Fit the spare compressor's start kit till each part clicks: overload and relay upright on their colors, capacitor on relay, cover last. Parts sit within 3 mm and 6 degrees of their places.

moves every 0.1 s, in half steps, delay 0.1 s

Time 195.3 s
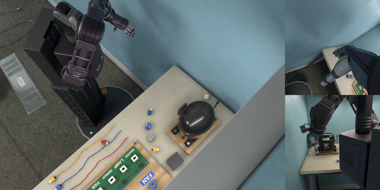C566 R467750456500600500597500476081t513490603i518589604m503590605r489590602l476588586e447678400

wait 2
Ri501500500r500491501l500498501
Rm501500500r500464495l502480506
Ri502500500m502500500r502446473l505455497
Rr502456456l506448473
Rl503467461
Rl502489470
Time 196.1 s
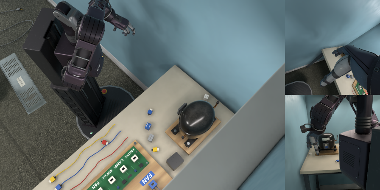C566 R467750456500600500597500476081t513490603i520589604m505590605r491534569l482535574e447678400

Rl500500486
Rt500501500i500499500m500499500r500501495l501501495
R504502497t500512501i500485501m500488500r500501496
R510504494501500503500e498498492
R528510483504500505500t500514501i500487500m500488500e510502478
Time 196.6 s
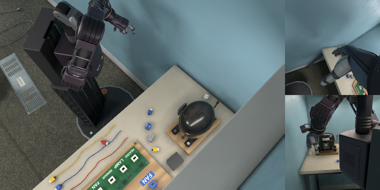C566 R467750456500600500597500476080t513493604i520585605m505587605r491533556l482533551e447678400

R549518472509502509500t500512500i500489500m500488500e529510459
R572528457511502513500t500513500i500490500m500488500e554524439
R591536447514502517500t500506500i500495500m500489500e566538422
R601540441514500519500t500505500i500496500m500495500e569548412
R604540441516502520500t500500499i500499500m500499500e564558412
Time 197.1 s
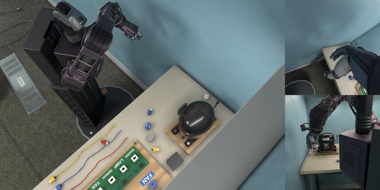C566 R481756447490599508596512476041t513512605i520566605m505565605r491534556l482533550e458684385

R602540440517502519500t501513498i500493499m500495498r500500499l500500499e559564414
R602540440517502519500t500501500i500499500m500499500r501500500e552568419
R603540438517502519500t501513498i499493499m500493498r500500499l500500499
R604540441515502518500t499496501i500503501m500502501r500501500l500500501
R602542440515502518500l500500501
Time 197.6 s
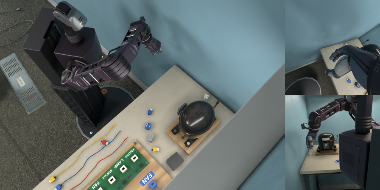C566 R503764434475595521593529477030t513519604i520561605m505562605r492534555l482533549e469697369

R602544440515502518500i501504500r500500501
R600544439513504514500m500501500e531574474
R597542440t500499500e525560488
R592544441500506496500e521546500
R587546441492510486500e519540506
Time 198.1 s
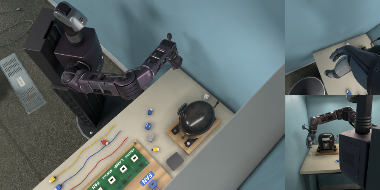C566 R529775418464588532588543479036t512515605i520563605m505564605r492534556l482533550e478718360

R587548438487512479500e516534509
R587546438484512475500
R586546440483512472500
R584546439483514472500
R583548441483514472500
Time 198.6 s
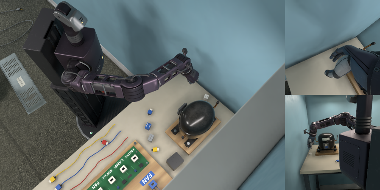C566 R549786403479594526591529469036t512515604i520564605m505564605r492534556l482533550e481725362

R585548442483512472500
R579544448482512474500
R569538454485510478500e518562530
R550526468489508483500
R531514481493504487500
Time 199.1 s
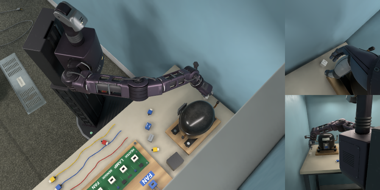C566 R569799387501599513590505457036t512515604i520564605m505564605r492534556l482533550e485740368

R516502495
R506500501497502496500
hold
R501498503
hold
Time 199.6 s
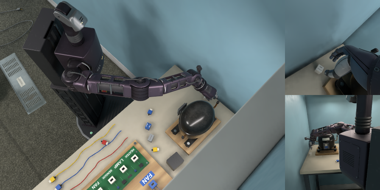C566 R573800385505599511589500455036t512515604i520564605m505564605r492534556l482533550e486742370

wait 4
R497498505
hold
hold
hold
R498502504
R497510505
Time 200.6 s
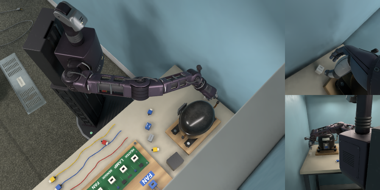C566 R573800386505599511589500455036t512515604i520564605m505564605r492534556l482533550e486742370

R496524511500498500500
R498538515
R499548518
R498550515
R499544511
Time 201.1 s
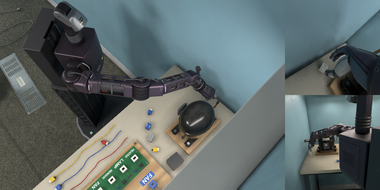C566 R573807388505599511590500456036t512515604i520564605m505564605r492534556l482533550e487746372

R501534507t500505500i500496500m500495500
R500522504
R499512502t500505500i500496500
Rt500504500i500496500m500495500
R499500502t500504500i500496500m500495500
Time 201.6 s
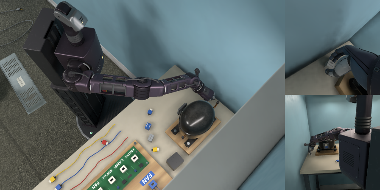C566 R573815389505599511590500456027t512520605i520560605m505559605r492534556l482533550e487752375

Rt500504500i500496500m500495500
Rt500504500i500496500m500495500
Rt500499500i500496500m501500500
Rt500502499i499500500m500499499
Rt501511497i499497499m500495498r500500498l500500499
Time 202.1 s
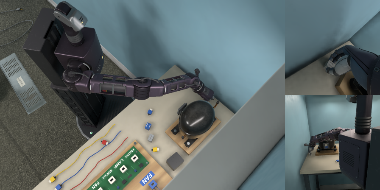C566 R573815389505599511590500456020t512522605i520554605m506554606r492534556l482533550e487752375

R497496501t502521494i499493498m499491497l500500498
R497490501t502525491i499489496m499488495r500500497l501500498
R497478501t502523491l501500498
R498462504i498488496m499487494r500500498l501500498
R487448507m500487495r500500498
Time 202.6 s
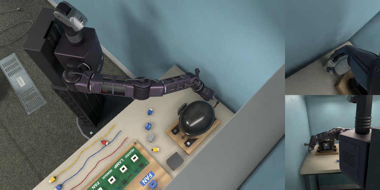C566 R573812389505599511590500456017t513525604i520555605m505554605r492534553l482533548e487750374

R474438511496500503500r500500498l500500498e493438471
R449438518493500505500e491428463
R425444525488500509500r500500498l500500498e485432457
R403456531486500508500e482434458
R389464535486500508500r500500498l500501498
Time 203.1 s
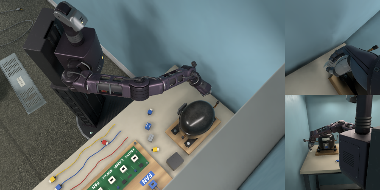C566 R562799393502600506590501456017t513525604i520554605m506554605r492533550l482533545e484734365

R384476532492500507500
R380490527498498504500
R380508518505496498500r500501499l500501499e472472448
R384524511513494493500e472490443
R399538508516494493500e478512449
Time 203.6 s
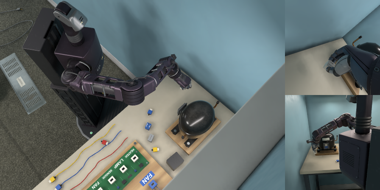C566 R536796399501600503590500457017t513525604i520554605m506554605r492534548l482535543e478725354

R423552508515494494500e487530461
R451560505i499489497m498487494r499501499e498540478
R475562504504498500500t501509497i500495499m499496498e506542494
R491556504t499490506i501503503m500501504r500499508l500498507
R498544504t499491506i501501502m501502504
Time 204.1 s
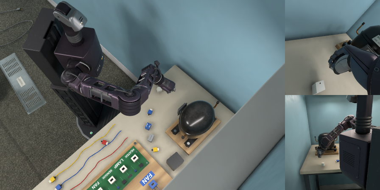C566 R522809400505599511592500460000t514541599i519547603m504544602r491535547l482535543e477733349

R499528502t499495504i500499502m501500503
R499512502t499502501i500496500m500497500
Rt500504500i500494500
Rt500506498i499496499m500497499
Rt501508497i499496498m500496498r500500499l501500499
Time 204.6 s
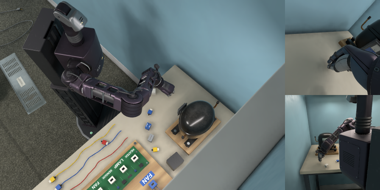C566 R522814400504599511592501460000t513535605i520545606m505543605r492534556l482533550e477736349

R504492500497500501500t500500498i500503499m500503499
R511484497493498501500t500487500i501513500m500514500l501500500
R524466493484496500500t500479501i501518501m500520501r500500501l500500501
R539450487478494499500i500516501m500517501
R554430482470490500500
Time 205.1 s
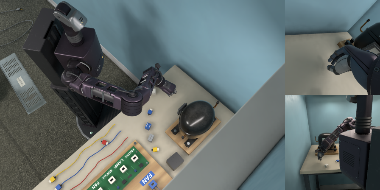C566 R525810398504600505592498462023t513522605i521558606m506558606r492533555l482533550e478732352

R561420477465490501500e502438538
R566412475461488501500e503438545
R566414475461490501500e501446544
R560424478465490501500e501460539
R547438480472492501500
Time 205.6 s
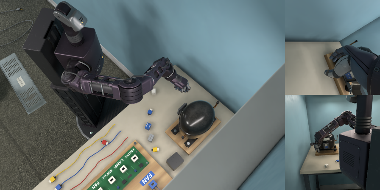C566 R539793392504598480595490471036t513515605i520563606m505564606r492534556l482533550e478721359

R532456488481494501500
R517474494488496500500
hold
hold
hold
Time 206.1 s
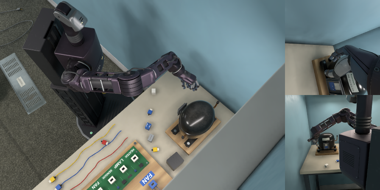C566 R546784388504594466596488476036t513515605i520563606m505564606r492534556l482533550e479717363

hold
hold
hold
R499500502
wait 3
B499500500
B493501502
B482503507
B469506511
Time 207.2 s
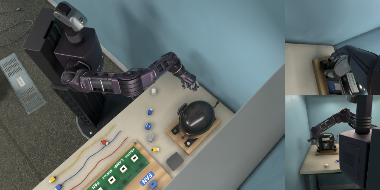C566 R546784388504594466596488477036t513515605i520563606m505564606r492534556l482533550e478717364

B458508515
B448509518
B441510521
B436511523
B433511525
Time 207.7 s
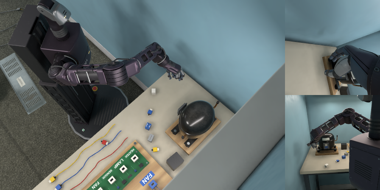C566 R524784408506594466598487483036t513515605i520563606m505564606r492534556l482533550e455717381

B433511525
B436511523
B441510521
B448509519
B458507515
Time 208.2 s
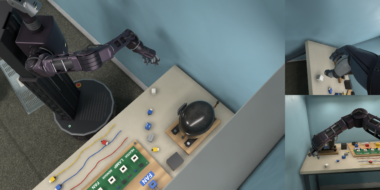C566 R496784429509594467599487490036t513515605i520563606m505564606r492534556l482533550e433717395

B467506512
B480503507
B492502503
R504502500500500500500
hold
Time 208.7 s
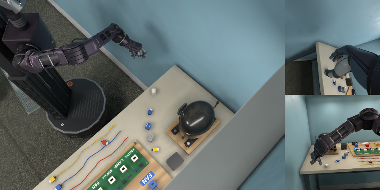C566 R482783439510594467599487494036t513515605i520563606m505564606r492534556l482533550e421717402

hold
hold
hold
hold
hold
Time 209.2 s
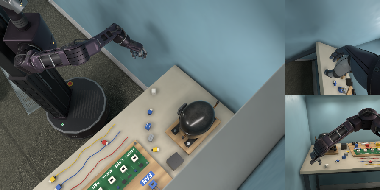C566 R483784439510594467599487494036t513515605i520563606m505564606r492534556l482533550e421717402

R501502498497500501500
R506506494495500502500
R517516482486500504500
R528528470478500506500
R539540458472500510500
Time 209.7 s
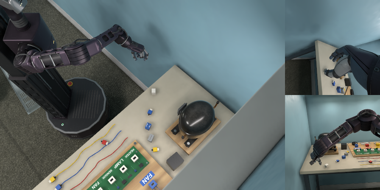C566 R485786436508592462599489495036t513515605i520563606m505564606r492534556l482533550e422718403

R548546451467500509500
R550550447465500510500e521568528
R550552447463500509500e519578529
R545548452466500508500e516580529
R537540461473500508500e511574526
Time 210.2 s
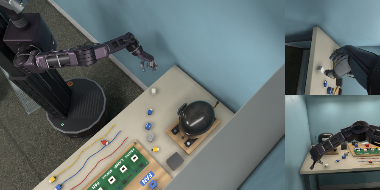C566 R498798422500577436600497496036t513515605i520563606m505564606r492534556l482533550e427735411

R523524474481500505500
R510514485489500503500
R503504495
R501502498498500499500
hold
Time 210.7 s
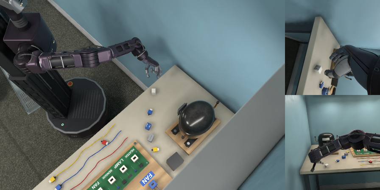C566 R501801418497571430600500496036t513515605i520563606m505564606r492534556l482533550e428742413

hold
hold
R499502497
R498508492
R499522481
R499534470
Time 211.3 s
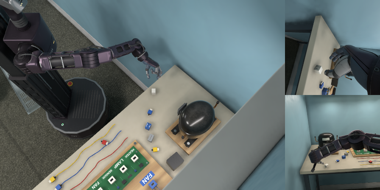C566 R501803416498571430600500496036t513515605i520563606m505564606r492534556l482533550e428743413

R501542462
R499544461497500501500e496542470
R498542462e496546470
R496538466
R498528471
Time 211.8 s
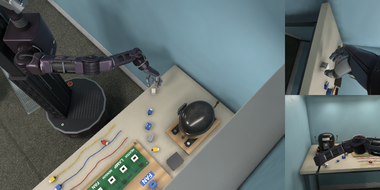C566 R501814407497570429600500496036t513515605i520563606m505564606r492534556l482533550e427752406

R496522477t500507500i500493500m500494500
R497514485
R498508492i500493500m500494500
R499502497t500506500i500493500m500494500
Ri500493500m500494500
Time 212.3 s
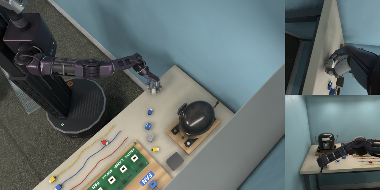C566 R501817403497570429600500496022t513522605i520556606m505558606r492534556l482533550e427754404

Rt500500499i500497500m500494500
Rt500506499i499495499m500498499
Rt501516495i499492497m500495497r500500498l500500498
Rt502525492i498488496m499492496
Rt503527490i498487495m499489495r500500497l501500498
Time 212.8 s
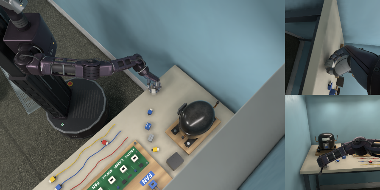C566 R501817403497570429600500496017t512524605i520553606m506554605r492534554l482533549e427754404

R498496504i498486495l501500498
R498492504t504525491r500500498
R499478502r500500498l500500498
R497460501
R497446501504500500500t504525490r500500498l500500498
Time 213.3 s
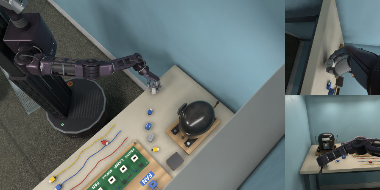C566 R501814403497570429600500496017t512524605i521552606m505554605r492533551l482533546e427752403

R496440503510500499500
R495442504518500501500r500500498l500501498
R493450505527500501500
R490460506536500501500
R489466508540500502500r500501499l500501499
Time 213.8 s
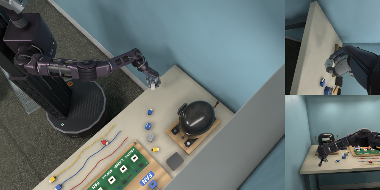C566 R500803404497579439600501497016t512524604i521552606m505554605r492533549l482534544e426744397

R489470508545500502500
R489472508545500502500
R489472508543500501500t505525491r499501499l500501499
R491472509543500501500
R491474509540500502500
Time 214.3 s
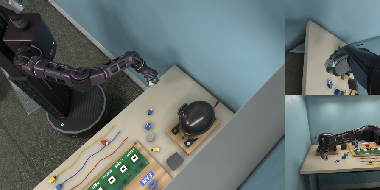C566 R498797406497595470600503497017t513524605i521552606m505554605r492535548l482535543e421740384

R492478507536500501500
R493482505527500501500r500501499
R494488503518500501500
R496494503511500501500
hold
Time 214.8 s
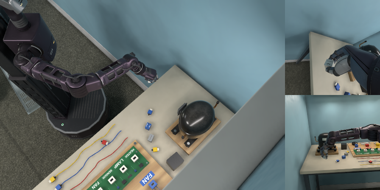C566 R497793408496600494600504498017t513524605i521552606m505553605r491536547l482536543e418740376

hold
hold
R497498501 B503497500
B512488500
B524476499
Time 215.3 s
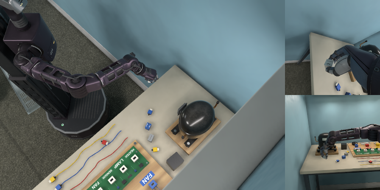C566 R498792407496600495600504498017t513524605i521552606m505553605r491536547l482536543e419740374

B532467499
B533466499
B528472499
Ri496485494 B517483499
hold
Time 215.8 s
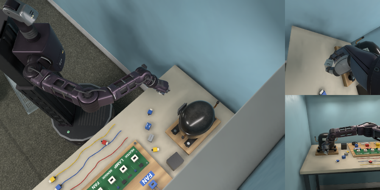C566 R512794389495600495600505498017t513524605i521553606m505553605r491536547l482536543e432740358

hold
hold
hold
Rt502525490m500491496
hold
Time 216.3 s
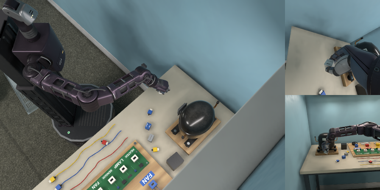C566 R511793390495600495600505498017t514524605i519553606m505553605r491536547l482536543e432740358

hold
hold
R496500503503500499500
R496502503507500499500
R493504505514502499500
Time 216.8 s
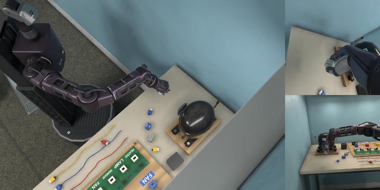C566 R511793390495600496600504498016t513524605i519553606m505553605r491536547l482536543e432740358

R488506509523502499500
R484512512532502500500
R482514513538502498500t501525491i499485495
R479516513542502498500
R479516513543502496500
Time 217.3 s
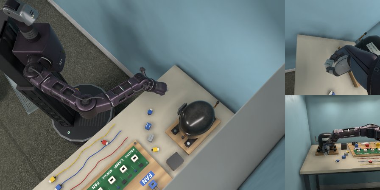C566 R509795393497598519600504497017t513524605i519553606m505553605r491536547l482536543e429744352

R479516513543502496500
R481518514542504498500
R480518516544504499500
R480520516542502498500e474536477
R479524513540502497500
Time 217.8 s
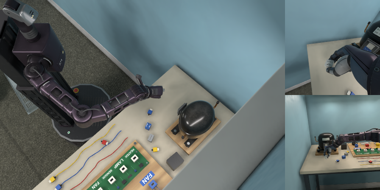C566 R504800398500584555600503496017t511524605i520552606m505553605r491536547l482536543e421755344

R482532513535502499500
R485542510525502500500t504525490i498487495
R492552507516502500500
R495556504
R496554503503500499500
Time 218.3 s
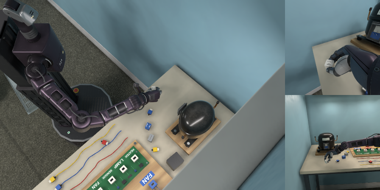C566 R501809400501572570600503495016t511524604i520552606m505554605r491536547l482536543e418763342

R498542504
R498530504
R499516502
R499506502t505525491i498486495
hold
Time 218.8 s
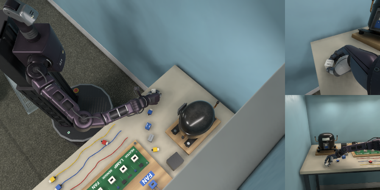C566 R501817400501571570600503495016t511524604i520553606m505554605r491536547l482536543e417769345

hold
R497500501
hold
hold
Rt502513496i499493497m500495498
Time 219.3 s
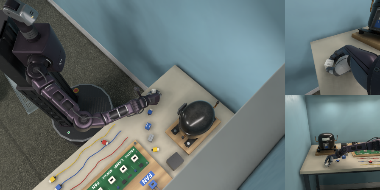C566 R501817400501572570600503495017t512524605i520553606m506554605r491536547l482536543e417769345

Rt499500500i500499500m500499500
Rt500498500i500502500m500502500
Rt500496500i500504500m500504500
Rt500495500i499507500m500506500r500500501l500500501
Rt500497500r500499505l501498503
Rt500499500i500503500m500502500r500499504l500499503
Ri501500499l501498504
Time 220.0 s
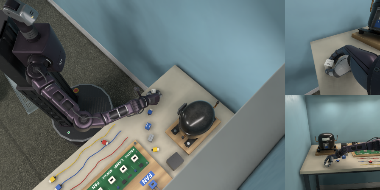C566 R501817400501572570600503495029t512518605i519560606m506560605r492535550l482534544e417770345

Rr500498503l500499503
Rt500501500l500500502
Rr500499503l500500502
Rl500499502
hold
Rt500496500i500504500m500504500r500501501l500500501
R498494499
R498490495
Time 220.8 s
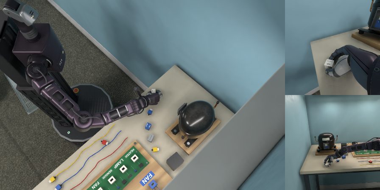C566 R501817400501572570600503495031t512518605i520561605m506562605r492533555l482533550e417769345

R498476483
R498466471
R497454460498500499500
R498448458496498500500
R500450466488498500500e492460482
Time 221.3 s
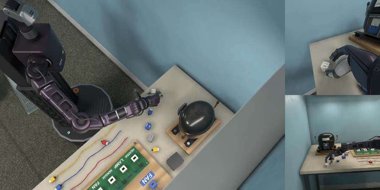C566 R501810393501572569600503495036t512516605i520563605m506564605r492534555l482533550e415766341

R502456480479498500500
R503466499470498500500
R504474514463498500500
R504478523459498500500
R504480525457496499500
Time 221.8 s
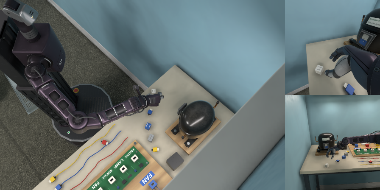C566 R502803390500583556600502497036t512516605i520563605m506564605r492534555l482533550e417757340

R503482524457498499500
R502484526456498501500
R500486530456500501500
R497490535457500499500
R492496539457500499500
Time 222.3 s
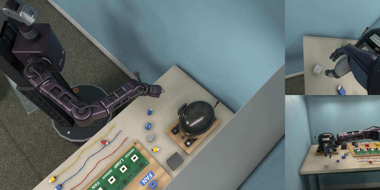C566 R503800394499597524600502497036t512516605i520563605m506564605r492534555l482533550e424749346

R489498540457500499500e533470548
R490500535462500499500
R492500530469500499500
R493502521479500500500
R495500513488500500500
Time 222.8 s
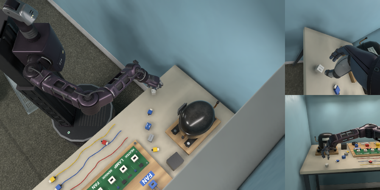C566 R501799402500599490600500497036t512516605i520563605m506564605r492534555l482533550e432743358

hold
R497498505497500501500
hold
hold
hold
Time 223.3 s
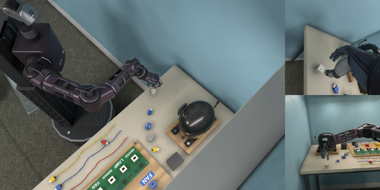C566 R501799403499599486600501497036t512516605i520563605m506564605r492534555l482533550e433742360

R497504501
R497512501
R498528499
R498542499499498497500
R497552496
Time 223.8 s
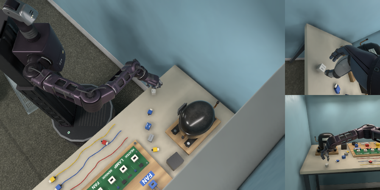C566 R501803402499599486600501497036t512516605i520563605m506564605r492534555l482533550e433744360

R497554496500498500500
R497546496
R498536499t501507500i500495500m500495500
R498522499e503508504
R498510499m500495500
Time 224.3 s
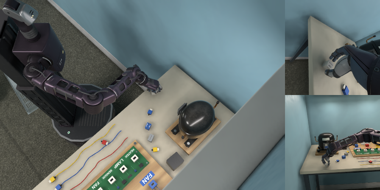C566 R500814401499599486600500498030t513518605i520561605m506561605r492534555l482533550e433751360

R499502502t500505500i500495500m500495500
Rt500504500m500495500
Rt500504500i500496500m500495500
Rt500501500i499500500m500499500
Rt500510497i499496499m499496498r500500499l501500499
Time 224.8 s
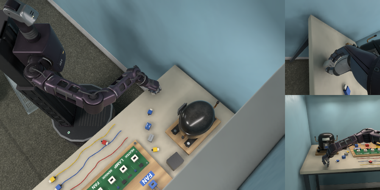C566 R501815401499599486600500498020t513523605i520556605m506555606r492534555l482533550e433751360

Rt502519493i499492497m499492496r500500497l501500498
Rt502524490i499489496m499489495
R497496501l501500498
R497490501t502522491i498488496m500488495r500500498l500500498
R499478502i498488497r500500498
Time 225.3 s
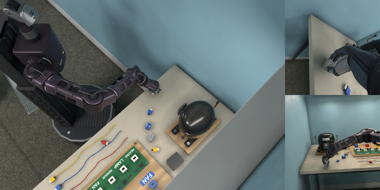C566 R500815401499599486600500498017t513526604i520555605m505555605r492534552l483533547e433751360

R499462502r500500498l500500498
R499448502498498499500
R500440500495496502500r500500498l500501498
R503446499489490503500
R505458498483484506500
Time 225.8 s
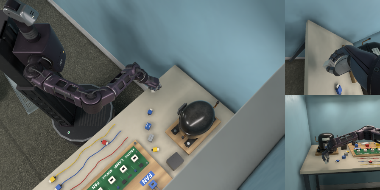C566 R501805401499599484600501500017t513526604i520555605m506555605r492534550l482534545e433746359

R508472498477478508500r500501498l500501499
R509484496474474511500e512474525
R510488494471472511500
R510492494471470511500
R509492496471470511500r500501499l500500499
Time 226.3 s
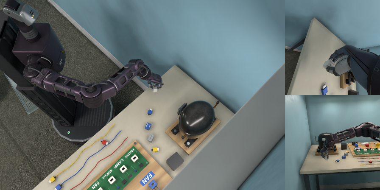C566 R503799399497593465598510518017t513526604i520555605m506555605r492534548l482535544e434740363

R508492493471472511500
R507492495469472510500
R508492493469470510500
R507492495471470511500
R508492493471472511500
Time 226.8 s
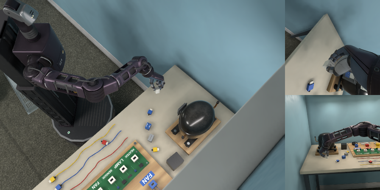C566 R506797396500581441588528538017t513526604i520555605m506555605r492535547l482535543e437738369

R507492495471472511500
R508494493469472510500
R508492493469470510500
R508494493468470512500
R507492492470472513500
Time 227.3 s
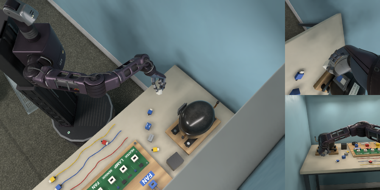C566 R508796393508566425576545548017t513526604i520555605m506555605r492535547l482535543e438737374

R506494494471472511500
R507492492471472511500
R507494492471470511500e503492515
R507494492471472511500
R507494492471472511500
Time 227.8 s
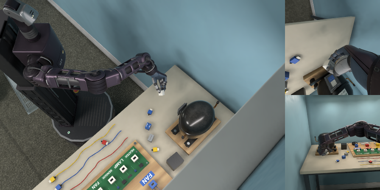C566 R511794391522548415558564551017t513526604i520555605m506555605r492535547l482535543e439736377

R507492492471472511500
R507492492471470511500
R506492489471470511500
R506494489469472510500
R506494489469472510500
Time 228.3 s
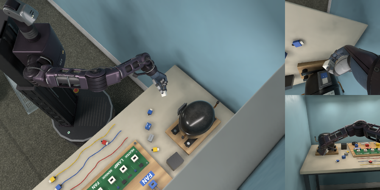C566 R513792388539530413540580545017t513526604i520555605m506555605r492535547l482535543e440735379

R506494489471472511500
R506492489471472511500
R506492489471472511500
R508496490470472513500
R508498490470472513500e500506496
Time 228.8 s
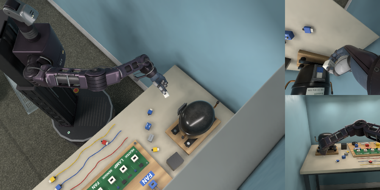C566 R516790385558512420521593529017t513526604i520555605m506555605r492535547l482535543e439734379

R507502492469474515500e501510498
R507504492469476515500
R508506490469478515500
R510506490472480514500e504518502
R512504486475484512500e502522496
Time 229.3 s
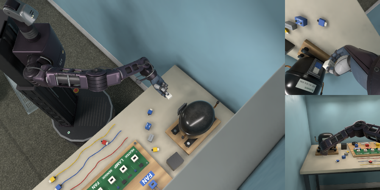C566 R518791383571503430506599510017t513526604i520555605m506555605r492535547l482535543e440736380

R515502481484488509500
R519500478
R518498480496496503500
R513498484e501518494
R508498490498500499500t502521492m498488495r499501500e501518494
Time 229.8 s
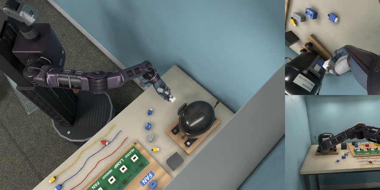C566 R523791379576500435500600500017t513526604i520555605m506555605r492535547l482535543e440739379

R503500495e500514496
Re500504500
hold
R499496502
hold
R499498502
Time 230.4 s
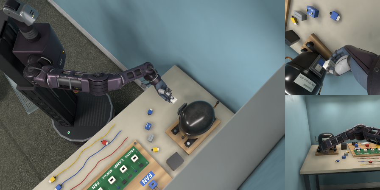C566 R524791377576500435500600499017t513526604i520555605m504555605r491536547l481535543e440742378

hold
hold
R500498500
R503498495499500502500
R510496485500502504500t501521492i499488496m500489496
R517496477499502506500
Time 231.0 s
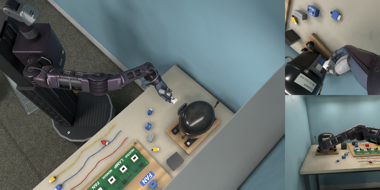C566 R525791376576500435499600499017t513526604i520555605m504555605r491536547l481535543e440742378

R519496474499502506500
R518496476499502506500
R515494481
R512496486
R508498490e502514501
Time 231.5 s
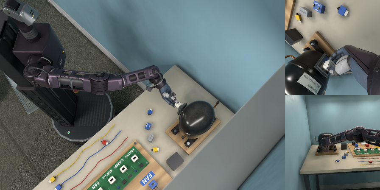C566 R529791370575503434495600499017t512526604i520555605m504555605r491536547l481535543e441745381

R505500496
R501498498
hold
hold
hold
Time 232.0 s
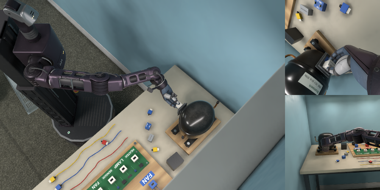C566 R530791369575503434495600499017t512526604i520555605m504555605r491536547l481535543e441747381

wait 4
R501498498502500496500
R506498494506500494500
R508498490506500494500
R510500490
R512500486
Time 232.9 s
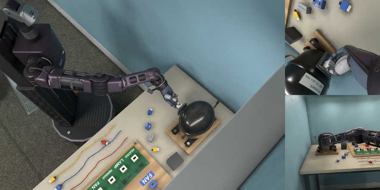C566 R531791368575503434498600502017t512526604i520555605m504555605r491536547l481535543e441747380

R516500484
R517500482
R518500480t503523492i498490497
R518500480
hold
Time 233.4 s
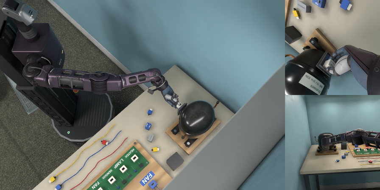C566 R532791368575503434498600502016t512526604i520555605m504555605r491536547l481535543e441749383

hold
R511502483
hold
hold
Rt504528487i498486495m500486494
Rt504530486i498485495m500485494
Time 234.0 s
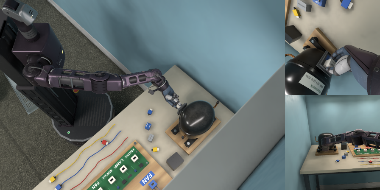C566 R532791368575503434498600502016t513526604i520555605m504555605r491536547l481535543e441749383

R514502483
R515502481
R516502479
hold
hold
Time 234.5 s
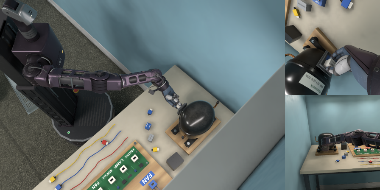C566 R533791368575503434498600502016t513526604i520555605m505555605r491536547l481535543e441750384

hold
R511500483
R507500488
R501500494
R496498500
R492498502
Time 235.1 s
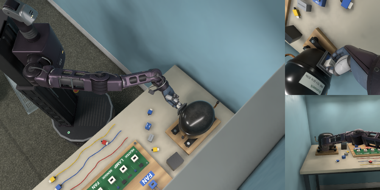C566 R532791368575503434498600502016t513526604i520555605m505555605r491536547l481535543e441748381

R490496506
hold
hold
hold
Rt502516495i499492498m500492497
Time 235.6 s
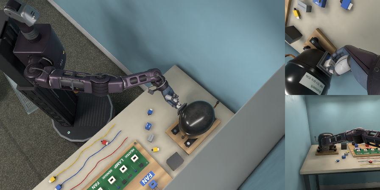C566 R532791368575503434498600502016t513526604i519555605m505555605r491536547l481535543e441747380

Rt500499500i500499500m500499500
Rt500498500i500502500m500502500
Rt500497500i500503500m500503500
hold
Rt500498500
R495500504t500487500i500511500m500511500r500499503l500499503
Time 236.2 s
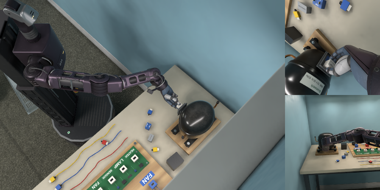C566 R531791368575503434498600502024t512523604i520559606m505559606r491536547l481535543e440747380

R493500508i500511500
R485498515i500507500m501508500r500498506l501499505
R475498525
R466496532503504499500r500500503l500500502
R462496532509508500500r500500502l500500501
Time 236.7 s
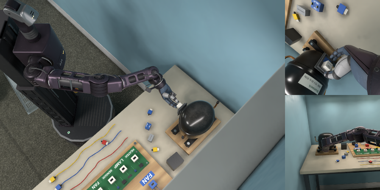C566 R527791372575503433498600502046t512511604i520568606m505569606r491534553l482534548e440745378

R465496522516514500500l500500501
R469496506523518499500r500500502
R476496494530522500500
R480496487531526501500r500500501l501500501
R481496485532526500500
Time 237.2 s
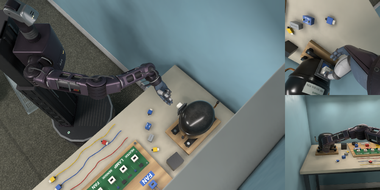C566 R520791373564517425500598521046t512510604i520568606m506569606r491534555l482533549e439742373

R481496485532526500500
R480496482532526500500l500499501
R480496482532528500500
R480496482532528500500
R480496482532526500500
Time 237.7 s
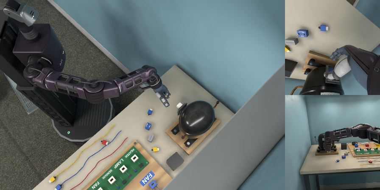C566 R516791368547537420508589546046t512510604i520568606m506569606r491534555l482533550e437741367

R480494482531526501500
R480496482531526501500
R480496482532526500500
R481496480532526500500
R481494480532526500500
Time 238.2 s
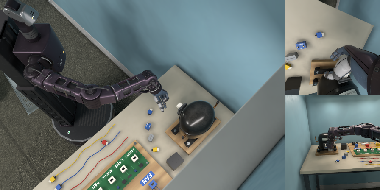C566 R511791364530558424520574565046t512510604i520568606m506569606r491534555l482532550e433742361

R481494480532526500500
R481496480532526500500
R481496480532526500500
R481496480530526500500
R482496483527522501500
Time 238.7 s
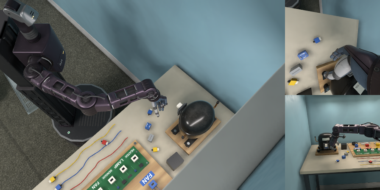C566 R506791360516575436534557575046t512510604i520568606m506569606r491534555l482532550e430742355

R486498488521516500500e490498481
R492498493513510501500
R495498497
hold
hold
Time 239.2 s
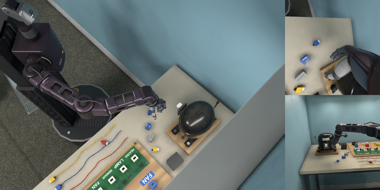C566 R504791357510583445541547578046t512510604i520568606m506569606r491534555l482532550e428742351

hold
hold
B498495504
B494487512
R497498501 B490477521
B487467529
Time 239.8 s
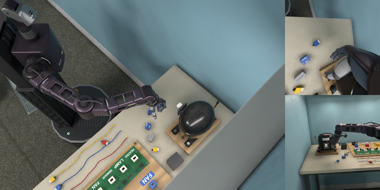C566 R504791358511583445539547579046t512510604i520568606m506569606r491534555l482532550e428742349

B484458537
B482451544
B480446549
B478441553
B477437556
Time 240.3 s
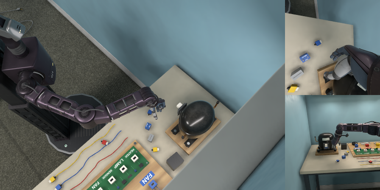C566 R505791358520583448526547584046t512510604i520568606m506569606r491534555l482532550e431742337

B477435558
B477437556
B478439555
B479441553
B480446548
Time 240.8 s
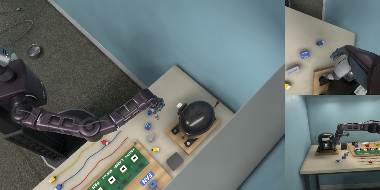C566 R505791358530583453508547588046t512510604i520568606m506569606r491534555l482532550e437742324

B482453542
B485460536
B488469528
B491479520
B495489511
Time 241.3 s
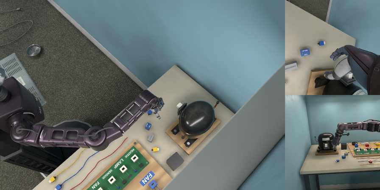C566 R506791358536583457498547588046t512510604i520568606m506569606r491534555l482532550e442742316

hold
hold
hold
hold
hold
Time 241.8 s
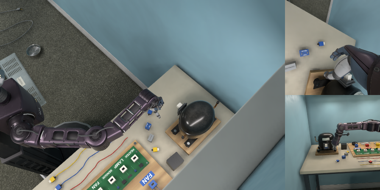C566 R506791359536583457497547588046t512510604i520568606m506569606r491534555l482532550e442742316

R496498500502502501500
R496500500504504502500
R493502496510510508500
R491504491515514510500
R487506486519520515500
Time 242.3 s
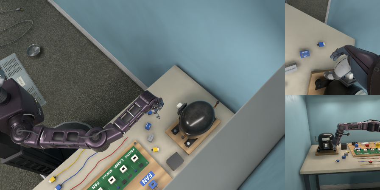C566 R505791358530586460500542591046t512510604i520568606m506569606r491534555l482532550e442743314

R485508485524524518500
R485510482526528519500
R485510482528528520500
R485510482526528519500
R486510481526528519500
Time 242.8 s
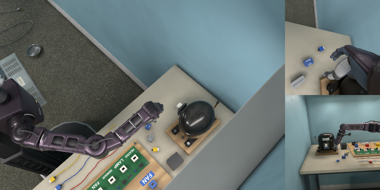C566 R501794354509596475516524596046t512510604i520568606m506569606r491534555l482532550e441747307

R486512481526528519500
R484514480527528522500
R486514481528526520500
R486514481526526519500
R487512482523524517500
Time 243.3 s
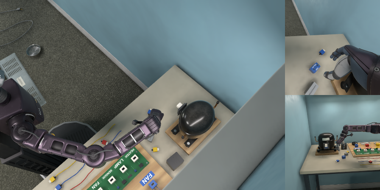C566 R498798350490599497535507594046t512510604i520568606m506569606r491534555l482532550e438752298

R488510484519522515500
R490506490515514510500
R491504495508508507500
R495502497504504502500
R497500501502502501500
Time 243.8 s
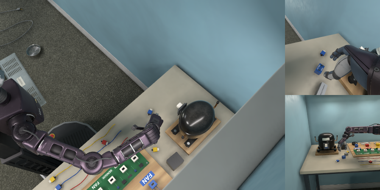C566 R496800348482598509545500589046t512510604i520568606m506569606r491534555l482532550e436755293

hold
R497498501
hold
hold
R496504503
R494512503
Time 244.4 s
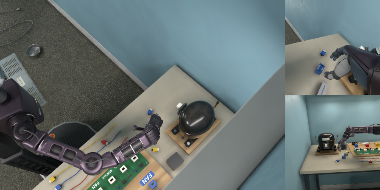C566 R496800348482598509545500589046t512510604i520568606m506569606r491534555l482532550e436755293

R490526506e497504496
R485538506500502500500
R483548506
R483552506
R485546506
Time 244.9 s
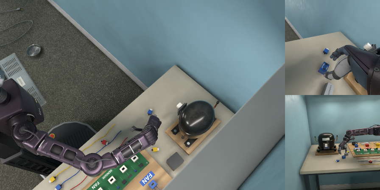C566 R493808349481598509546500589046t512510604i520568606m506569606r491534555l482532550e435757292

R490536506t500505500i500495499m500494499
R494522503
R495512502t500505500i500495500m500494500
Rt500504500i500496500m500495500
Rt500504500i500496500m500495500
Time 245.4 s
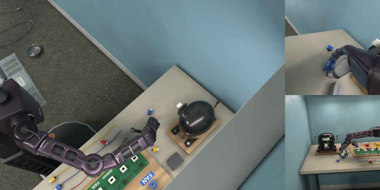C566 R492815350482598510546500589034t512516604i520562605m506562605r491534555l482532550e434761292

Rt500504500i500496500m500495500
Rt500504500i500496500m500495500
Rt500499500i500496500m500501500
Rt500506499i500498500m500497499
Rt502518496i499494499m499492497r500500498l501501498
R499496502t503528491i499489497m499487495l501500498
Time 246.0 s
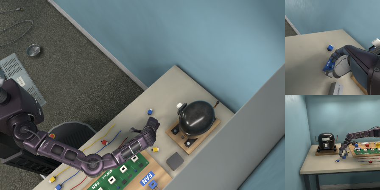C566 R492815350482598510546500589030t512516605i520558605m506559605r491534555l482532550e434761292

R499490502t503530490i499487496m499486494r500500497
R498478504i499485496m500484494l501500498
R496460503t503529490i498485495r500500498
R500446504497500496500r500500498l500500498
R504438509494502494500r500500498l500500498
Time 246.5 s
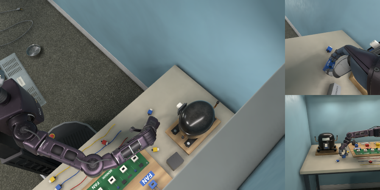C566 R492811350482598510546500589026t513519604i520558605m506558605r491534552l483533547e435759292

R513440521490502490500
R521452537485504482500t503530489r500500498l500500498
R530464549480506475500
R535474556475508470500e521468548
R538478560472508468500r500501498l500501499e523466561
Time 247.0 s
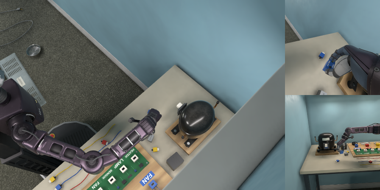C566 R497799357495600498549504587026t513519604i519557605m506557605r492534549l482533544e438751298

R539478562473508467500
R538480560473508467500
R537482557474508465500
R532486550473506467500
R525492541474506465500
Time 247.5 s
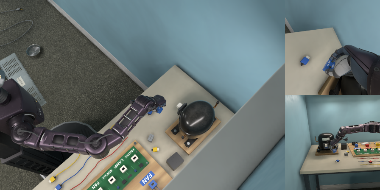C566 R507795369517596478556509583026t513519604i519558605m506557605r492535548l482534544e442746311

R519498531474506465500
R513502521474506465500
R511504517474506465500
R510506515474506465500
R510506515474506465500
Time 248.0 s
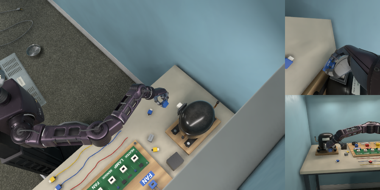C566 R513794375540580456563510577026t513519604i519558605m506557605r492535548l482534544e443745322

R510506515474506465500
R510508515474506465500
R510508515474506465500e495518554
R510508515474506465500e492518560
R512506516474506465500e488528559
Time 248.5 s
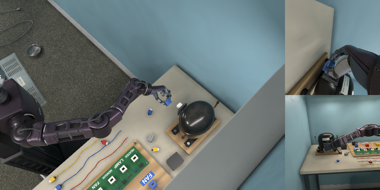C566 R517796378558552438570508571026t513519604i519558605m506557605r492535548l482534544e442749336

R512508511474506468500e486536559
R514510508476506469500e480536553
R516506500482504474500
R517502494487502482500
R519502486491502491500
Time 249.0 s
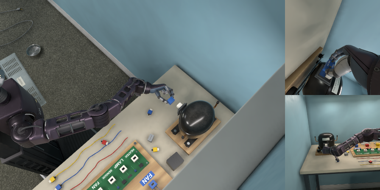C566 R521797380564526428574503567026t513519604i519558605m506557605r492535548l482534544e439756346

R520498481
R514498483
R507498488
hold
R498498499
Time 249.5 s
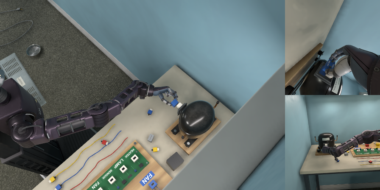C566 R525797376565521427575503567026t513519604i519558605m506557605r492535548l482534544e438758347

hold
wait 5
R501500498499500497500i499487496m498485494r500501499l500501499
R502500496
R508500490500500496500
R510498485499500497500
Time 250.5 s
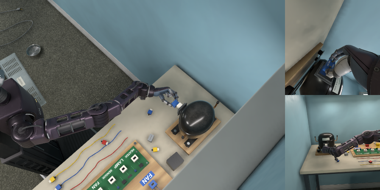C566 R526797375565520427575502567026t513519604i520558605m505557605r492535547l482535543e438759347

R514498483499500497500
R513498484
R510498485
R509498489
R505498491
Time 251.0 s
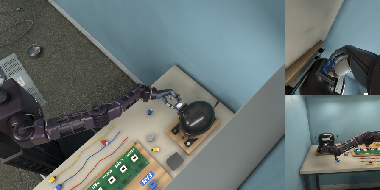C566 R529797372565519427575501567026t513519604i520558605m505557605r492535547l481535543e438760346

R502498496
R499498497
hold
hold
R502498496497500501500
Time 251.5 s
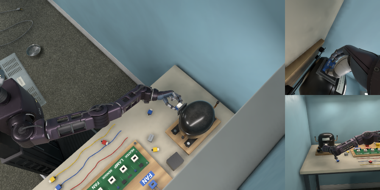C566 R531797370565519427575501567026t513519604i520558605m505557605r492535547l481535543e438760346

R505498491
R509498489
R511498488499500502500
R516500484
R518500480
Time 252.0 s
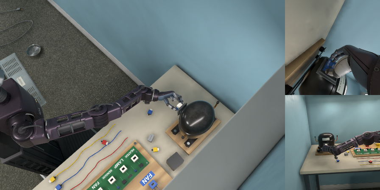C566 R532797369565519427574503567026t513518605i520557605m505557605r492535547l481535543e437761348

R519500478t501531489m500488496r500501500
R520502477t502531489m500487495
R520502477
hold
R518502476
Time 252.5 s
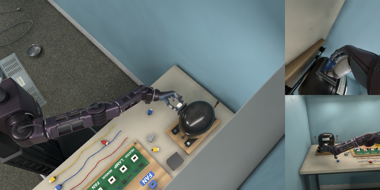C566 R532797369565519427574503567026t514516605i520555604m505554604r492536547l481535543e436763350

hold
hold
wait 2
R520502472
R521502470
R521502470
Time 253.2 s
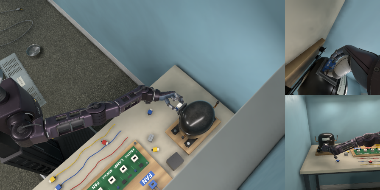C566 R533797369565519427574503567026t514515605i519555604m505553603r492536547l481535543e436763350

R520502472
R520502472
hold
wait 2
R512502479
R506500485
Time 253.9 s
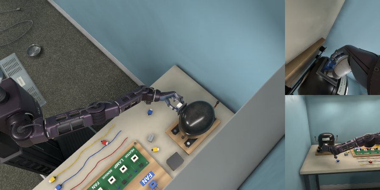C566 R533797369565519427574503567026t514515605i519554604m505553603r492536547l481535543e436764350

R500500491
R493498496
R491498500
R490498501
R490498501t502530490i499486496m500486495
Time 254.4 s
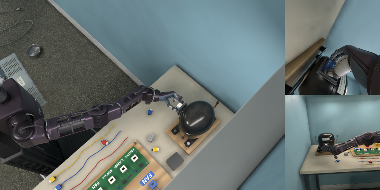C566 R532797369565519426575503567026t514517604i520557605m505556604r492536547l481535543e438761346

hold
R492498502
Ri498485495m499484493
hold
Rt500515496i499492498m499492497
Rt500501500i501500500m499500500
Rt500498500i500502500m500502500
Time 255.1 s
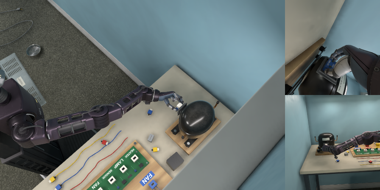C566 R532797369565519427574503567027t514518605i520558605m506557605r492536547l481535543e438760346

R494498503500500500500t500496500i500504500m500504500
Rt500495500i500505500m500505500r500500501l500500501
Rt499498500i500505500m500505500r500500503l501498502
Rt499500500i500501500m500503500r500499503l501498504
Rt499502500r500498505l500499503
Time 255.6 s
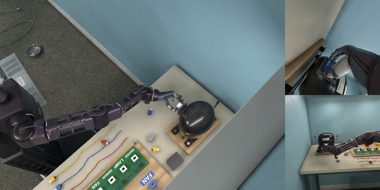C566 R531797369565519427574503567038t514513605i521564605m506563605r492536549l482534544e438761346

Rt499502500m499500500r500499503l500500502
Rr499500503l500501503
Rr500500502
Rl500500501
Rr500500501l500500501
R495498502t500494500i499506500m500505500r500500501
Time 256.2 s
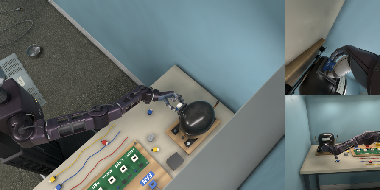C566 R532797369565519427574503567036t513515605i520563605m505564605r492535554l482534548e438761346

R493498505t500493500i499508500m500507500
R488498509r500499501
R479498521i500503500
R469494531501500503500
R463488534505498507500l501499501
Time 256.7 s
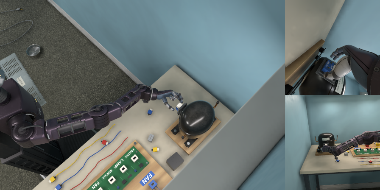C566 R528797372565519427574503567050t513508605i520571605m505571605r492534555l482534549e438760346

R459478528510498515500e514458478
R464468515515496522500e519444462
R470458504519496529500
R474452497522494535500
R476448494524494536500
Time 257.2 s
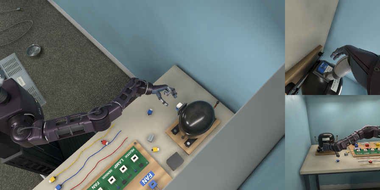C566 R521791376563537431572507569050t513508605i520571605m505571605r492534555l482533550e441750339

R476448494524494536500
R479450493524494536500
R479452493524494536500
R479458488524494536500
R479470477525494534500
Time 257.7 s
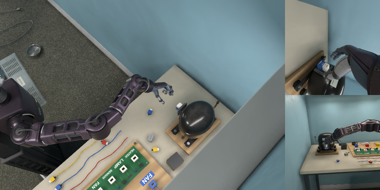C566 R516781375551566445565513575050t513508605i520571605m505571605r492534555l482533550e443740327

R479484463526494535500
R476506448527494533500
R476522436527494533500
R477532430527494533500
R478534428527496533500e486520426
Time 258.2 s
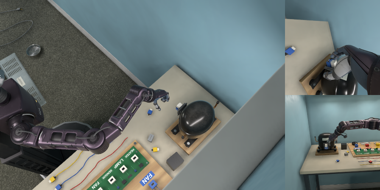C566 R511782365532588464557513581050t513508605i520571605m505571605r492534555l482533550e442739312

R476536427528496532500e482522426
R476536427528496532500
R476536427528494532500
R476538427529494534500
R477538430527494533500
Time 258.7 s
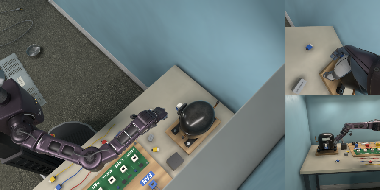C566 R504792346505599489549507587050t513508605i520571605m505571605r492534555l482533550e437746294

R477538430527496533500
R479534438526496528500
R481528448521496523500
R485518464514496517500
R490510481506498510500
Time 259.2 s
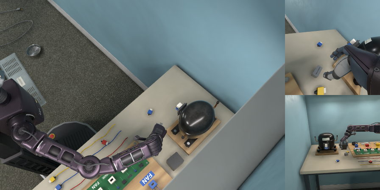C566 R499799333484598508546500589050t513508605i520571605m505571605r492534555l482533550e434753289

R494504494
R496502498501500503500
hold
hold
hold
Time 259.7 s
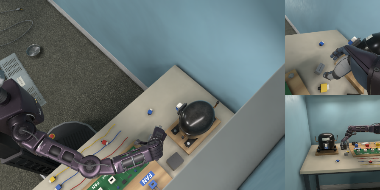C566 R499800332481598509545500589050t513508605i520571605m505571605r492534555l482533550e435753290

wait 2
R495504502
R492510502
R488526505
R485538506
R484548507
R484550507
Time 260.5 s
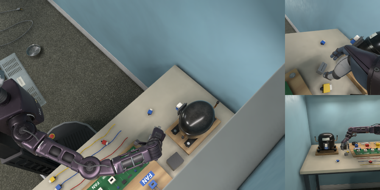C566 R497805333481598509545500589050t513508605i520571605m505571605r492534555l482533550e434755289

R487544507
R488534505t500504500i500495500m500495500
R492522502
R495512502t500504500i500495500m500495500
Rt500504500i500495500m500495500
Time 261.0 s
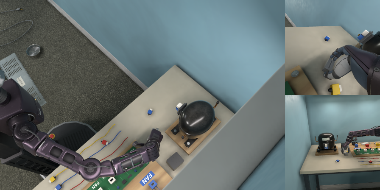C566 R495814334481598509545500589044t513511605i520567605m505567605r492534555l482533550e433760288

Rt500504500i500495500m500495500
Rt500504500i500495500m500495500
Rt500505500i500495500m500495500
Rt499500500i500495500m500495500
Rt500509498i500497499m500497499l500500499
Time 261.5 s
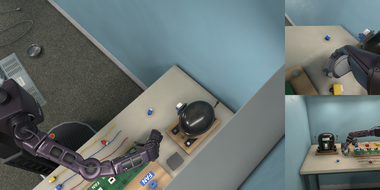C566 R495815334481598509545500589033t513515605i520560606m505560606r492534555l482533550e433760288

Rt501519496i499493498m500494497r500500498l500500498
R499496502t502527492i499491497m500491496
R499490502t502524493i499489497m500489496r500500497l501500498e500492500
R497478501t502524493i499487497m500487496l501500498e500486496
R497460501r500500498e500476491
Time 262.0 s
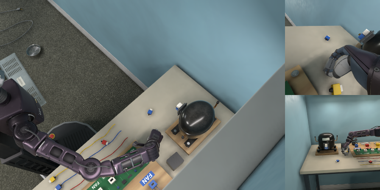C566 R495814334481598509545500589031t513517604i520560605m506560605r492534553l483533548e433759288

R499446506499502497500m499487496r500500498l500500498
R503436515497502494500
R509440530491502488500t503524493r500500498l500500498
R515450547483504481500
R522462564477506476500r500500498l500501498
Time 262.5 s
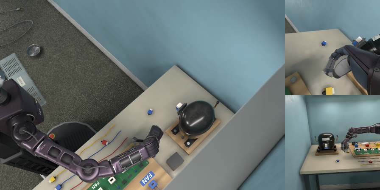C566 R497802337487599506546501589031t513517604i520560605m505560605r492533550l482533545e433752287

R526472576474508472500
R528476582474508469500
R528478582473508467500r500501499l500501499
R530476583471508466500
R528478582473508467500
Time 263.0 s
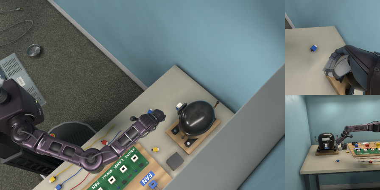C566 R504796354510598484553509584031t513517604i520560605m505560605r492534548l482534543e439747300

R526480576473508467500
R523486570473508467500r499501499e516478579
R520492559474508465500
R513498546474508465500
R507504536474506465500
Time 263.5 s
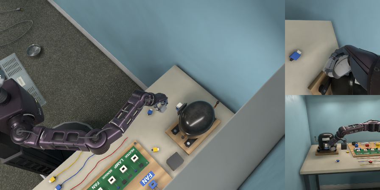C566 R512793370533586462561511578031t513517604i520560605m505560605r491535547l482535543e443743317

R506508531474506465500
R504510530475506463500
R505510528475506463500
R505510528475506463500
R505512528475506466500
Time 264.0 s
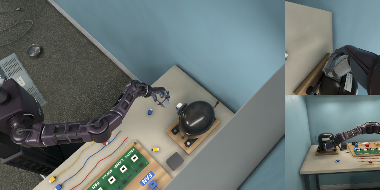C566 R514794376552564443568509572031t514517604i520560605m505560605r491535547l482535543e443746330

R505512528475506466500
R506512526474506465500
R507512524474506465500
R509510521476504469500
R511508513482504474500
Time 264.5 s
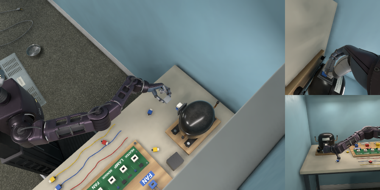C566 R517796382563534430574503568031t514517604i520560605m505560605r491535547l482535543e439754345

R516504500487502479500
R517502489
R519500483497500494500
R514500483498500499500
R508498486
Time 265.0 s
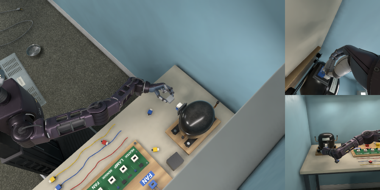C566 R521797380565521427575500566031t514517604i520560605m505560605r491535547l482535543e437759349

R503496495
hold
hold
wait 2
R498498499
hold
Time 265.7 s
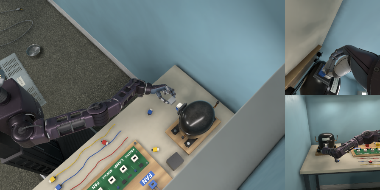C566 R522797379565521427575500567031t514517604i520560605m505560605r491535547l482535543e438758348

hold
hold
R499498497501500498500
R503498495
R507498488501498498500
R511498483499498497500
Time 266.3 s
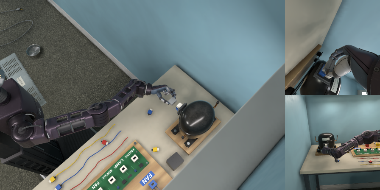C566 R523797378565521427575499567031t514517604i520560605m505560605r491535547l482535543e438759347

R512498482
R512498486501498498500
R508496490
R503498495
R499498497
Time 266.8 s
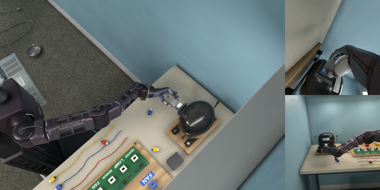C566 R526797375567520428574498568031t514517604i520560605m505560605r491535547l482535543e438759345

hold
hold
R504498493
R508498490
R512498486
R514500483
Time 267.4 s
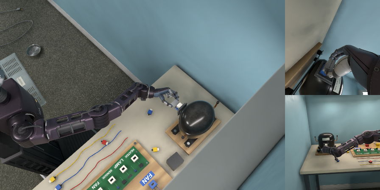C566 R527797375567520428573498568031t514516604i520559605m505559605r491535547l482535543e438759345

R518500480
R519500478t500526493i498489497m500491497r500501500
R519500478
R520502477
R520502477
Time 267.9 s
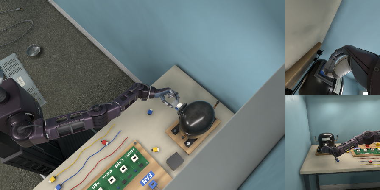C566 R528797374567520429573499568030t515514604i520557605m506557604r491536547l482535543e438760346

hold
R515502481
hold
hold
R509500484
R504500489e504492500
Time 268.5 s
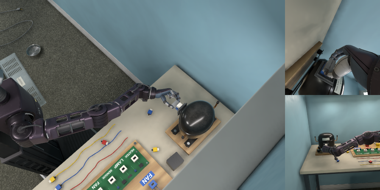C566 R528797373567520428573498568030t515514604i519557605m506557604r491536547l482535543e438760346

R499500493
R495498497
R494498499
R493498501t501525493i499488497m499489496
hold
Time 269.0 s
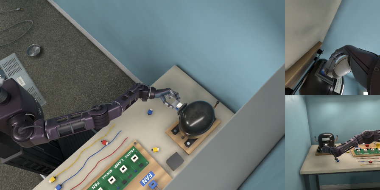C566 R528797373567520428574498568031t514516604i519559605m506559604r491536547l482535543e438758345

hold
Rt500519496i499490498m500491497
Rt500506499i500497499m500497499
Rt500499500i500501500m500501500
Rt500497500i500503500m500503500
Rt500496500i500504500m500504500
hold
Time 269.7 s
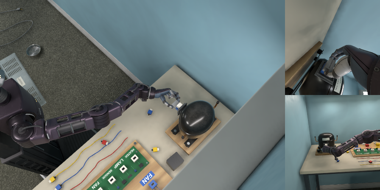C566 R527797373567520428574498568036t514514605i520562605m505562605r491536547l482535543e439758345

hold
Rt499500500m500501500r500499504l500498502
Rt499496500i500506500m500507500r500499503l500499504
R494498503t499484500i500518500m500519500r500498504l500499503
R490498510t499482500i500518501m500521501r500499504
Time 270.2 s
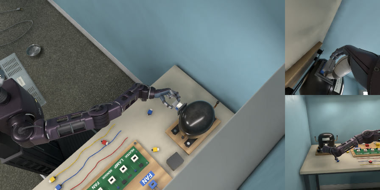C566 R527797374567520428574498568046t514510605i520568605m505568605r491535550l482533546e439758345

R479496521t499486499i500513500m500515500l500500501
R469490531502500501500i500506499r500501503l500500501
R460474535506500506500r500500502
R459452532511498509500l501500501
R464424524517496514500l501500501
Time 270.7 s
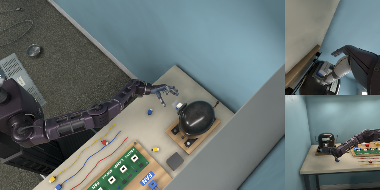C566 R521793380566525429573498568079t512493604i520583606m505586605r492534555l482533547e439754344

R467402514523494520500l500500501
R471386507528494524500l500500501e511410442
R472378505531492526500l500500501e506412444
R475376504531494526500l500500501e498418453
R475380504531494526500l500500501
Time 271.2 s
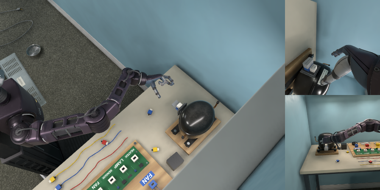C566 R515771383564548440570496571079t512493604i520583606m505586605r492534555l482533549e442738334

R478392502526494523500
R480410503522494519500
R486438501516496513500l501500501
R490462501510498508500
R496484500
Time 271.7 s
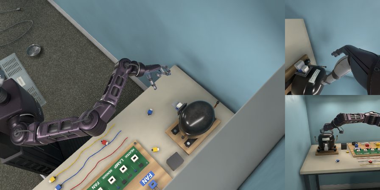C566 R510751384557568454568494573079t512493604i520583606m505586605r492534555l482533550e440726327

R497494501502500501500
hold
hold
B500500499
R497498501 B502500492
B506499480
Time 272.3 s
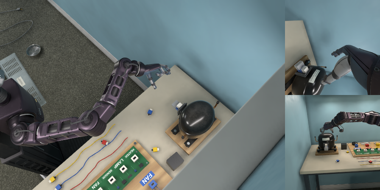C566 R510750383556569455568493573079t512493604i520583606m505586605r492534555l482533550e440725326

B511499464
B515498450
B518497439
B521496430
B522497425
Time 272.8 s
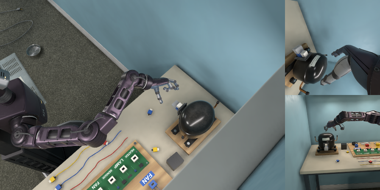C566 R520750356548569446579493561079t512493604i520583606m505586605r492534555l482533550e441725308

B523497424
B522496426
B521496430
B518497438
B514498450
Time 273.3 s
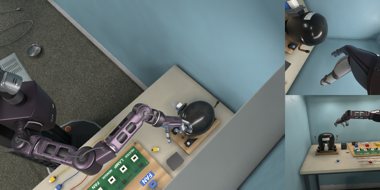C566 R525750309532569435592494539079t512493604i520583606m505586605r492534555l482533550e437725284

B510498464
B506499478
hold
hold
hold
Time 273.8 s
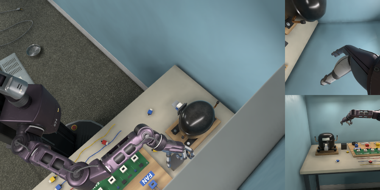C566 R524750292526569433595493530079t512493604i520583606m505586605r492534555l482533550e435725278

hold
hold
R498504504502498501500
R496514507504496502500
R495532513508492507500
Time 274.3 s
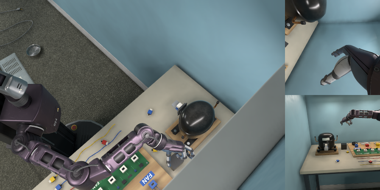C566 R524750293526570433595494530079t512493604i520583606m505586605r492534555l482533550e435725278

R494554519513488509500
R492574527518482512500
R489588528520480513500
R488596530523478517500
R490598531523476517500e499546486
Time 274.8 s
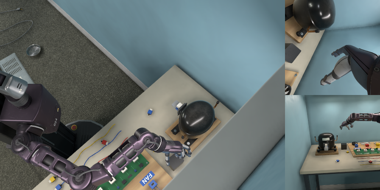C566 R523764297527578444592497540079t512493604i520583606m505586605r492534555l482533550e434732274

R491598529523476517500e499542490
R491596529524478515500
R491586525522480514500
R493568521518484512500
R495546513511488509500
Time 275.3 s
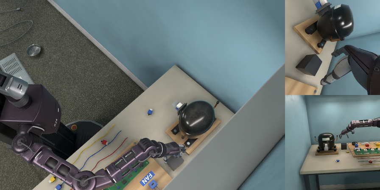C566 R521787304524590465583500556079t512493604i520583606m505586605r492534555l482533550e434743272

R495526509507494504500
R497510505
R495504504502498501500
R498500504
hold
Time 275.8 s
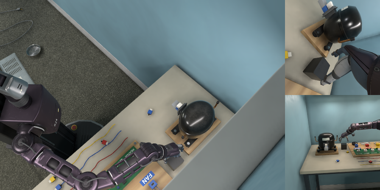C566 R520794306522593471580499560079t512493604i520583606m505586605r492534555l482533550e434747272

hold
hold
R499504502
R500512500
R502528496
R504538493
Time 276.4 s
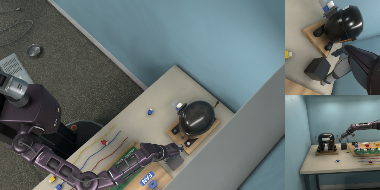C566 R521797306522593472580499561079t512493604i520583606m505586605r492534555l482533550e435749273

R506548489
R509550489500498500500
R508546490
R507536492t500507501i500500499m500495500
R503522495i500501499
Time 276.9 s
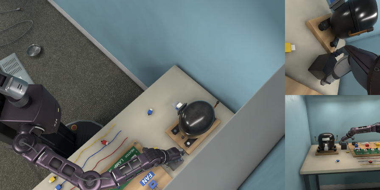C566 R523808303522593472579500561077t512494604i519582606m505585605r492534555l482533550e435755275

R502512496t500506500i500505498m500495500
R500506500t500499500m500495500
Rm500495500
Rm500495500
Rm500495500
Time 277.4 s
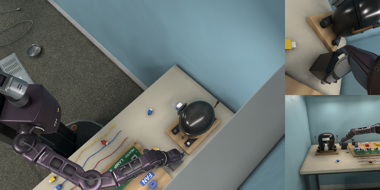C566 R523810303522593472579500561074t512494604i519584606m505578605r492534555l482533550e435756275

Rm500495500
Rm500495500
Rt501513502i500498501r500500499l500500499
R497496501t501525502i500492502m500491499r500500498l500500498
R497492501t502535499i500487502m500485497r500500497
R499480502t501530499i500487502m500483497l501500498
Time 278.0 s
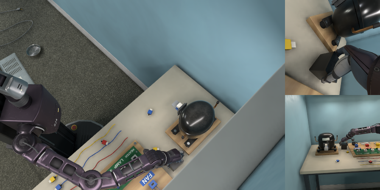C566 R523809303522593472579500561067t513500605i519583606m505575605r492534554l482533549e435756275

R498462504i500487502m499481497r500500498l501500498
R490446506498498499500i500490501m499481496r500500498e496466486
R477436512497492501500r500500498l500500498
R459436525497484501500
R438440539497476501500r500500498l500500498
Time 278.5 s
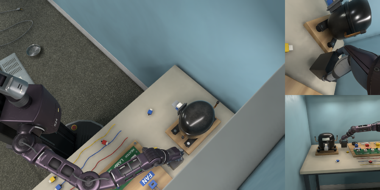C566 R521799304523593472577500564063t513501605i520578607m505575605r492533551l482533546e434749271

R422452551496470500500
R412464561495464502500
R415482574497462501500t500528498i500493501r500501498l500501499
R427500587501464503500e495496493
R441518591504468502500e505506507
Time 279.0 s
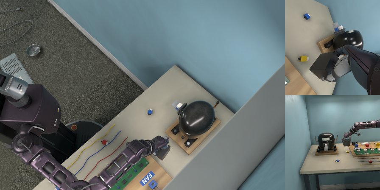C566 R505790316529592475560502580063t513501605i520578607m505575605r492533549l482534544e429745264

R452532588506470501500e512516516
R465546572506476501500t500527498r500501499l500501499
R477554549504484500500
R486560529502492501500
R493558512
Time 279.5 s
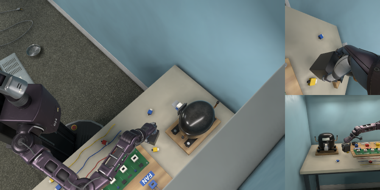C566 R495800334533593485541500591063t512501605i520578607m505575605r492535547l482535543e431751268

R495548504r499501500
R497534501
R499520502
R499510502
hold
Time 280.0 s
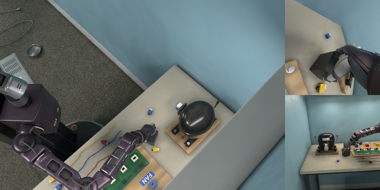C566 R494809335533593486541500591063t512501605i520578607m505575605r491536547l482535543e431755269

hold
Rt500521500i500495501m500485498
Rt500507501i500498501m500495500
Rt500499500i500501500m500501500
R496496503t500499500
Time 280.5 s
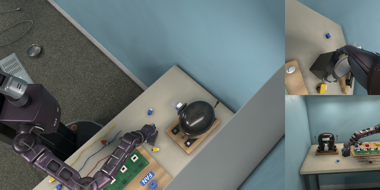C566 R494809335533593486541500591068t512499605i520582607m506576605r491536547l482535543e431756269

R494490503m500501500
R490476506
R487462507
R486450504500502500500t500505501
R489448499502508501500t501506501
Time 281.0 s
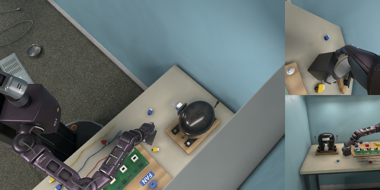C566 R493805336533593486541500591070t512495604i520580607m506576605r491536547l482535543e431754268

R500456488504516505500t501507501
R510466478507522508500t501505501i500502498m500505500r500498506l501498505e494480490
R520476468510528510500t501505501i501504497e494482490
R526482462510532510500i501505496
R525488463510532510500i500505498m500499500r500500504l500499503
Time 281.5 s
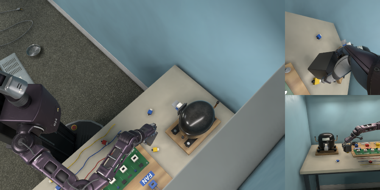C566 R494796331525596486555497584070t512499605i520582606m506581606r491534552l482533547e430749266

R521488470508526507500t500498500i500501500m499500500r500500502
R514492483504518505500i500497501r500500502
R508496490504510502500i500495501m500501500l500500501
R502498496502504501500
hold
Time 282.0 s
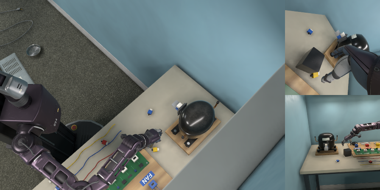C566 R498795325518598488568496573071t512498605i520582605m505581606r491534555l482532550e429748265

R499498502
hold
hold
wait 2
B500504497
B500511491
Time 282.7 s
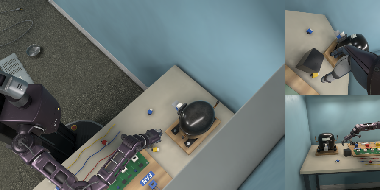C566 R498795325518598488568496573071t512498605i520581605m505581606r491534555l482532550e429748265

B501520483
B502529477
B503537470
B503544464
B504550459
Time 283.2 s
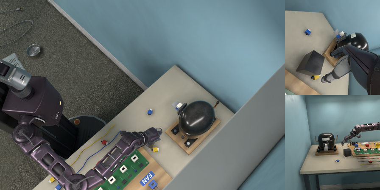C566 R497795327518598486574496568071t512498605i520581605m505581606r491534555l482532550e425748271

B504556454
B505561450
B506566445
B506569443
B507572441
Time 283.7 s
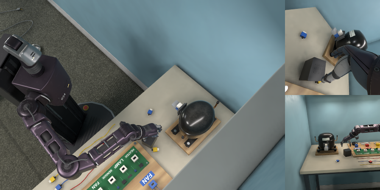C566 R496795333515598483586496552071t512498605i520581605m505581606r491534555l482532550e413748294

B507574440
B507575439
B507575438
B507572440
B507570442
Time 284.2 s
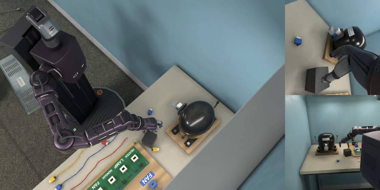C566 R497794341511597480595496532071t512498605i520581605m505581606r491534555l482532550e407748320

B506567445
B505563449
B504558453
B504552457
B504546462
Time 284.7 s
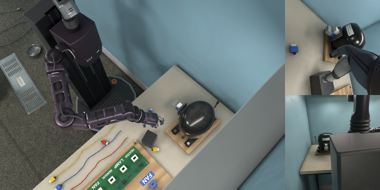C566 R498795346507598479599496514071t512498605i520581605m505581606r491534555l482532550e406748342

B503538468
B502531474
B501522482
B501515488
hold
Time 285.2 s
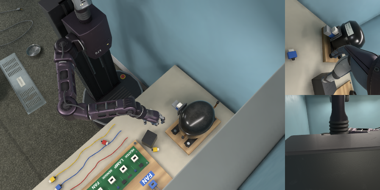C566 R499795349505598478600496506071t512498605i520581605m505581606r491534555l482532550e407748352

hold
hold
hold
hold
hold
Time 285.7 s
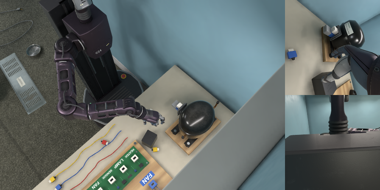C566 R499795348505598479600496505071t512498605i520581605m505581606r491534555l482532550e407748353

R500498500500502500500
R497498494503506499500
R495498484507514499500
R493498476509520500500
R489498466513528501500
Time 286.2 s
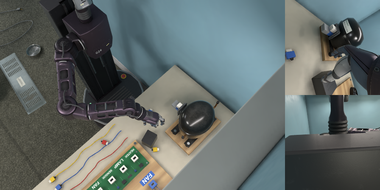C566 R498795346504598481600496500071t512498605i520581605m505581606r491534555l482532550e407748353

R487498461515534502500
R487496457518536501500
R489496457518536501500
R490496465516532500500
R492496473512526500500
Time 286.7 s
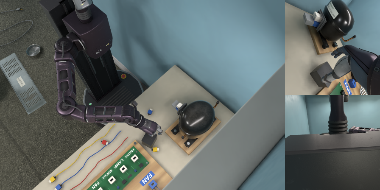C566 R495794336500600495595499470071t512498605i520581605m505581606r491534555l482532550e406749353

R494496483507518499500
R496498491504510500500
R499498497503506499500
R500498500
hold
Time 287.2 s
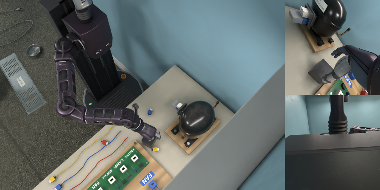C566 R494794333500600500592500461071t512498605i520581605m505581606r491534555l482532550e406749352

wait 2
R499502502500502500500
R498504499500506500500
R496512498499512502500
R495518497499518502500
R493530496500520500500
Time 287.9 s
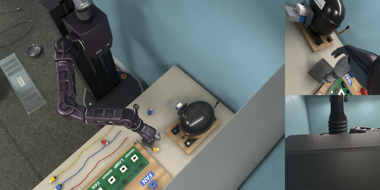C566 R494796332500600500589500455071t512498605i520581605m505581606r491534555l482532550e406749353

R496536495500518500500
R496544498e502514501
R499546502
R499542502
R499534502t500503500i500495500m500495500
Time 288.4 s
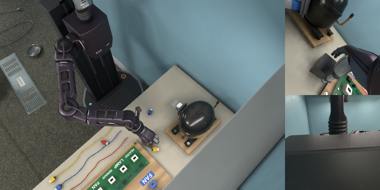C566 R493806331500600500585500448071t512498605i520581605m505581606r491534555l482532550e407753353

R501522503
R501514503t500503500i500495500
Rt500503500i500495500m500495500
Ri500495500m500495500
Rt500503500i500495500m500495500
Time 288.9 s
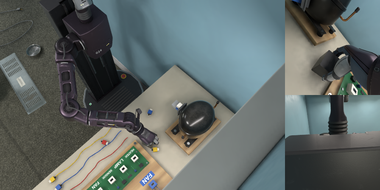C566 R493809331500600500585500448060t513502605i520574605m505574606r491534555l482532550e407755353

Ri500495500m500495500
Rt500503500i500495500m500495500
Rt500498500i499500500m500498500
Rt500510500i499496500m500496499r500500499l501500499
R501496503t501523498i499491499m500491497r500500497l501500498
R501490503t502533495i499485498m500487496
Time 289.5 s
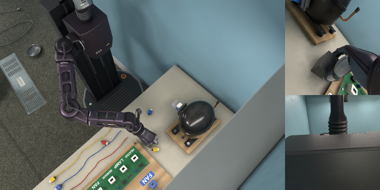C566 R493809331500600500585500448054t513503605i519569605m505569605r491534555l482532550e407755353

R501478503t502530496m500486497l501500498
R500462504t502531494i499483497m499484496r500500498l501500498
R500444504498500499500r500500498
R501434510494498499500r500500498l500500498
R505430519487494499500
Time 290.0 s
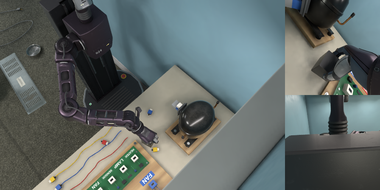C566 R493803332500600500585500448051t513505605i520569605m505569605r491534552l483533547e406752353

R508438532479488497500t502531495r500500498l500500498
R512444541471482498500e492468498
R512450548467480498500
R513452551465478497500m500485497r500501498l500501499
R514454553465478497500
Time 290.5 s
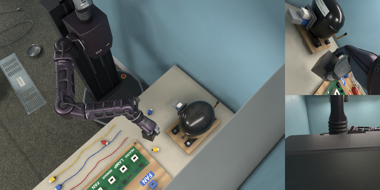C566 R495789338502598482590490458051t513505605i520569605m505569605r492533549l482533545e405745352

R512454552463478496500
R514454553463478496500
R512456552463478496500
R513456551465478497500
R513456551463478498500
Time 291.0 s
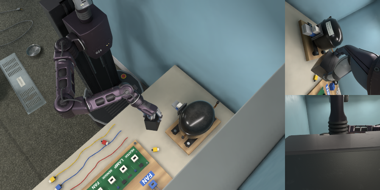C566 R499777350512587453596477482051t513505605i520569605m505569605r492534548l482534544e407741353

R513456551463478498500
R512456552463478496500
R511456550465478497500
R511456550463478496500e518472508
R511458550463478496500e520472509
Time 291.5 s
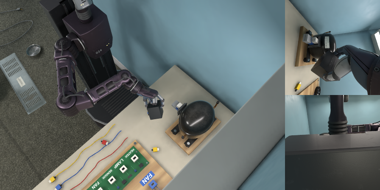C566 R502767359523571434596473505051t513505605i520569605m505569605r492534548l482534544e411738353

R513466551463478496500
R514480549465478497500
R514506549463478498500
R512534548463478498500
R512558548463478496500
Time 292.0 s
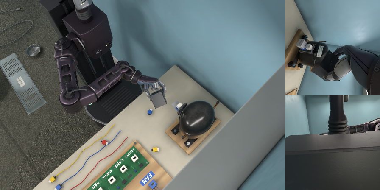C566 R506761371540546420592477532051t513505605i520569605m505569605r492534548l482534544e417736355

R512574548463478496500e535556508
R514582549463478496500e536560509
R515586547463478496500
R515584547463478496500e521586512
R513584546465478497500e507604516
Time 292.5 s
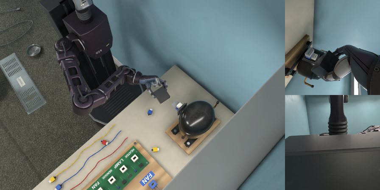C566 R509777381554522419584485552051t513505605i520569605m505569605r492534548l482534544e424747357

R513576539468480496500t501531495r500501499l500501499e502594517
R516564529472484496500
R520546513479488497500
R523526496487492499500
R525512484
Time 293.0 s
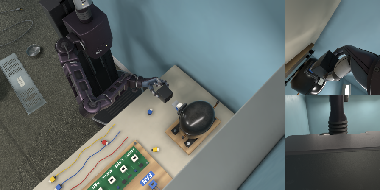C566 R513793388566501424576498566051t513505605i520569605m505569605r492535547l482535543e426765360

R522504480
R518500485
R509498491
R506498497
R503498499
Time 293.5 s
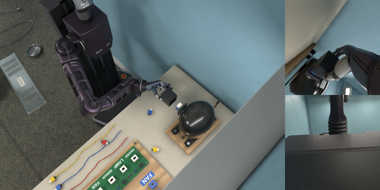C566 R518794384567500426574500567051t513505605i520569605m505569605r492535547l482535543e426765360

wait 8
R501500503
hold
hold
hold
hold
hold
hold
hold
R503500499
R506500494
R514500487498500499500
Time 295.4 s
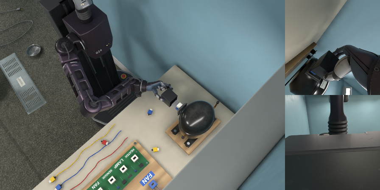C566 R518794384567500426574499567051t513505605i520569605m505569605r492535547l482535543e426765360

R522500480
R527500476e511488501
R528498474497500501500e511486501
R525498475
R522500478
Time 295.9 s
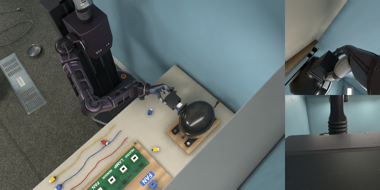C566 R524795378567499426574500567051t513505605i520569605m505569605r492535547l482535543e428763361

R517500482
R514498487
R510498494
R505498498
hold
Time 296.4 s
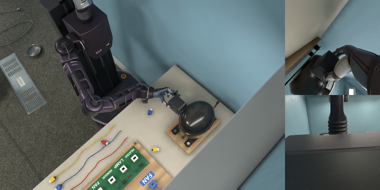C566 R527795374567499426574501567051t513505605i520568605m505568605r492535547l482535543e429764361

hold
R502500501
R500500504
R493498512
R485498519
R480498523
R480500523
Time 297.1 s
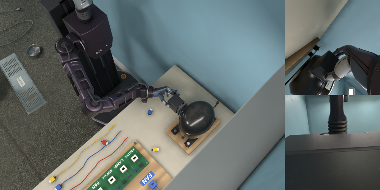C566 R525795376567499426574500567051t513505605i520568605m505569605r492535547l482535543e428764361

R485500519e498498499
R490500515
R495498509
R496500507
hold
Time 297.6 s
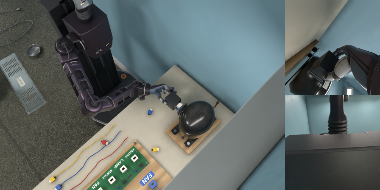C566 R522795379567499426574500567051t513505605i520568605m505569605r492535547l482535543e428764361

hold
R501498503
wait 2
R502500501
R506500497
R512498491
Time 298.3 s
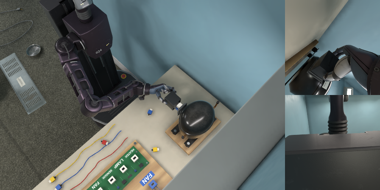C566 R523795379567499426574500567051t513505605i520568605m505569605r492535547l482535543e428764361

R517498486
R518498485
R517500486
R514498487
R513498489
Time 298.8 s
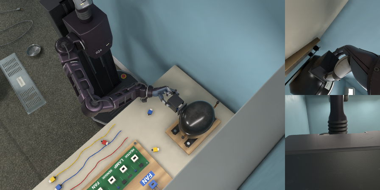C566 R526795376567499426574500567051t513505605i520568605m505569605r492535547l482535543e428764361

R508498493
R505500498
R502500501
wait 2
R503498499
R506498497
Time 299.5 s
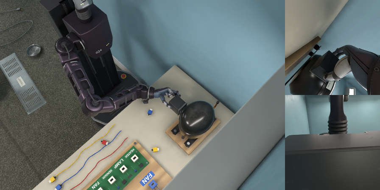C566 R528795374567499426574500567051t513505605i520568605m505569605r492535547l482535543e429764361

R511498492
R513500489e506494501
R517500482e508494502
R521500479e508494502
R522498476
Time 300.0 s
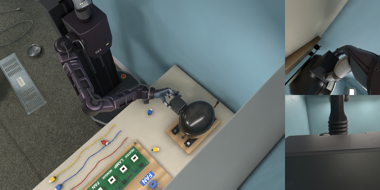C566 R528795373567499426574501567051t512504604i520568605m505568605r492535547l482535543e430763362

R523498474
hold
R521500475
hold
hold
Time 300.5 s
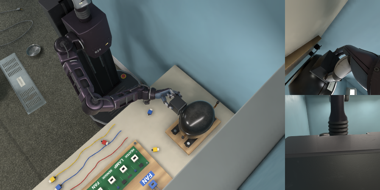C566 R529795373567499426574500567051t512503604i520567605m505567604r492535547l482535543e430763362

hold
R513498484
R509498489
R503500495
R498500499
R496500503
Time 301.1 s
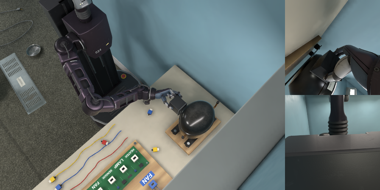C566 R529795373567499426574500567051t512503604i520567605m505567605r492535547l482535543e430763361

R494500506
hold
R497500505500500500500m500485496r500501500l500501500
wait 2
Rt502524498i499488499m499488497
Rt500508500i500496500m500496499
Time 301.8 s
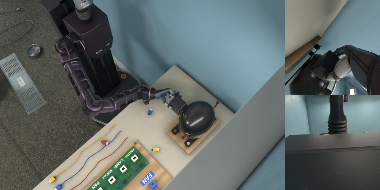C566 R529795373567499426574500567052t512504604i520568605m505568605r492536547l481535543e429764361

Rt500499500i500501500m500501500
Rt500497500i500503500m500503500
Rt500495500i500504500m500504500
R497500505
Rt501500500i500504500m500504500r500499501l500499501
Rt500503500i500503500m500503500r500498503l501498504
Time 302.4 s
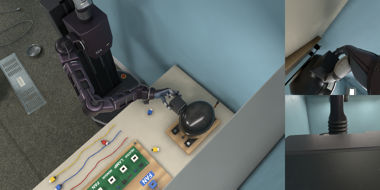C566 R528795373567499426574500567062t512498604i520573605m505573605r492536547l481535543e429764361

Rt500497500i500509500m500509500r500498505l500499503
R497498505t500489499i500515499m500515500r500500504l501499504
R492498510r500500502l500499503
R484498521r500500502l500499503
R474496531l500499502e495498497
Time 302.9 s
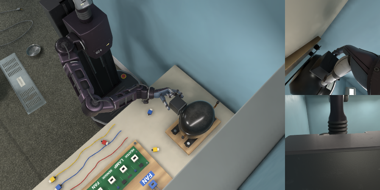C566 R527795375567499426574500567081t512490603i520589604m505589605r492534552l482533548e428764361

R464492544r500500502e493496496
R457482549r500500502e492490493
R454472555
R452462554
R459460550
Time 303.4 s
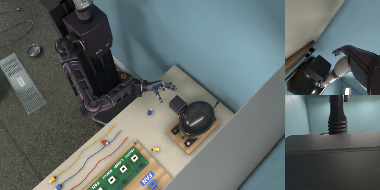C566 R517790385567499426574500567081t512489603i520590604m505589605r492534555l482532549e427762360

R465464542
R476476530
R486484517
R495494509
hold
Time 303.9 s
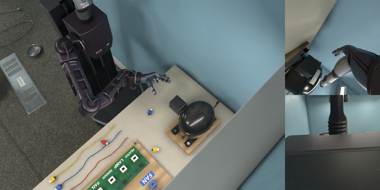C566 R511785392567499426574500567081t512489603i520590604m505589605r492534555l482532549e426761359

hold
hold
hold
hold
hold
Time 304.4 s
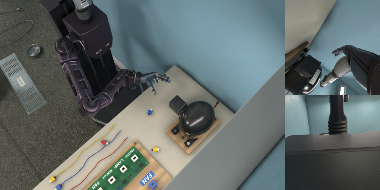C566 R512785392567499426574500567081t512489603i520590604m505589605r492534555l482532549e426761359

hold
hold
hold
hold
hold
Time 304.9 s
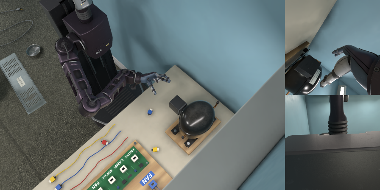C566 R512785392567499426574500567081t512489603i520590604m505589605r492534555l482532549e426761359

done
